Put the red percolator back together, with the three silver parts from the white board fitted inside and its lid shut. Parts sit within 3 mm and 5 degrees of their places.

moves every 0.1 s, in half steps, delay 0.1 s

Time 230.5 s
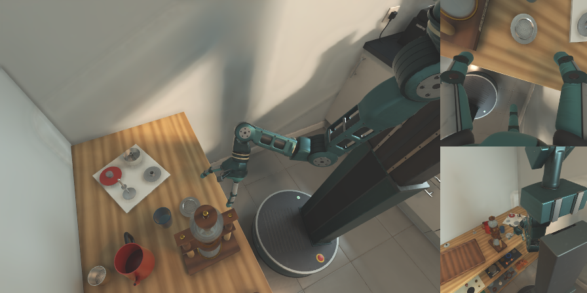C555 R504700349463592489472500596148t500416653i573542653m427542653e585652358

hold
B500500498
B500500492
B500500483
B500500474
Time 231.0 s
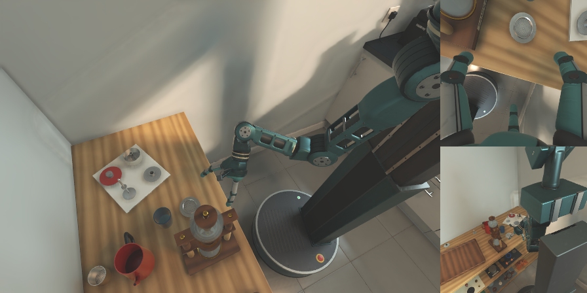C555 R504700352463592490474500597148t500416653i573542653m427542653e585652359

B500500467
R501500503 B500500460
B500500452
B500500445
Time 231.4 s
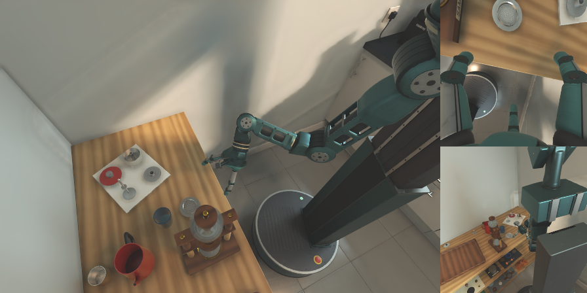C555 R504700366462592495486500599148t500416653i573542653m427542653e586652364

B500500439
R499500502 B500500434
B500500429
B500500425
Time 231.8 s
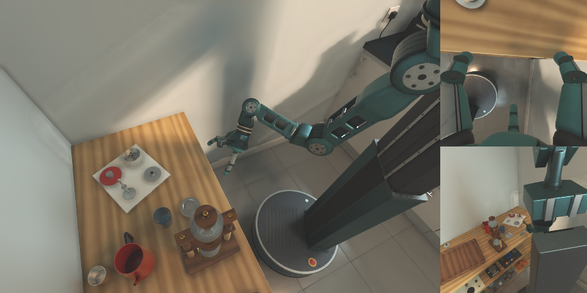C555 R509700390462592502505500600148t500416653i573542653m427542653e588652372

B500500421
B500500418
B500500415
B500500415
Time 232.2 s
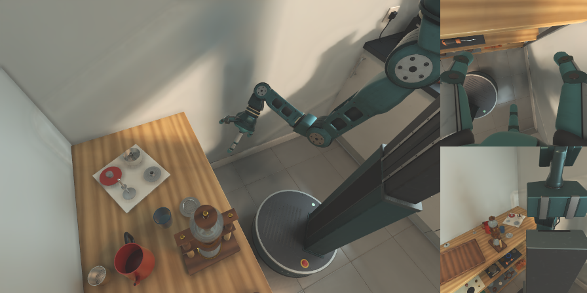C555 R520700417463592511528500596148t500416653i573542653m427542653e592652381

B500500414
B500500415
B500500416
B500500419
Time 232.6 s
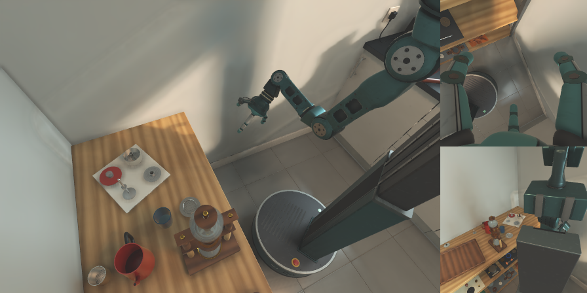C555 R538700441467592520551500586148t500416653i573542653m427542653e599652389

B500500421
B500500425
B500500430
B500500436
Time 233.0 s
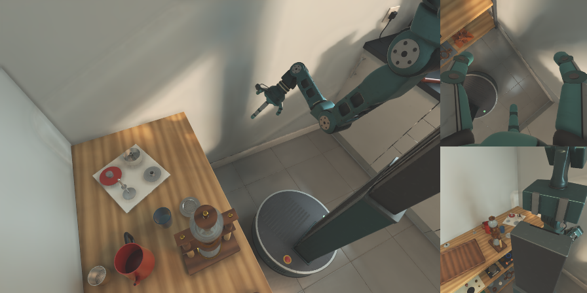C555 R559700459472592526569500572148t500416653i573542653m427542653e607652394

B500500441
B500500447
B500500454
B500500461
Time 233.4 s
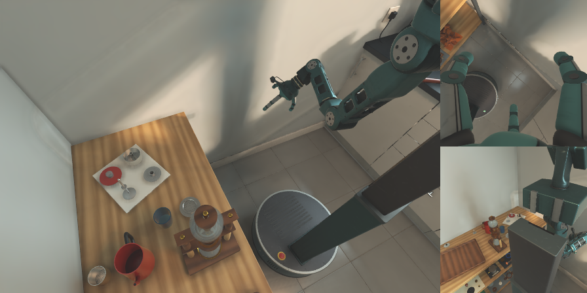C555 R576700468477592530580500560148t500416653i573542653m427542653e613652396

R498500499 B500500469
B500500477
B500500486
R498500499
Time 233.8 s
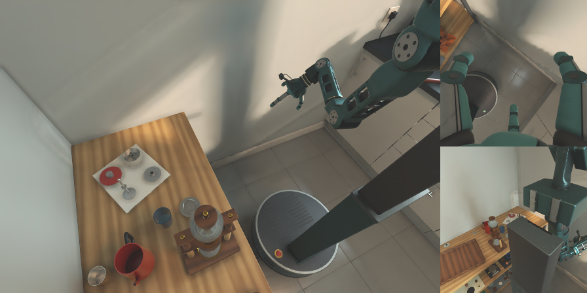C555 R584700472479592532584500554148t500416653i573542653m427542653e616652397

B503500504
B508500514
B514500526
R496502503 B520501536
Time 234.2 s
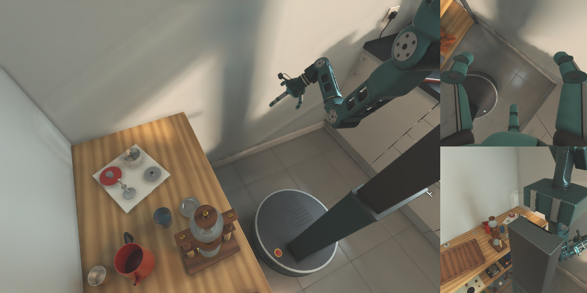C555 R579699472478592532582500557148t500416653i573542653m427542653e613652399

B526501546
B532502555
R497502501 B536502562
B540502568
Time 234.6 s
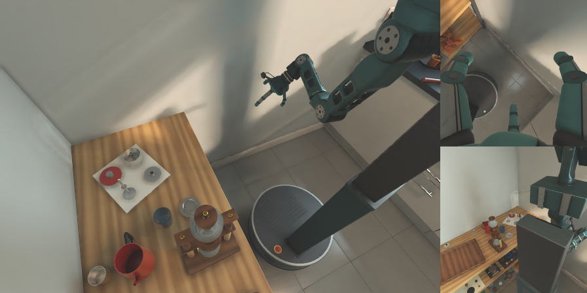C555 R555700475473592528572500569148t500416653i573542653m427542653e600652408

R496500498 B543503573
B545503579
B546504581
B546504581
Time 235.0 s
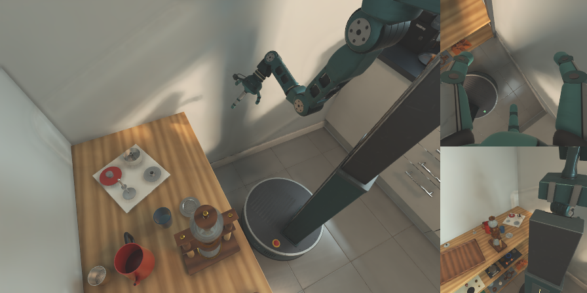C555 R520700471468592521554500584148t500416653i573542653m427542653e580652416

B546504580
B545503576
B543503573
B541503570
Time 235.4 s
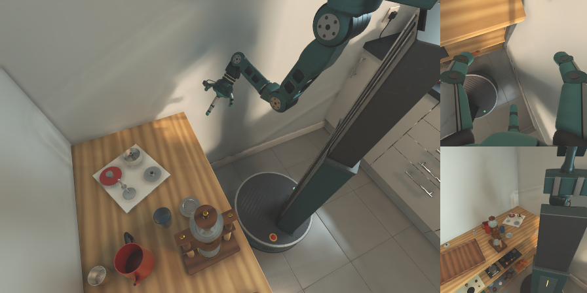C555 R486700460464592513534500594148t500416653i573542653m427542653e557652420

B537503564
B532502555
B527502546
R504498500 B522501536
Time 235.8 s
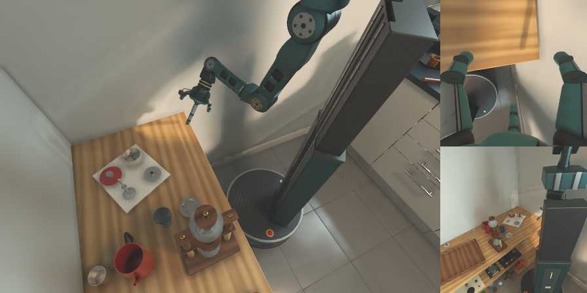C555 R463700446463592507517500599148t500416653i573542653m427542653e540652419

R504498502 B516501527
B509501517
R504498502 B504501509
B501501510
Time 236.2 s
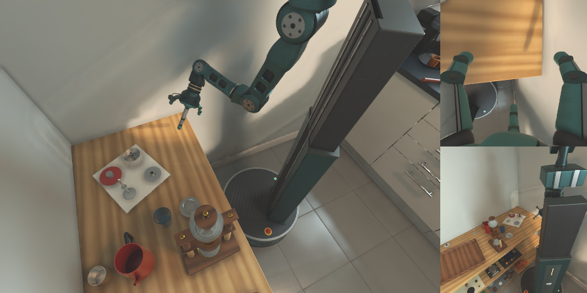C555 R456700442462592505512500599148t500416653i573542653m427542653e534652419

B500501520
B501501535
B502501548
R496502498 B503501558
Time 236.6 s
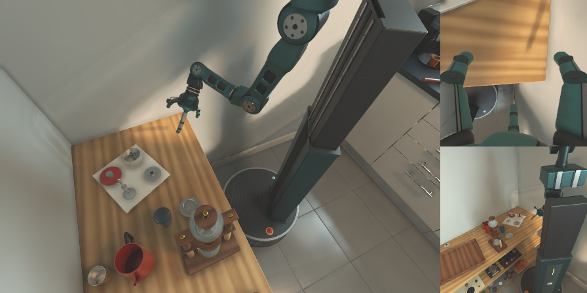C555 R453700431462592501503500600148t500416653i573542653m427542653e532652415

R497502496 B503501566
R499500497 B503501572
B503501576
B503501578
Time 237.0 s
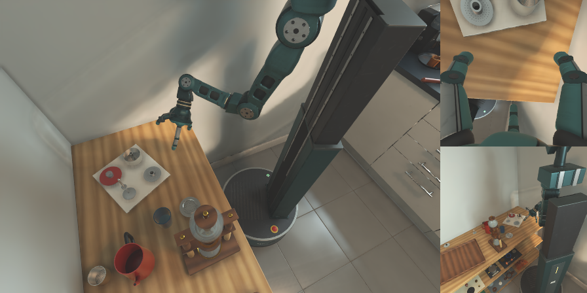C555 R447700406462592493482500598148t500416653i573542653m427542653e529652407

B503501577
B502501573
B502501567
B502501560
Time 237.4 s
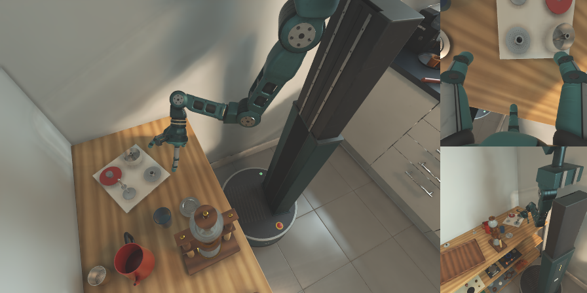C555 R448700379465592485461500592148t500416653i573542653m427542653e527652398

B502501550
B501501538
R499500502 B500501525
B500501512
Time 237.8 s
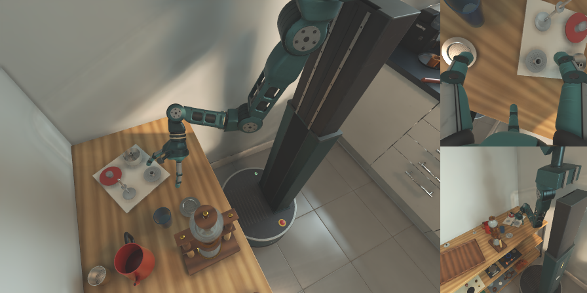C555 R451700365467592481451500587148t500416653i573542653m427542653e527652393

R500500504
hold
hold
hold
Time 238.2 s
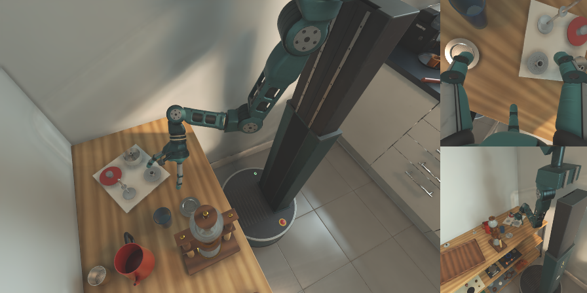C555 R451700365467592481450500587148t500416653i573542653m427542653e527652392

hold
R490482497497506501500t500504500i496498500m504498500 B500500500
R479462493495512502500t500510500i492495500m508495500
R464438487491518504500t500512500i490494500m510494500
R454422485490522506500t500510500i491495500m509495500
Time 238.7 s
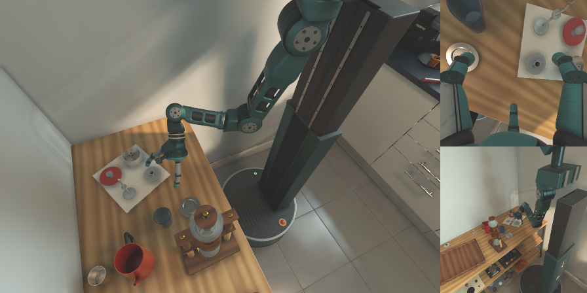C555 R448695364465592480455502589138t500423653i567538653m433539653e525651392

R449412484490524506500t500507500i491495500m509495500
R450408483488526505500t500505500i491495500m509495500
R452408484488526505500t500505500i491495500m509495500
R454410485488524505500t500506500i491495500m509495500
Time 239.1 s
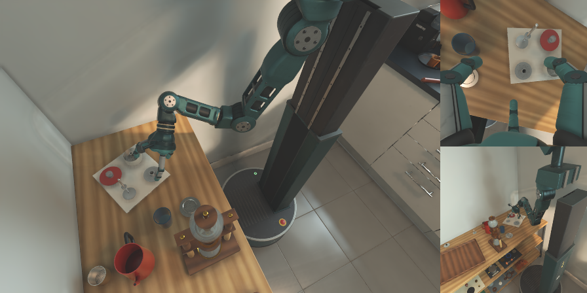C555 R437676360458588480472508596114t500433653i556532653m444532653e517649391

R454408485488524505500t500507500i490495500m510494500
R457406484488524505500t500508500i490494500m510494500
R458404485490522506500t500508500i490494500m510494500
R462402487491520504500t500508500i490494500m510494500
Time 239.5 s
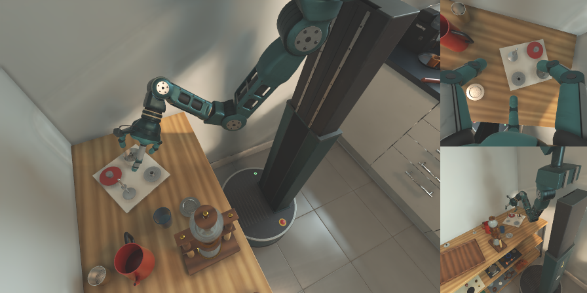C555 R427656357451585481489515598091t500441653i544526653m456526653e508644389

R468402488491520504500t500508500i490494500m510494500
R474404489491518504500t500508500i489494500m511494500
R482418491494514503500t500511500i489494500m511494500
R488438493496508503500t500512500i489494500m511494500
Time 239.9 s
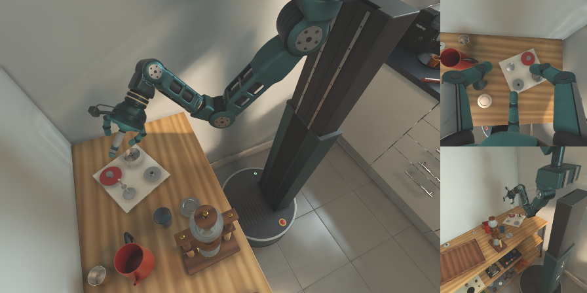C555 R421635355446583483502521598066t500451653i533519653m468519653e498637387

R495466497499504502500t500512500i489493500m511493500
Rt500513500i489494500m511494500
Rt500513499i494497499m506497499
Rt500513499i496498499m504498499
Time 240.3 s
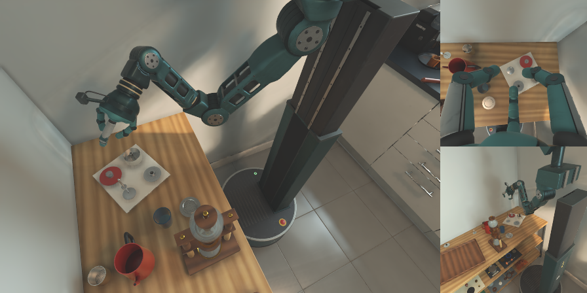C555 R420629354445582484505522597036t500467653i520512653m480511653e495635386

Rt500502499i497498499m503498499
R500502500t500507497i487493494m513493494
R500508500t500503500i499500500m501500500e500508500
R500518500t500503501e500520500
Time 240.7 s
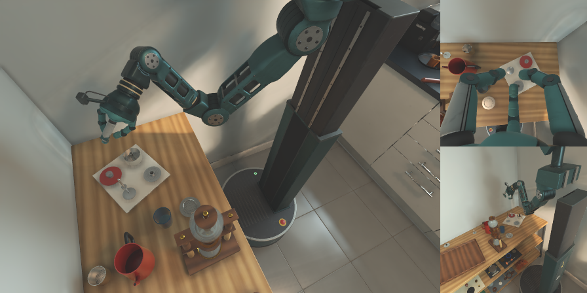C555 R420629354445582484504522597018t500476651i512507650m488507650e496636386

R500530500t500501502e499530502
R498538499t500501500i499500500m501500500e500538500
R498548499t500510495i487492493m513493493e504544502
R500552500t500502499i498499499m502499499e506548501
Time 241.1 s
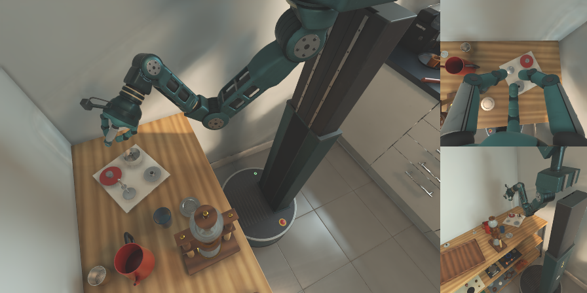C555 R420637354445582484504522597021t500479652i515509652m485509652e496644386

R500546500t500506498i494496497m506496497e504546502
R500542500t500496503i508505504m492505504e500542500
R500540500e500542500
R500542500e502542501
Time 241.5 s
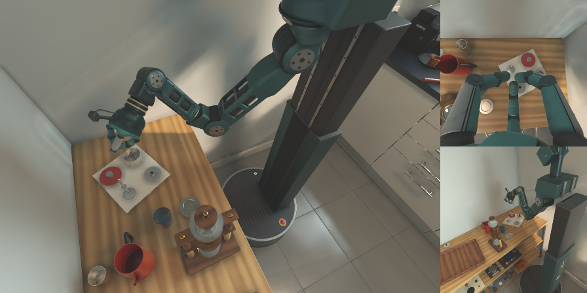C555 R420647354445582484504522597013t500483651i512507650m488507650e496653386

R500540500e500542500
R500542500e500542500
R500540500e499542502
R500542500e500542500
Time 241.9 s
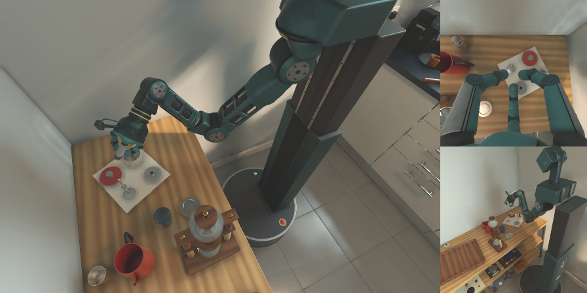C555 R420656354445582484504522597022t500480652i516510652m483510652e496662386

R500540500e499542502
R500540500e500542500
R500542500e500542500
R500542500e500542500
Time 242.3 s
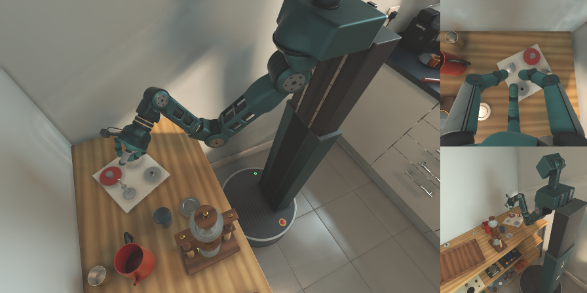C555 R420664354445582484504522597022t500480652i517510652m483510652e496671386

R502540501e500542500
R500540500e500542500
R500542500e500542500
R500542500e500542500
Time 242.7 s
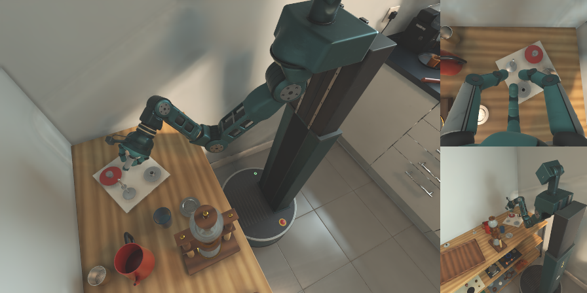C555 R420673354445582484504522597022t500480652i517510652m483510652e496680386

R500540500e500542500
R500538500e497540501
R500532500e494538499
R500522500e494528499
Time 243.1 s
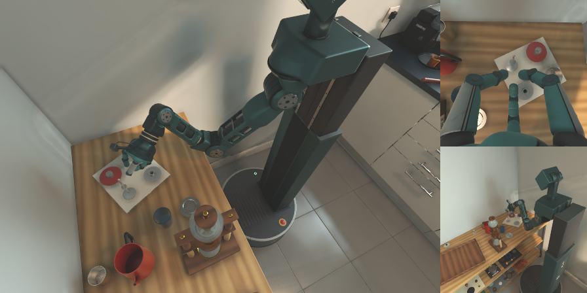C555 R420682354445582484504522597022t500480652i517510652m483510652e496688386

hold
R500502500
hold
hold
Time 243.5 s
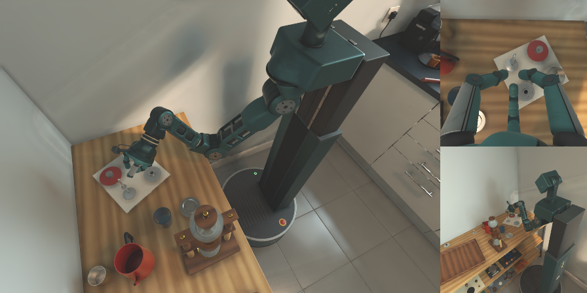C555 R420683354445582484504522597022t500480652i517510652m483510652e495690386

hold
R492504498502500492500
R485506494504500484500
R475506491506500476500
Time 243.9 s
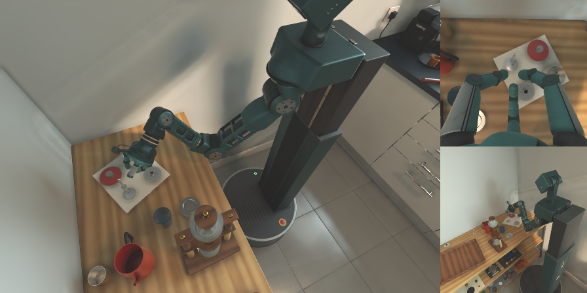C555 R419684354448584485505521598022t500480652i517510652m483510652e493687386

R469508490509500471500
R465510488511500467500
R465510488512500465500
R467510489511500467500
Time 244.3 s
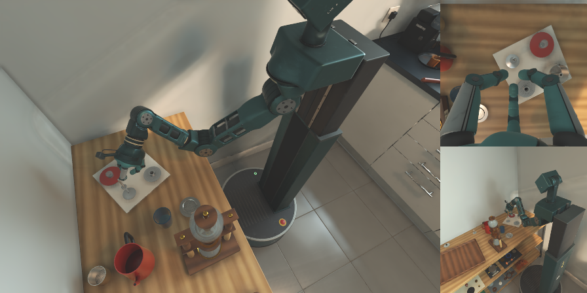C555 R413686352468594490509513599022t500480652i517510652m483510652e481674382

R467510489511500467500
R467514489510500469500
R469516490509500471500
R480528494507500479500
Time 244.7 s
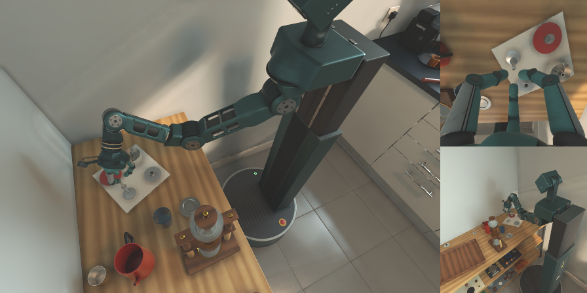C555 R406689350492600498511503599022t500480652i517510652m483510652e471656379

R490536497504500488500
R496538498
R498528499
R500516500
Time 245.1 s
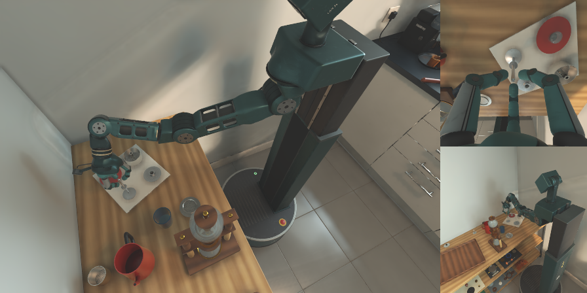C555 R404696350500600500511500599022t500480652i517510652m483510652e470652379

hold
hold
hold
hold
Rt500505500i496498500m504498500
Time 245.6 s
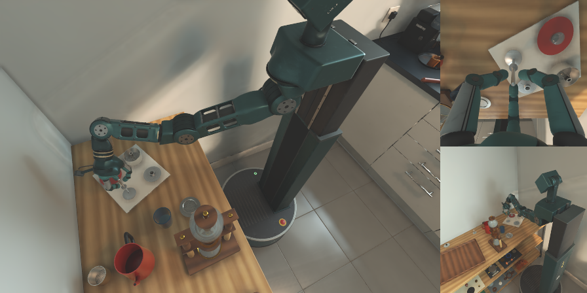C555 R404697350500600500511500599022t500480652i517510652m483510652e470652379

hold
Rt500505500i496498500m504498500
Rt500505500i496498500m504498500
Rt500505500i496498500m504498500
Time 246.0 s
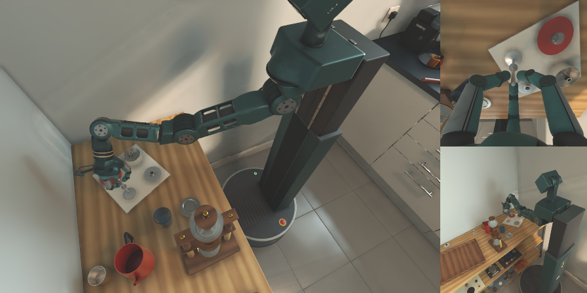C555 R404697350500600500511500599012t500486653i513507652m487507652e470652379

Rt500505500i496498500m504498500
Rt500505500i496497500m504498500
Rt500501500i495497500m504497500
Rt500503498i496498498m503498498
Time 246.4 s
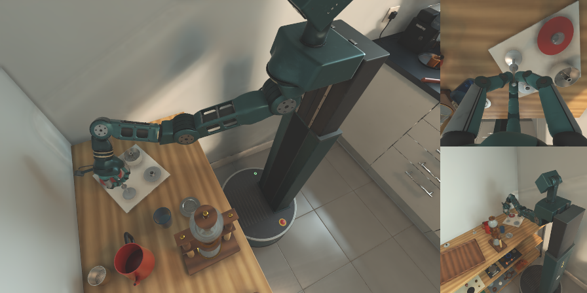C555 R404697350500600500511500599005t500490653i510506653m490506653e470652379

Rt500506496i493496495m507496495
hold
hold
Rt500505498
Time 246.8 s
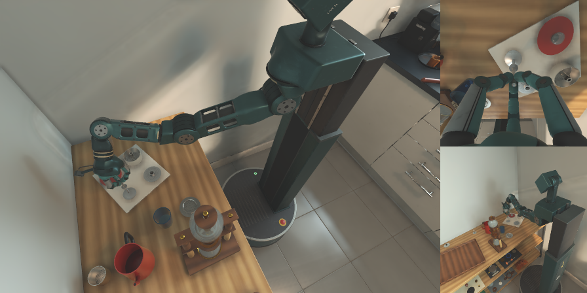C555 R404697350500600500511500599004t500491652i509505652m491505652e470652379

hold
hold
R500486500
R500466500
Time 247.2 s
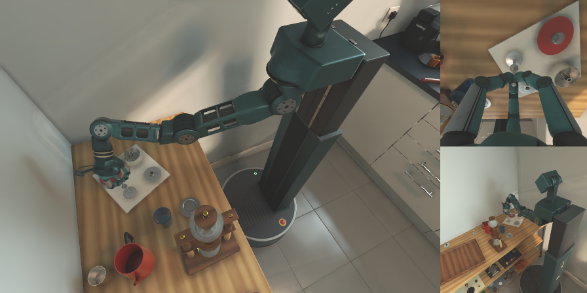C555 R404696350500600500511500599004t500490652i509505652m491505652e470652379

R500436500
R502414496
R506398485500502500500
R511394472501504498500
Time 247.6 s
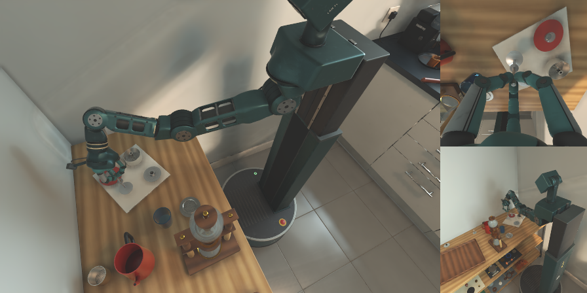C555 R405680348499600500512500599004t500490652i509505652m491505652e468645378

R520404450501508498500
R529422429500510500500
R536446411500512500500
R539466401500514500500
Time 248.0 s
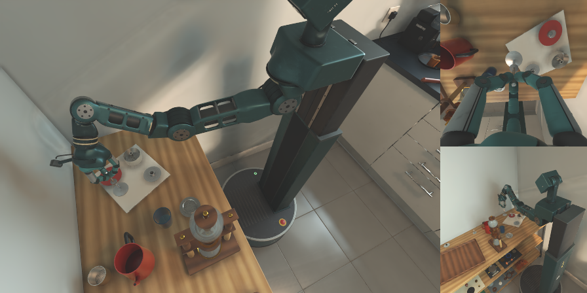C555 R410663335500600500518500598004t500490652i509505652m491505652e468637369

R540482395500514500500
R543490394500514500500
R543494394500514500500
R543494394500516500500
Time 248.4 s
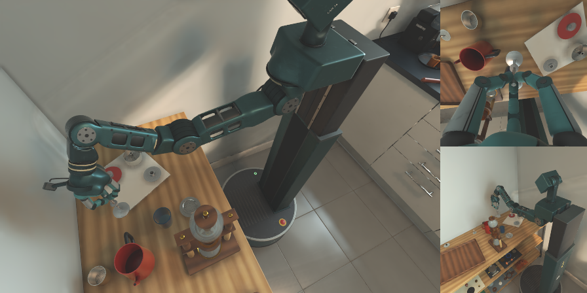C555 R418660312500600500529500596004t500490652i509505652m491505652e474636355

R541494393500516500500
R540496395499514502500
R537502404499512502500
R533508418499512502500
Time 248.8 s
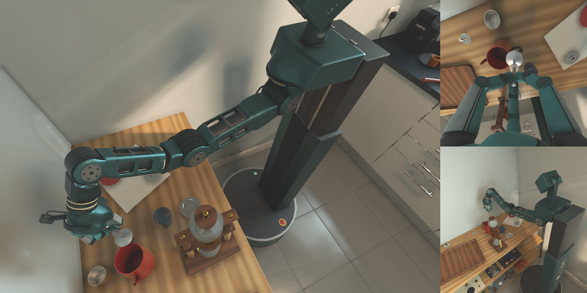C555 R427659290500600500539500592004t500490652i509505652m491505652e481630342

R522516446
R512518470498504499500
R503514490
hold
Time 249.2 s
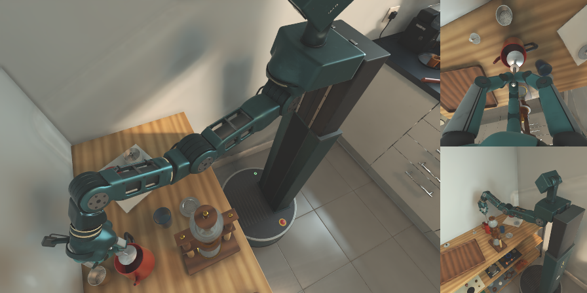C555 R430663282500600500543500590004t500490652i509505652m491505652e484628338

hold
R500500500
hold
hold
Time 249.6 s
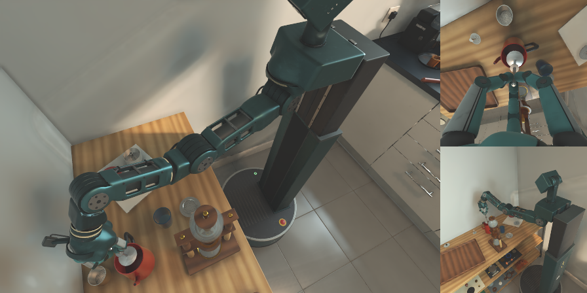C555 R430663282500600500542500591004t500490652i509505652m491505652e484629338

hold
R500516500
R499536497
R499562497
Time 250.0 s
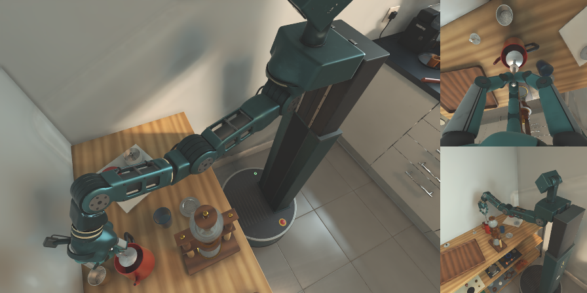C555 R429666282500600500542500591004t500490652i509505652m491505652e484631338

R500580500
R500590500
R500588500t500505497m505496497
R500580500
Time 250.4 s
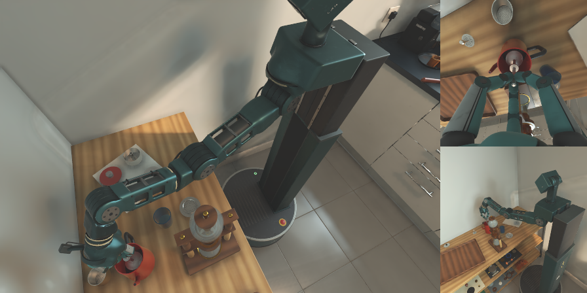C555 R429684282500600500542500591004t500490652i509505652m491505652e486642339

R500568500
R500548500
R500534500
R500524500
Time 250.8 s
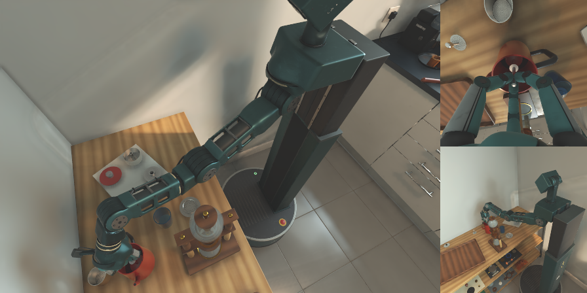C555 R429696282500600500542500591004t500490652i509505652m491505652e487647340

R501520503
hold
R500502500
hold
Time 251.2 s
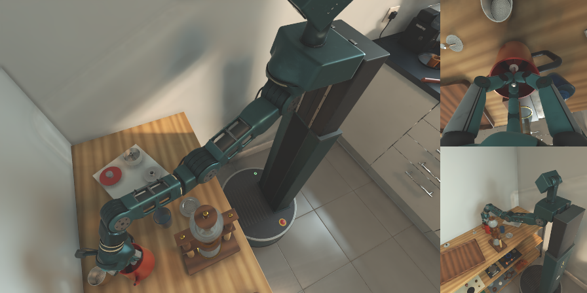C555 R430698282500600500542500591004t500491652i509505652m491505652e487649340

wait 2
Rt500502499i497498499m503498499
R498498499t500501500i499500500m501500500
Rt500499500i501500500m499500500
Rt500498500i501501500m499501500
Rt500498499i502501499m498501499
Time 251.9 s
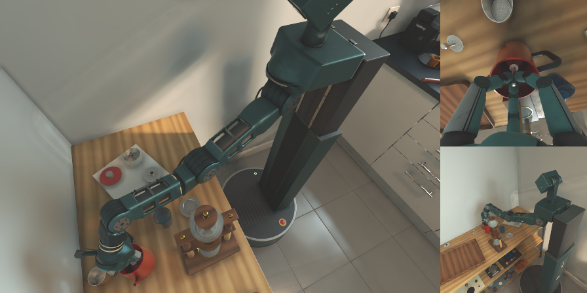C555 R429698282500600500542500591006t500489652i510506653m490506653e487648340

Rt500497500i503501500m497502500
Rt500494500i505503500m495503500
R502496501
R502478501
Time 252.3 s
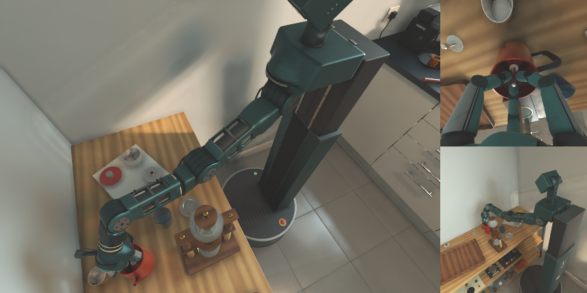C555 R429698282500600500542500591015t500484652i513508652m486508652e487648340

R499456502
R498428512499502502500t500499500
R496414529498506504500
R490436561496512507500
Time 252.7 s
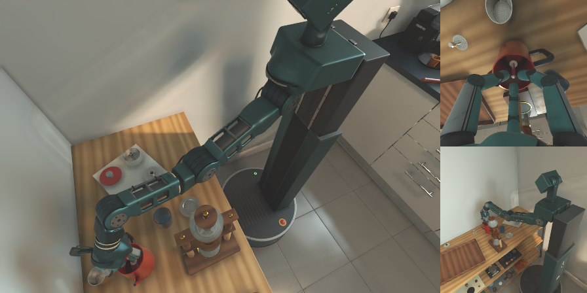C555 R429687283499600499543501590019t500482652i515509652m484509652e486648341

R485466587494516511500
R486492603494518511500
R486502608494518511500
R485508610493518512500
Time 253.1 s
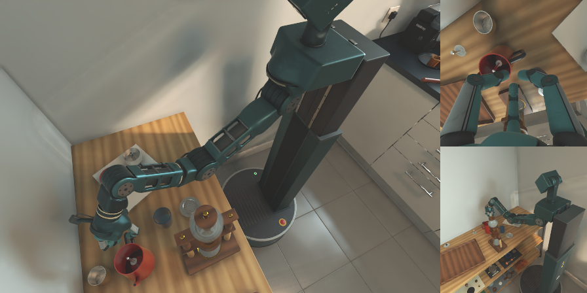C555 R426680301491599495553509584020t500482652i516509652m484509652e486663351

R483508609492520511500
R483508609492520511500
R483508609493520512500
R485506610495520513500
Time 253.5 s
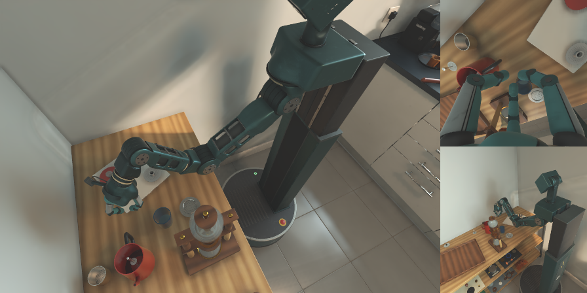C555 R423681324481598491563520575020t500482652i516509652m484509652e488676365

R485506610494520515500
R484506607493520517500
R484506607494522520500
R484506607496524520500
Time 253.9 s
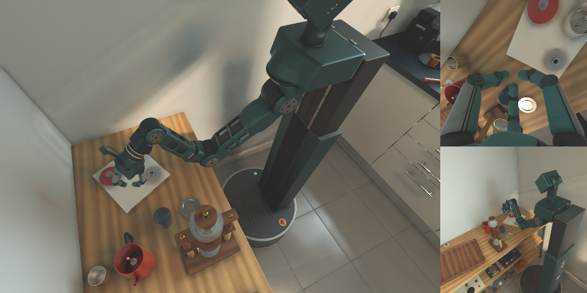C555 R420682348468594490570531564020t500482652i516509652m484509652e492685378

R484508607495524522500
R484510607497524523500
R486514608497524523500
R487526602496524520500
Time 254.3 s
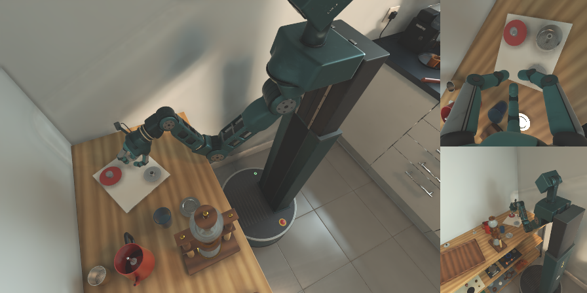C555 R416684371451587494574545550020t500482652i516509652m484509652e500694389

R486542594498520517500
R487558579499516511500
R489568562500510504500
R494560537500506500500
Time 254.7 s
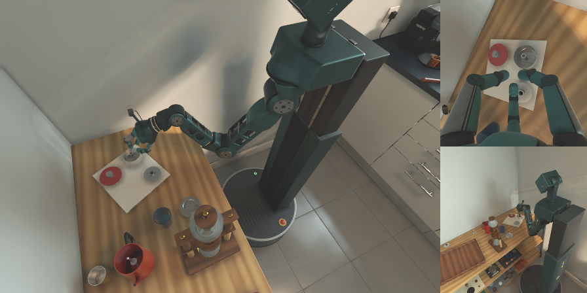C555 R414693390442581499575554538020t500482652i516509652m484509652e511700395

R496546520
R498524508
R501510503499500497500
hold
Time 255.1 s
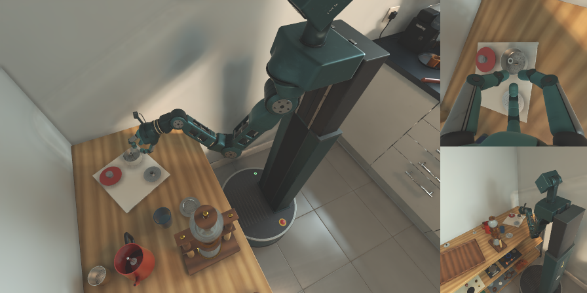C555 R413701394442582500576553537020t500482652i516509652m484509652e514701396

R500498500500500500500
hold
hold
R494502499501500494500t500497500i503502500m498501500
R485506499501500485500t500496500i504502500m496502500
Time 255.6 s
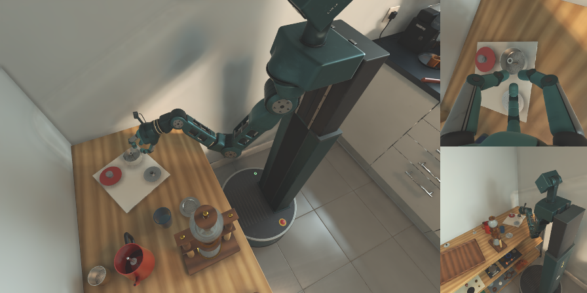C555 R413701394443582500576553537020t500482652i516509652m484509652e512701396

R476510498500500475500
R471512498501500469500
R470512500500500466500
R471512498500500466500
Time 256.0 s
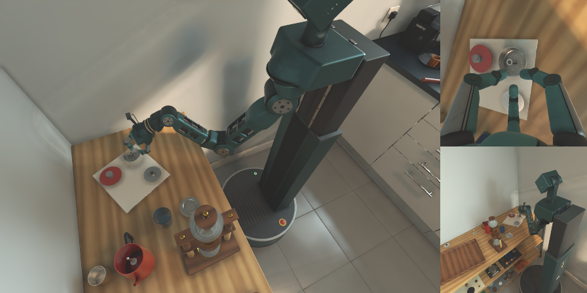C555 R408704394460591501585537537028t500478652i519511652m481511652e500693396

R469512499500500466500
R469512499500500466500
R469514499500500466500
R471518498501500469500
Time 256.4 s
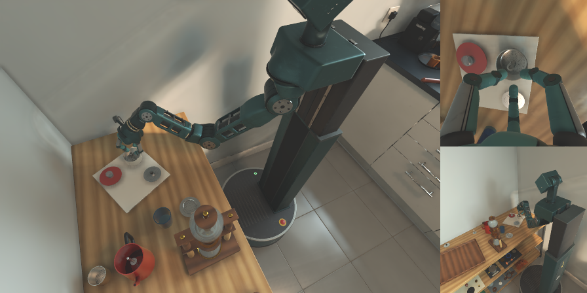C555 R402707394484599500592515537028t500478652i519511652m480511652e485680397

R480526499501500478500
R488532501500500487500
R496530500501500494500
R498524499
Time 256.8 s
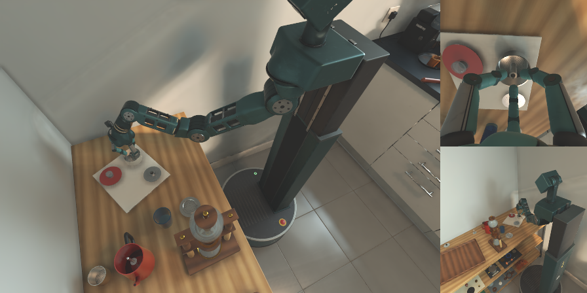C555 R399713394500600500593500537028t500478652i519511652m480511652e479672397

R500514500500500500500
hold
hold
hold
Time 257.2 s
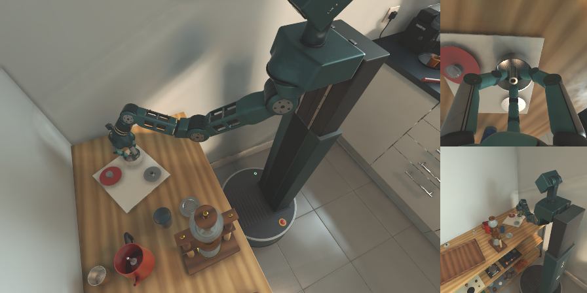C555 R399715394500600500593500537028t500478652i519511652m480511652e479673397

hold
Rt500505500i495497500m505497500
Rt500510500i491495500m509495500
Rt500502499i496498498m504498498
Rt500501500i499499500m501499500
Rt500504500i497498500m504498500
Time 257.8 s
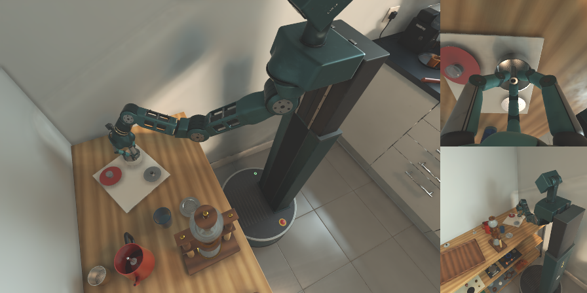C555 R399715394500600500593500537016t500483652i513508652m486508652e479673397

Rt500504499i495497499m504497499
Rt500507497i490494495m510495495
Rt500509495i487493492m513493492
hold
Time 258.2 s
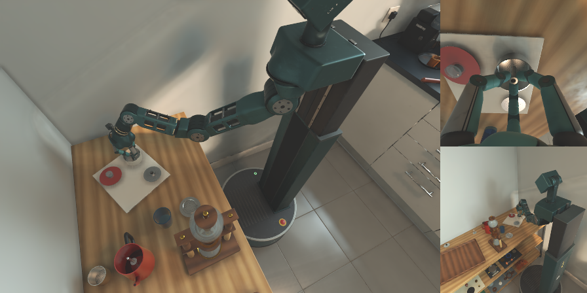C555 R399715394500600500593500537011t500485652i512507652m488507652e479673397

Rm511494494
Rm510494494
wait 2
R500484500
R500468500
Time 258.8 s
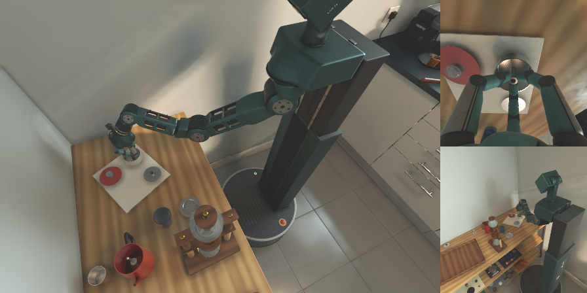C555 R399715394500600500593500537011t500486652i512507652m489507651e479673397

R498440499
R499418497
R502400492500498500500
R508394481500496500500
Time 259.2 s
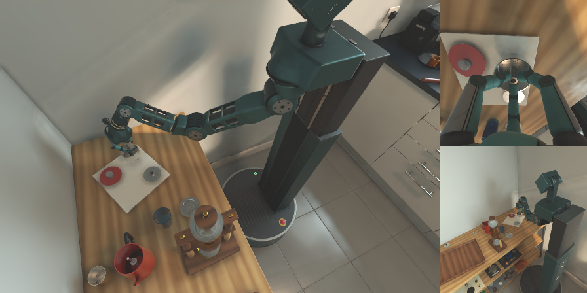C555 R399701393500600500593500537011t500486652i512507652m489507651e476667397

R512400461500492500500
R517412439500488500500
R524434417501484498500
R529456402501482498500
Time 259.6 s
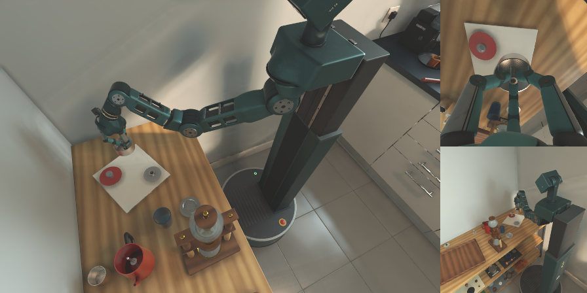C555 R402681384499600500590501544011t500486652i512507652m489507651e472661390

R530478396499480497500i489492493m509493494
R531488394498480499500i489492493m509493494
R532494393500480500500i489492493m509493494
R532498393500480500500i490492494m509493495
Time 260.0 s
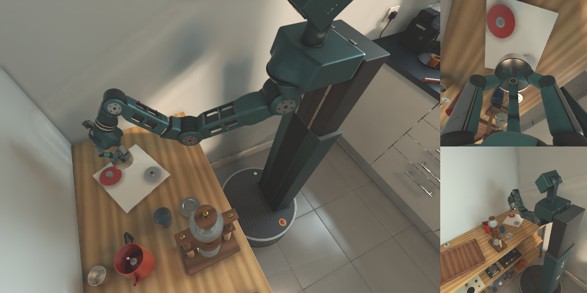C555 R408677361500600500583500556011t500486652i512507652m489507651e474660378

R530496392498478499500i490492494m509493495
R530496392498478499500i490492494m509493495
R532496393500478500500i490492493m509493494
R532496393500480500500i490492493m509493494
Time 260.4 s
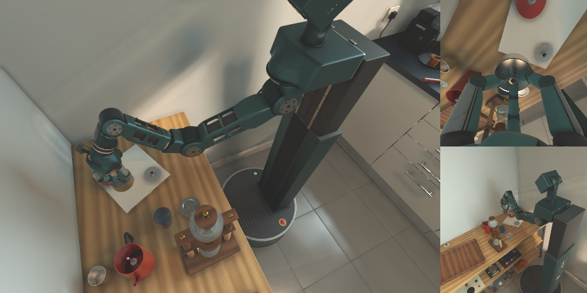C555 R414676338500600500573500568011t500486652i512507652m488507651e476659366

R532494393500480500500i490492493m509493494
R532494393498480499500i490492494m509493495
R532496393498478499500t500509495i490492494m509493495
R530496392499478502500i490492494m509493495
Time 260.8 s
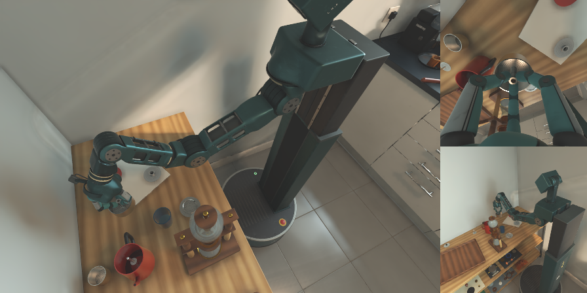C555 R421675315501600500562499579011t500486651i512507651m489507651e480653353

R530496392499480502500i490492494m509493495
R531498394499480502500i490491494m509493495
R528502404498482499500i490491493m509493494
R524510420498484499500i490491493m509493494
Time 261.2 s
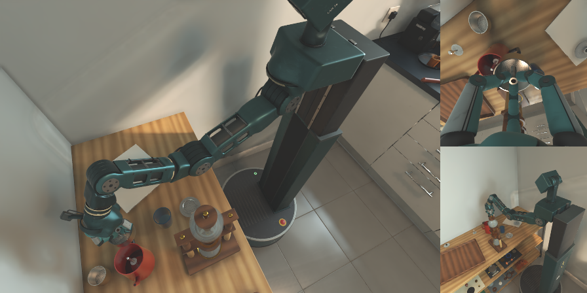C555 R427675292500600501549499587011t500486651i512507651m488507651e483644342

R515516447497488501500i490491493m509493494
R508520472499494502500i490491494m509493495
R501514489i490491494m509493495
Ri490491494m509493495
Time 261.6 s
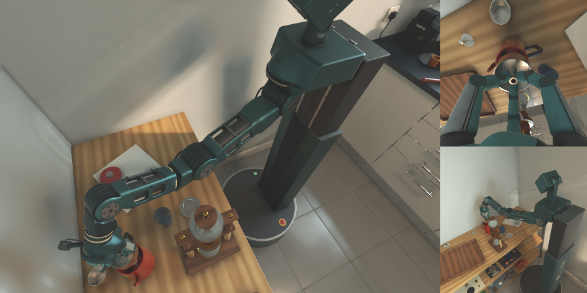C555 R430678282500600500543500590011t500486651i512507651m488507651e485640339

Ri490491493m509492494
Ri490491493m509492494
Ri490491493m509492494
Ri490491494m509492495
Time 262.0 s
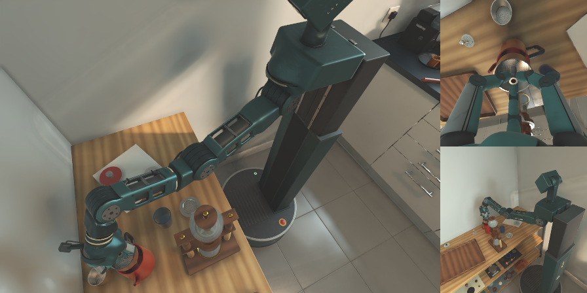C555 R429679282500600500543500590011t500486651i512507651m488507651e485640339

Ri490491494m509492495
Ri490491494m509492495
R502500501i490491493m509492494
R503510499i490491493m509492494
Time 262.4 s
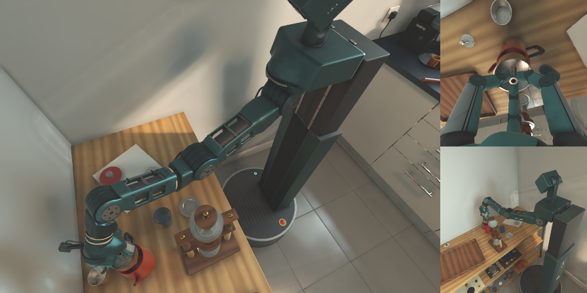C555 R430679282500600500543500590011t500486651i512507652m488507651e485641339

R504522497i490491493m509492494
R501530498i490491493m509492494
R500534500i490491493m509492494
R501542503i490491493m509492494
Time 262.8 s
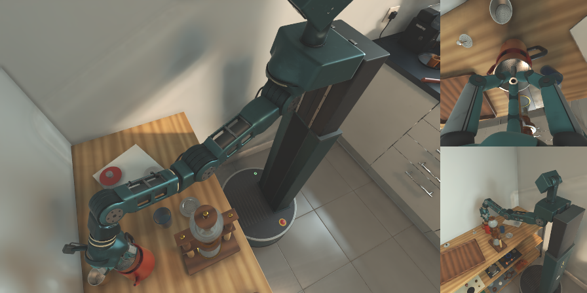C555 R430684282500600500543500590011t500486651i512507651m489507651e486644339

R501552503i490491493m508492494
R501554503i490491493m508492494
R500548500i490491494m508492495
R500538500i490491494m508492495
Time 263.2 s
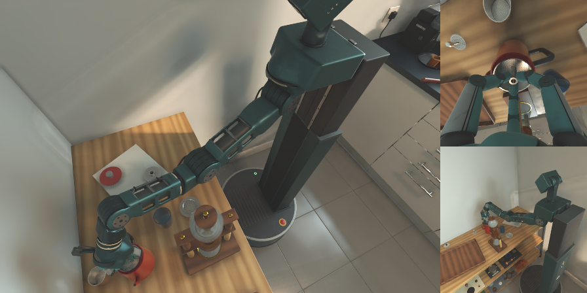C555 R430695282500600500543500590011t500486651i512507651m489507651e487649340

R500526500i490491494m508492495
R500514500i490490493m509492494
Ri490490493m509492495
Ri490490493m508492495
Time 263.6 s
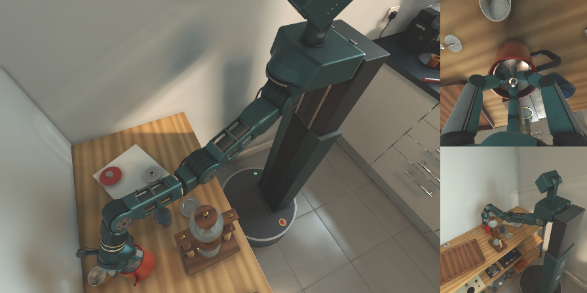C555 R430699282500600500543500590011t500486651i512507651m488507651e487650340

Ri490490494m508492495
Ri490490494m508492495
Ri490490494m508492495
Ri490490493m508492495
Ri490490493m508492495
R500500500t500507497i493493495m506494496
R500498500t500502499i497497499m502498499
Rt500499500i501500500m499500500
R500498500t500499500i501501500m499501500
Rt500498500i502501500m498501500
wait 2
Ri502501500m498501500
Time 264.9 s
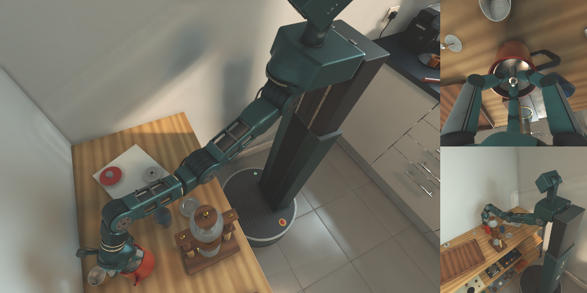C555 R430698282500600500543500590018t500483651i515508652m485509652e487650340

Rt500499500i502501500
Rt500498501m498501501
Ri502501501
Rm499501501
hold
R500496500t500499500
R500476500
R501450503
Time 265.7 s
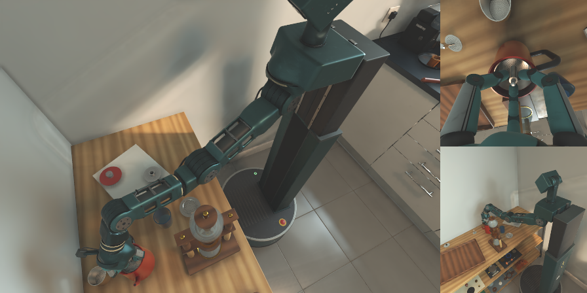C555 R430696282500600500543500590022t500481652i517510653m483510653e487650340

R500424516497500505500
R503414533494500511500
R505440555492500516500
R506472569490502519500
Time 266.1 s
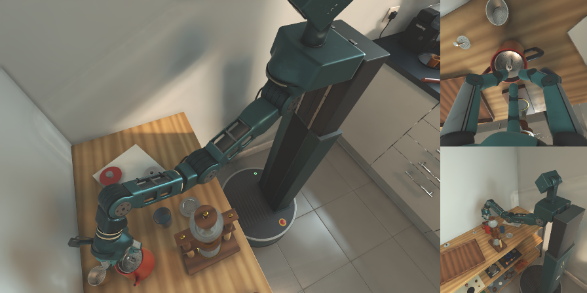C555 R430681288492600496543507590022t500480652i517510653m483510653e488656343

R509496582488502523500
R509502593486502526500
R512508606484502530500
R511510615483502532500
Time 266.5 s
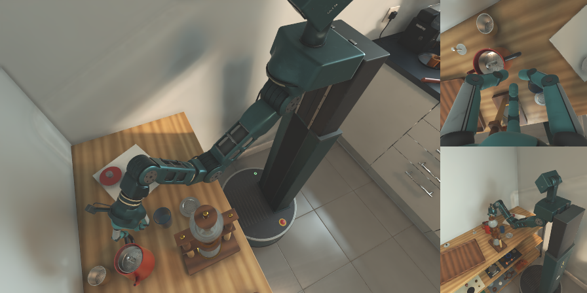C555 R432680307473595486541525588022t500480652i517510653m483510653e494677356

R512510618485502533500
R510510617488504530500
R510510617491506525500
R509510616494508520500
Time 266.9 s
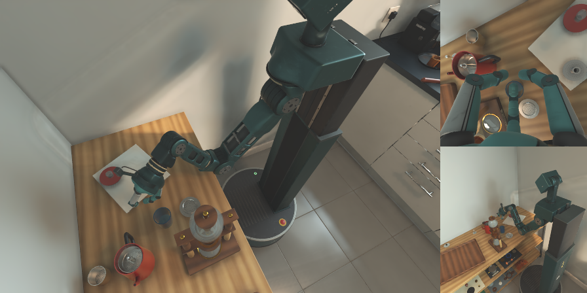C555 R434682331452585478536542584022t500480652i517510653m483510653e504694374

R509510616499510515500
R508510613503512511500
R509514611507514504500
R506528608507514499500
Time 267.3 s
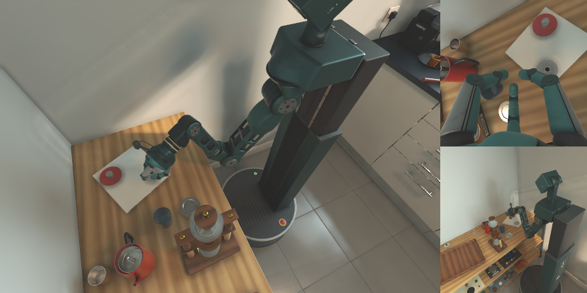C555 R437684356443581483539544581022t500480652i517510653m483510653e512700386

R506546599509512496500
R505566580508510493500
R503574558506506494500
R502564535503502495500
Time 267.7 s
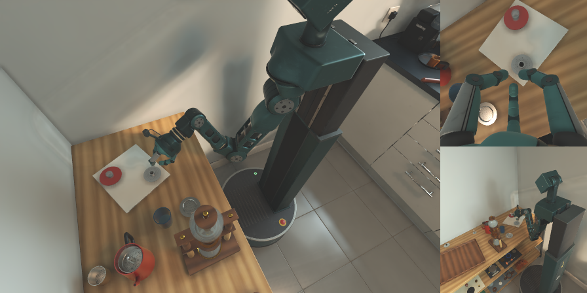C555 R438696373445583491546539580022t500480652i517510653m483510653e521704393

R501544519502502496500
R501522507
R499508502501500498500
R500500500
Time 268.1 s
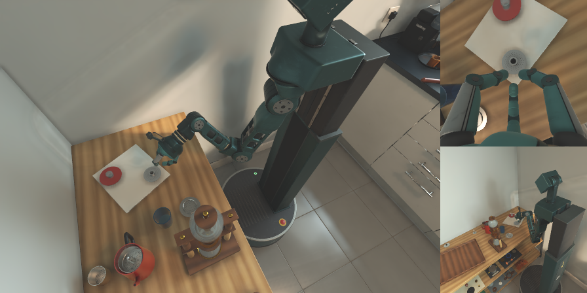C555 R438702376447584492547537580022t500480652i517510653m483510653e525706394

hold
hold
R498500499m499500500
R492506498502500492500t500494500i505503500m494503500
R484514496503500481500t500493500i506504500m493504500
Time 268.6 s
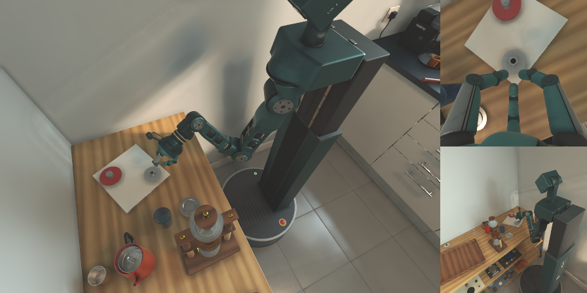C555 R438702376448585492547537580023t500480652i517510653m483510653e523705394

R473522495505500473500
R467528494506500467500
R465532493506500463500
R465532493507500461500
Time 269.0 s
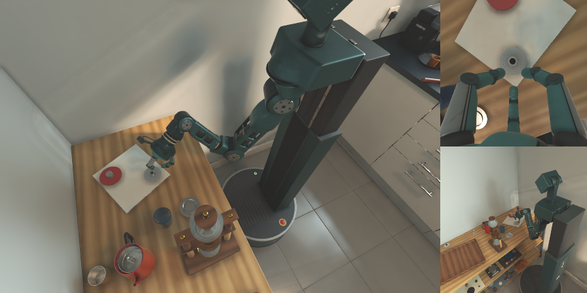C555 R433708375467594495553523581036t500473652i523513653m477513653e510699392

R465532493507500461500
R465532493505500464500
R473536495503500472500
R483540498503500481500
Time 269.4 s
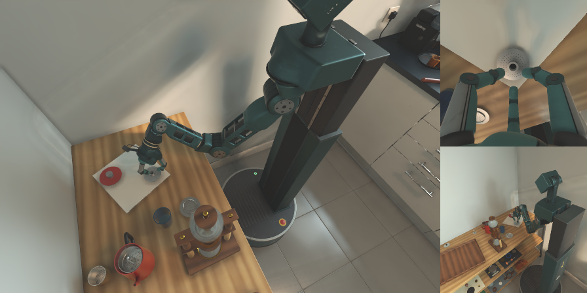C555 R426715373494600499557504582037t500473652i523513653m477514653e496691391

R492538498502500492500
R498528499501500498500
R500516500
hold
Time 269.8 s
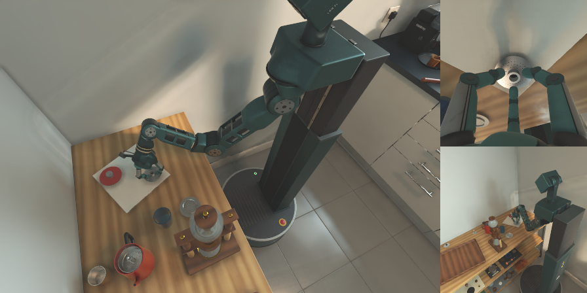C555 R425722373500600500557500582037t500473652i523513653m477514653e496690391

hold
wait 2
Rt500505501i495497500m505497500
Rt500511501m510494500
Rt500508500i495497500m505497500
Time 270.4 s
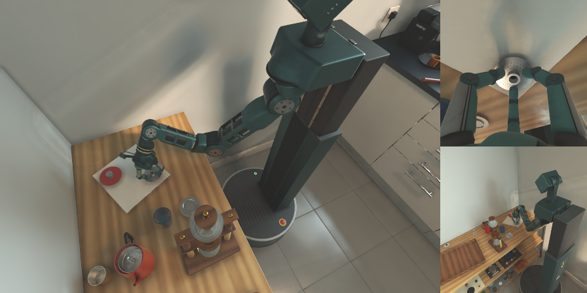C555 R425722373500600500557500582032t500476653i521512653m478512653e496690391

Rt500506499i495497499m505497499
Rm503498498
Rt500506497i493496496m508496496
Rt500508497i492495496m510494496
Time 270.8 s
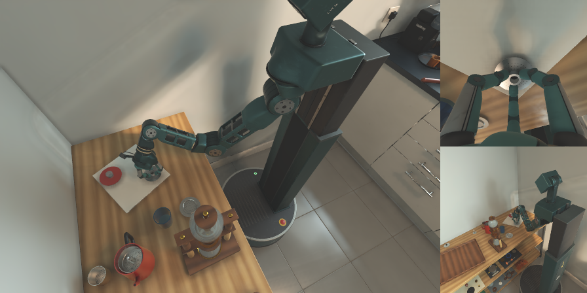C555 R425722373500600500557500582022t500482653i518510653m483510653e496690391

Rm509495496
Rt500507497
Ri491495496m509495495
hold
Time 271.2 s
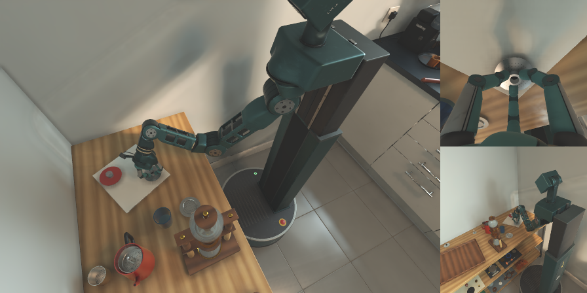C555 R425723373500600500557500582021t500483653i517510652m484509653e496690391

Rm510494495
Rt500507497
R500492500i490495495
R500478500
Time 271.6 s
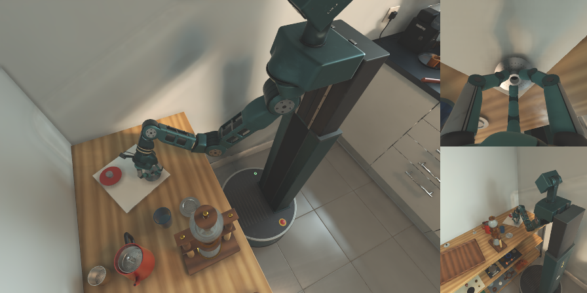C555 R425722373500600500557500582020t500483652i517510652m484509652e496690391

R500456500
R500430500t500508496i490495495
R500410496
R500396487i489495495m511494495
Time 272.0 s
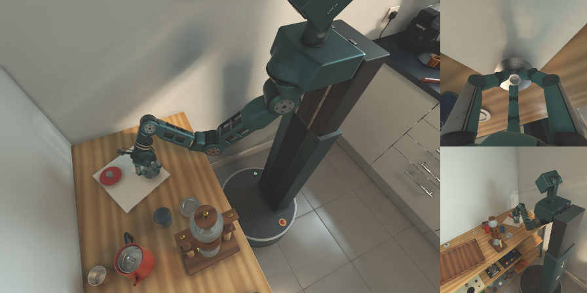C555 R425711373500600500557500582020t500483652i517510652m484509652e491686390

R503398470
R504404450501498498500i489494495
R505422428501496498500i489494495
R506444408500494500500
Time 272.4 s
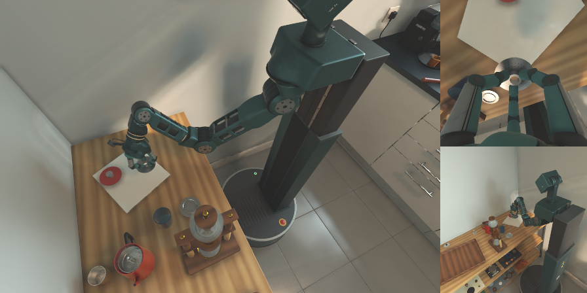C555 R425690366500600500557500582020t500483652i517510652m484509652e483676384

R508466396500494500500
R509484389500494500500
R508492387500494500500
R508494387498494499500
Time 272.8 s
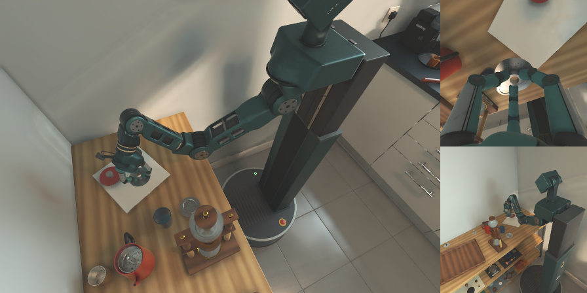C555 R427684343500600501553499585020t500483652i517510652m484509652e482671370

R507494388497494501500
R507494388499494502500
R509496389499494502500
R509496389499494502500i489495495
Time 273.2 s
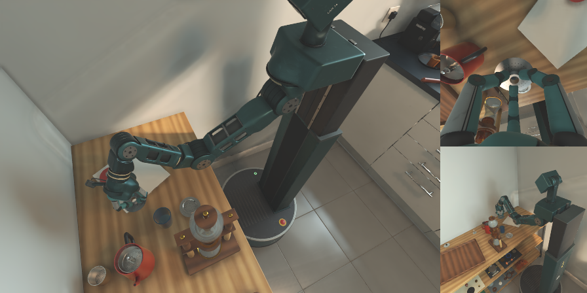C555 R428683319500600500549499587020t500483652i517510652m484509652e483664357

R507496388499494502500i489495495
R508494387500492500500i489495495
R509498394i488495495
R507504406497496501500i488495495
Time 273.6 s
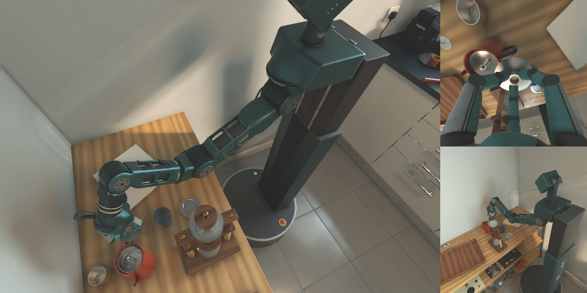C555 R429682296501600501545499589020t500483652i517510652m484509652e485652344

R504514429497496501500i488495495m512493494
R500520457i488495495
R499518481i488495495
Ri488495494
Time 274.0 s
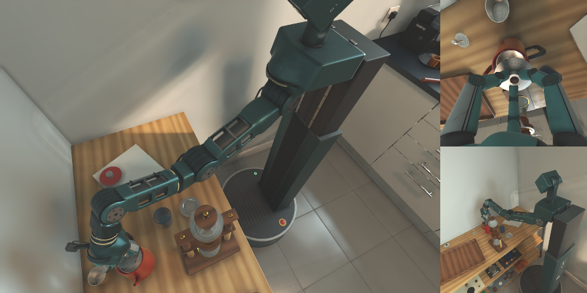C555 R430685282501600501543499590020t500483652i517510652m484509652e486644339

Ri488495494
R500500500499500502500i488495494
Ri488495495
Ri488496495
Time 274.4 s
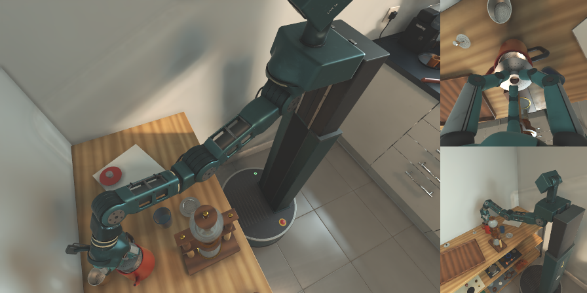C555 R430686282500600500543500590020t500483652i517510652m484509652e486645339

Ri488496495
Ri488496495
Ri488496494
R500504500i488496494
R501514498i488496494
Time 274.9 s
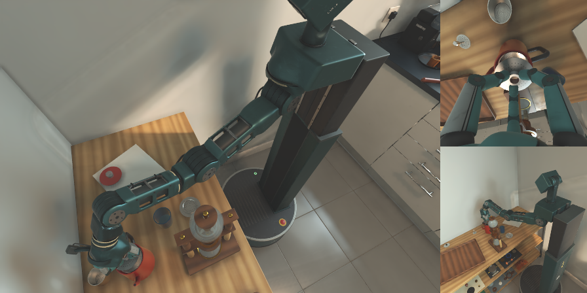C555 R430686282500600500543500590020t500483652i517510652m484509652e486645339

R501524498i488496495
R501528498i488496495
R500526500i488496495
R500520500i488496495
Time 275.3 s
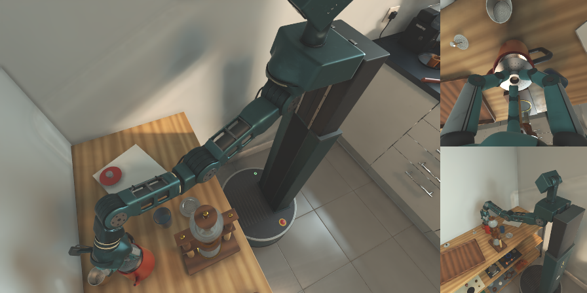C555 R430691282500600500543500590020t500483652i517510652m484509652e487647340

R500512500i488496495
Ri488496495
Ri488496495
R500500500i488496495
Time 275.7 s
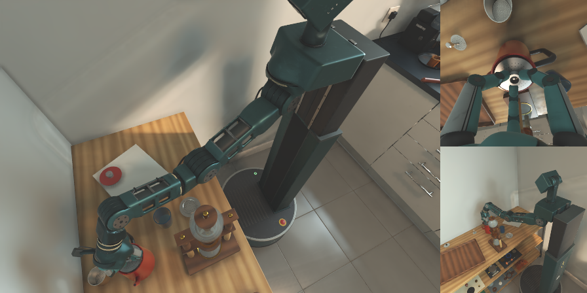C555 R430693282500600500543500590020t500483652i517510652m484509652e487648340

Ri488496495
Ri488496495
Ri488496495
Ri488496495
Ri488496495
Ri488496495
Ri488496495
R500500500t500507497i488496495
R500502500i488496495
R500504500i488496495
R500504500i488496495
R500506500i488496495
R500506500i488496495
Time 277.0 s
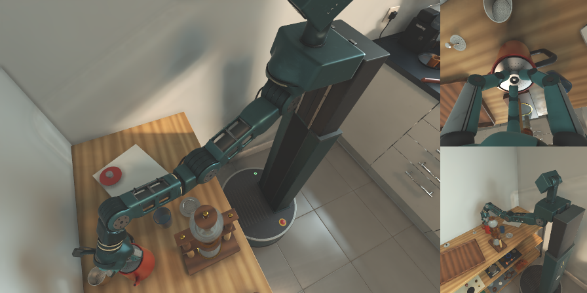C555 R430694282500600500543500590020t500483652i517510652m484509652e487648340

R500508500i488496495
R500508500i488496495
R500510500i488496495
R500510500i488496495
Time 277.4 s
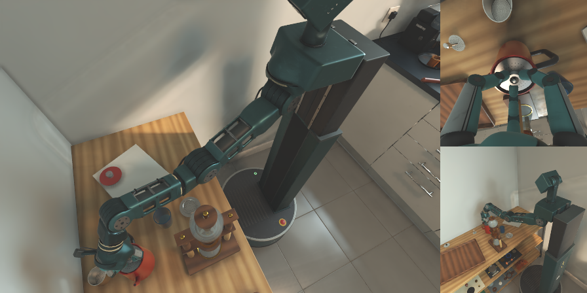C555 R430696282500600500543500590020t500483652i517510652m484509652e487649340

Ri488496495
Ri488496495
R500500500i488496495
Ri488496495
Ri488496495
Ri488496495
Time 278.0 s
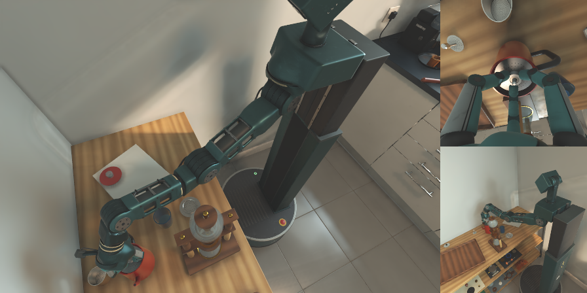C555 R430697282500600500543500590020t500483652i517510652m484509652e487649340

Ri488496495
Rt500504499i494498498m506496497
R500498500t500501500i499500500m501500500
Rt500499500i501500500m499500500
Rt500498500i501501500m499501500
Rt500498499i502501499m498501499
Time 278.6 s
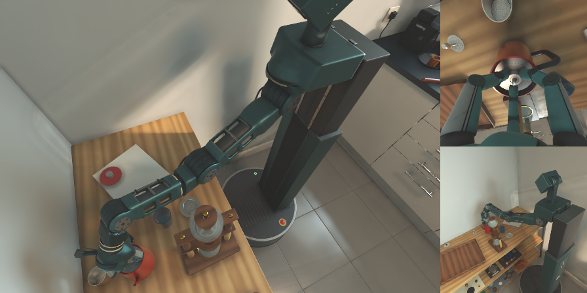C555 R430697282500600500543500590024t500481653i519511653m482510653e487649340

Rt500497499i502501499m498501499
Rt500497500i503502500m497502500
R502498501t500496500i502501500
R502482501
R499460502t500498500
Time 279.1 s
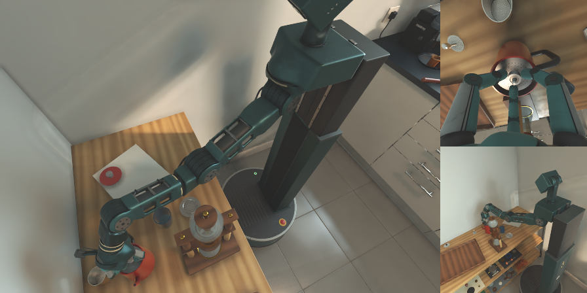C555 R430697282500600500543500590031t500477652i521512652m480512652e487649340

R493432512498502504500
R488416532493508510500
R478434554487514516500
R472468574482518520500
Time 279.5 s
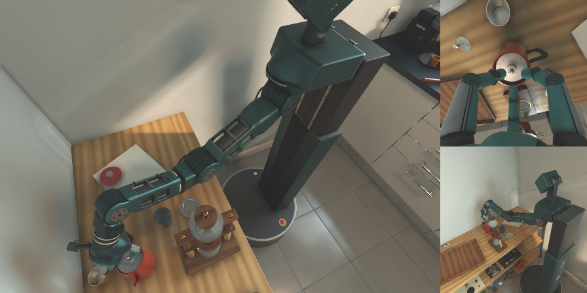C555 R428682286495600496546506589032t500476652i521512652m479512652e486653343

R469494583481520524500
R467504584480522525500
R467506582481522526500
R467506582482522525500
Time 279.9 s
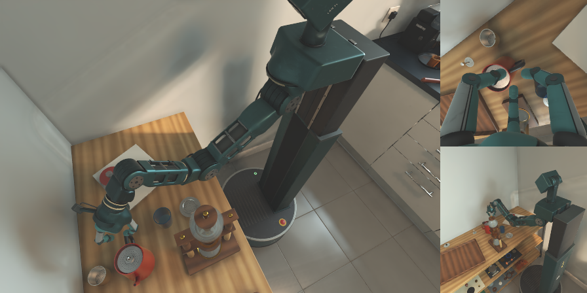C555 R421680303475596484556527578032t500476652i521512652m479512652e490672355

R468506585482522525500
R467506587481524524500
R464508589481524524500
R461508595483526523500
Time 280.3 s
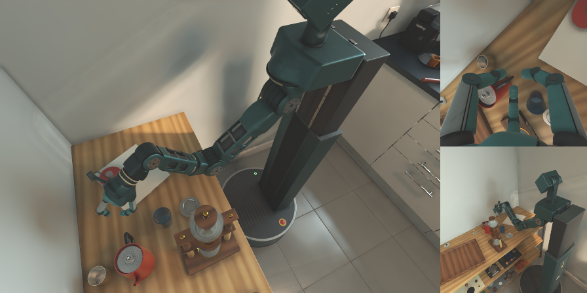C555 R414681321456587477561548563032t500476652i521512652m479512652e495685368

R458508600485528519500
R457508602487530516500
R455508605490530510500
R456508604492530507500
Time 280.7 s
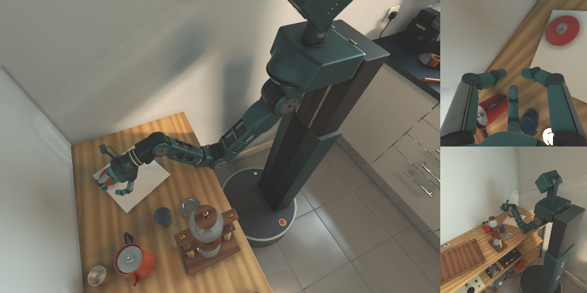C555 R405683342440577480565562544032t500476652i521512652m479512652e499692378

R456522599495530502500
R458538596497526496500
R466558581498520495500
R472572565499514493500
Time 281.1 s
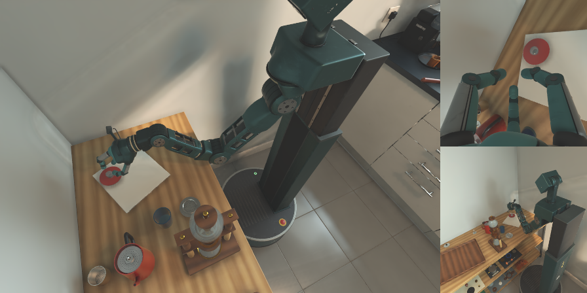C555 R396688364437577489572563528032t500476652i521512652m479512652e499693385

R482570542499508493500
R490552524501504494500
R495530509
R499512502
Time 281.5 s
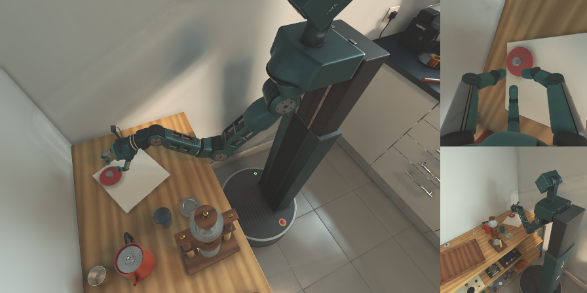C555 R393701372440580492576560524032t500476652i521512652m479512652e500694388

hold
hold
hold
R490506497500500491500t500496500i503502500m496502500
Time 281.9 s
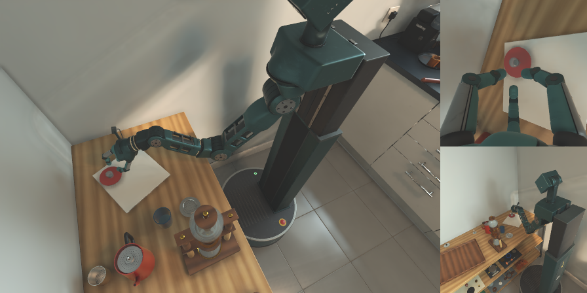C555 R393702372440580492576560524032t500476652i521512652m479512652e501694388

R478516495503500481500
R463526494506500472500
R455534492505500464500
R453534491505500464500
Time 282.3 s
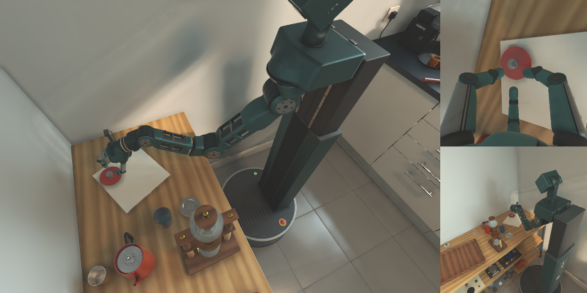C555 R386708371457590494586543526039t500472652i524514652m476514652e489684386

R458534494504500466500
R467536494503500472500
R477540497503500481500
R489540499503500490500
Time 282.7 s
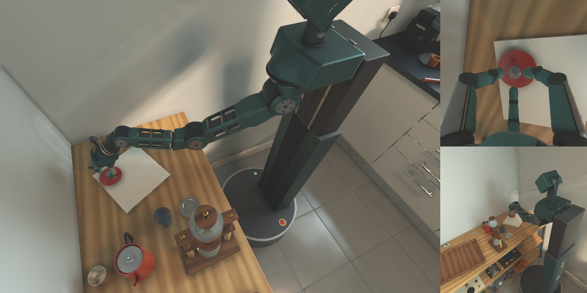C555 R379716370476597497593524527040t500472652i524514652m475514652e475666384

R498534499
R503520499
R502508501
hold
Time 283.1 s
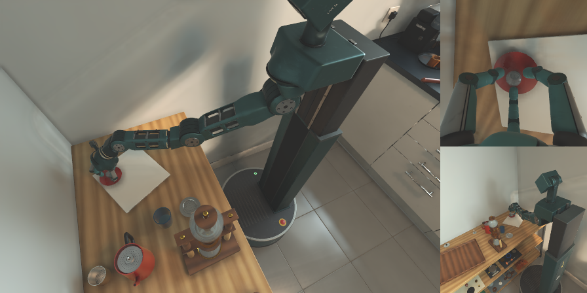C555 R379720370477597497594523527040t500472652i524514652m475514652e474664384

hold
R500500500
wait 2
Rt500504500i497498500m504498500
Rt500510500i492496500m509495500
Rt500501500i498499500m502499500
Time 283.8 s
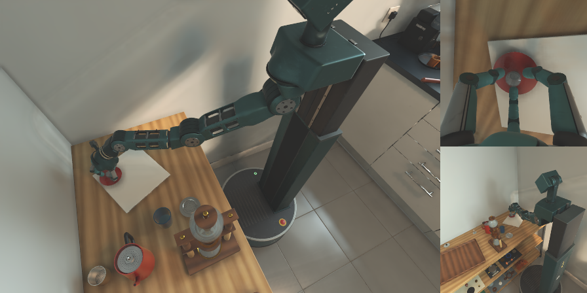C555 R379720370477597497594523527033t500476652i522513652m478512653e474664384

Rt500505498i493496497m508496497
Rt500509496i489493495m512493494
Rt500513495i485491493m516491492
hold
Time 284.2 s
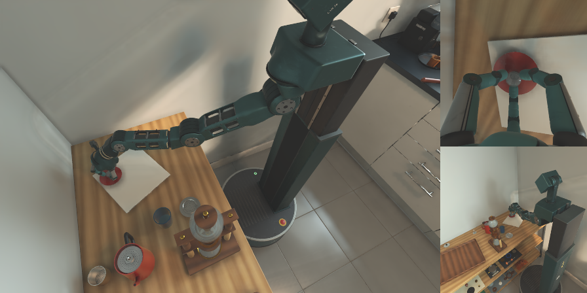C555 R379720370477597497594523527024t500479651i518510651m482510651e474664384

Rt500511495i486492493
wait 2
R500486500
R500468500
R498440499
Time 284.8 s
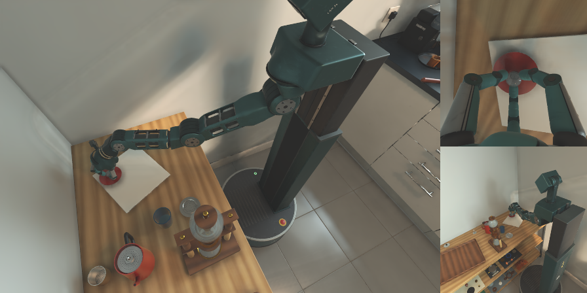C555 R379717370477597497594523527024t500480651i518510651m482510651e474664384

R500416500
R503398495500498500500
R509392487499496497500
R519396469499492497500
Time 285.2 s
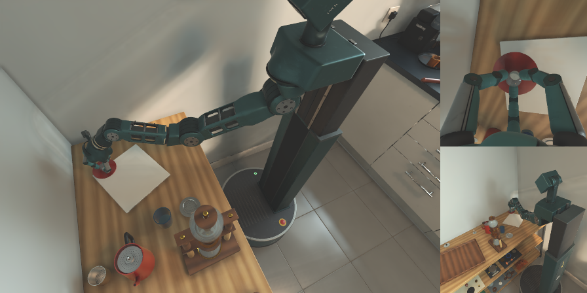C555 R380698369478597497593522528024t500480651i518510651m482510651e473661383

R530408452500486500500
R542430434500480500500
R552450419501478498500
R559474411501476498500
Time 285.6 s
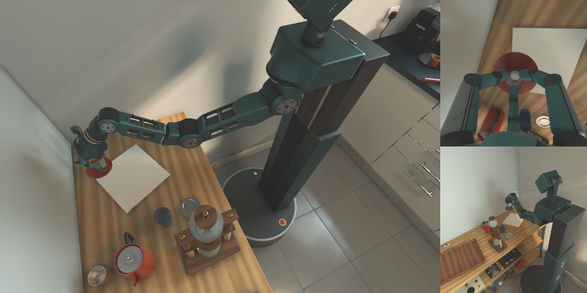C555 R388682355478597494589522540024t500480651i518510651m482510651e474660377

R559488407501474498500
R560496405501472498500
R559496407501472498500
R561498408498472499500
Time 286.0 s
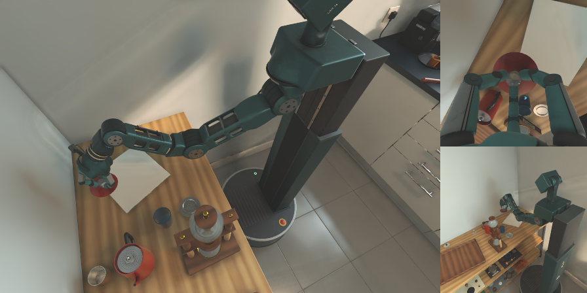C555 R400680335480598491580521557024t500480651i518510651m482510651e478664368

R561498408498474499500
R561498406501474498500
R560496405501472498500
R559496407498472499500
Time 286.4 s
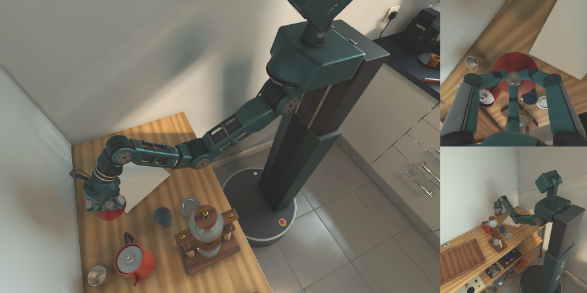C555 R413680315483598487567521571024t500480651i518510651m482510651e483665359

R559496407498472499500
R559496407500474500500
R561496408500474500500
R556502416501476498500
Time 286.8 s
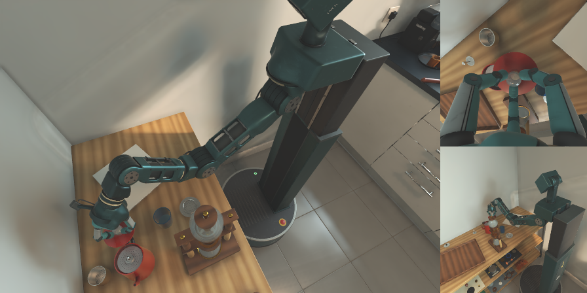C555 R425679295486598484552521583024t500480651i518510651m482510651e487664350

R547506428498480499500
R531510451498486499500
R518514471500490500500
R507508488
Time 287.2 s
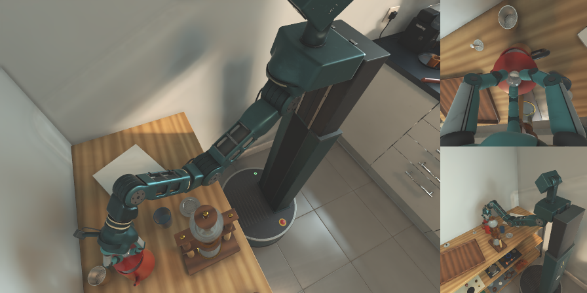C555 R433681283488598483542520589024t500480651i518510651m482510651e490662344

R502504496
hold
Ri485492493m515493493
hold
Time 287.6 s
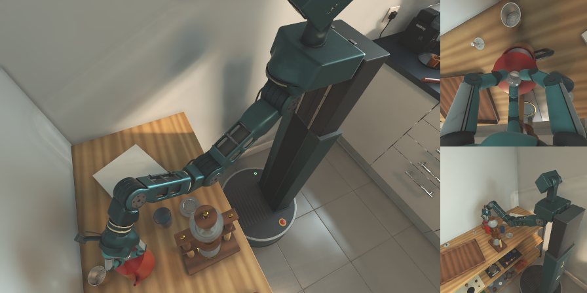C555 R433682282488598483541520589024t500480651i518510651m482510651e491663344

hold
hold
R493514501499500502500
R485528499500500504500
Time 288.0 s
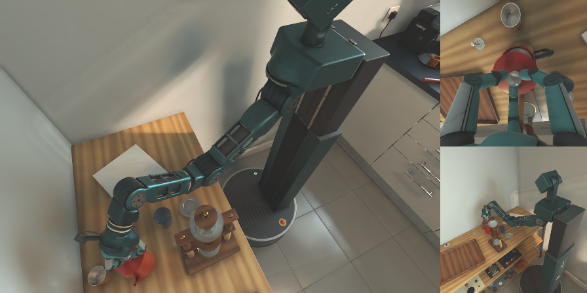C555 R432683282488598483541521589024t500480651i518510651m483510651e491663345

R487534500
R493528501
R497522501
R500518500
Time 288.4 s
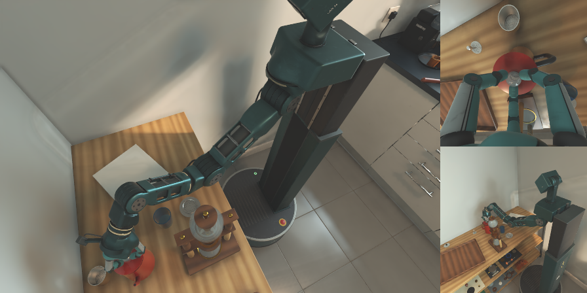C555 R430689282487598483541521589024t500480651i518510651m483510651e491665346

R502516501t500511496i485492492m515493493
R502514501i485492492m515493493
R500508500i485492492m515493493
Ri485493492m515493492
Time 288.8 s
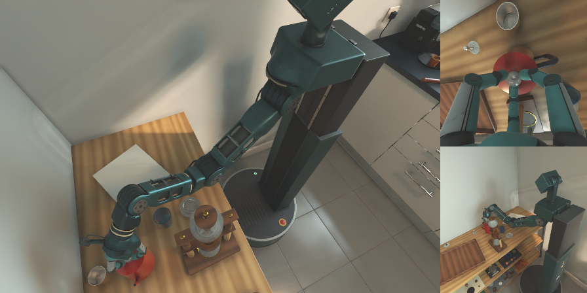C555 R430692282486598483541521589024t500480652i518510651m482510651e492666346

Ri485493492m515493493
R500504500t500511495i485493492m515493493
Ri485493493m515493493
Ri485493493m515493493
Ri485493493m515493493
Ri485493492m515493493
Rt500508497i488494495m511495495
Rt500503499i496498499m504498499
R500502500t500499500i501500500m499500500
Rt500499500m499501500
R500502500t500498500i501501500m498501500
Rt500498500i502501500m498501500
Rt500494500i505503500m495503500
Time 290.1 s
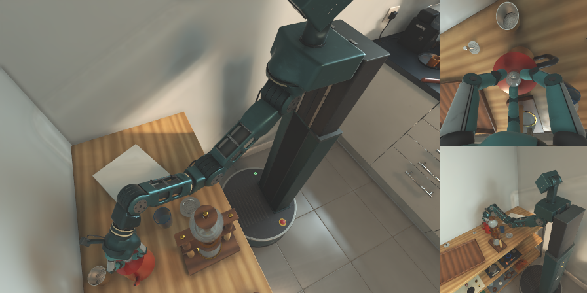C555 R430692282487598483541521589029t500477652i519511652m480511652e492666346

Rt500494500i506504500m495503500
R500492500
R500476500t500493501i508504501m493504501
R504454505497500505500t500488501i511506501m489506501
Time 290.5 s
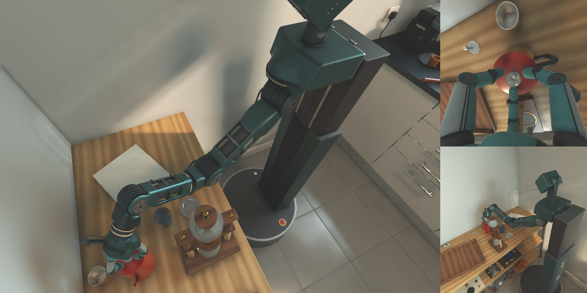C555 R430691282487598483541521589041t500471652i525515652m475514652e492666346

R517434516491500513500t500487500i511507501m488507500
R529432527482500520500m491505500
R538444536478502524500
R542458540476502528500
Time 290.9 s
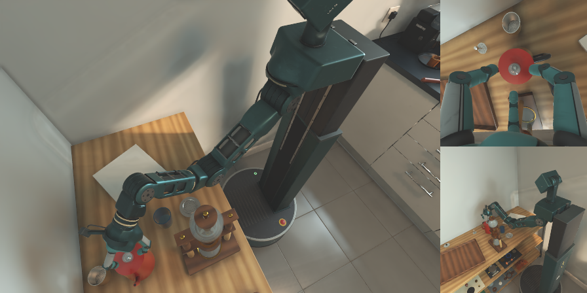C555 R434678286476594474538533586068t500458652i536521653m464521653e495674349

R541466538478500529500
R535470532481500524500
R526478523484500517500
R517486516490500510500
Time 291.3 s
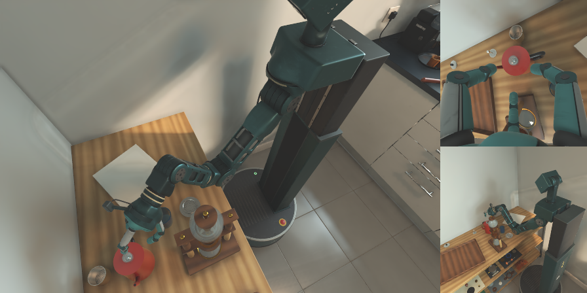C555 R442670293458582461530553579069t500457652i537521653m463521653e503685356

hold
hold
hold
hold
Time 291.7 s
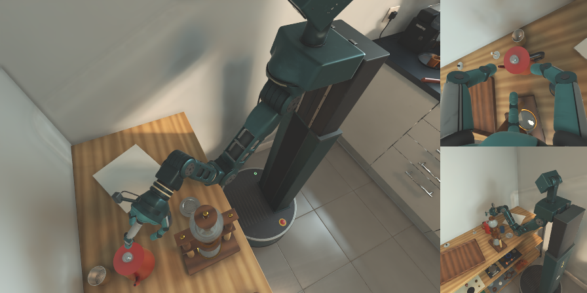C555 R443669294456580459528556578069t500457652i537521653m463522653e504686356

hold
hold
hold
hold
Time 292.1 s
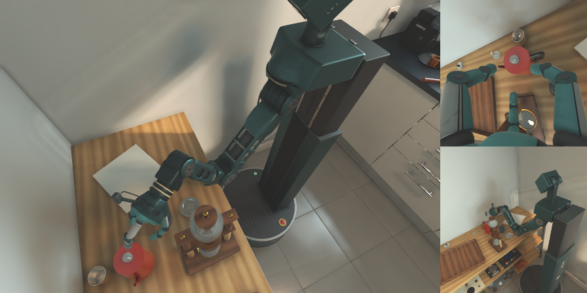C555 R443669294456580459529556578069t500457652i537521653m463522653e504686356

hold
hold
hold
hold
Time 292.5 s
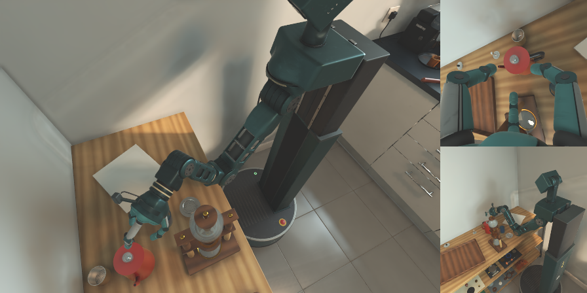C555 R443669294456580459529556578069t500457652i537521653m463522653e504686356

done
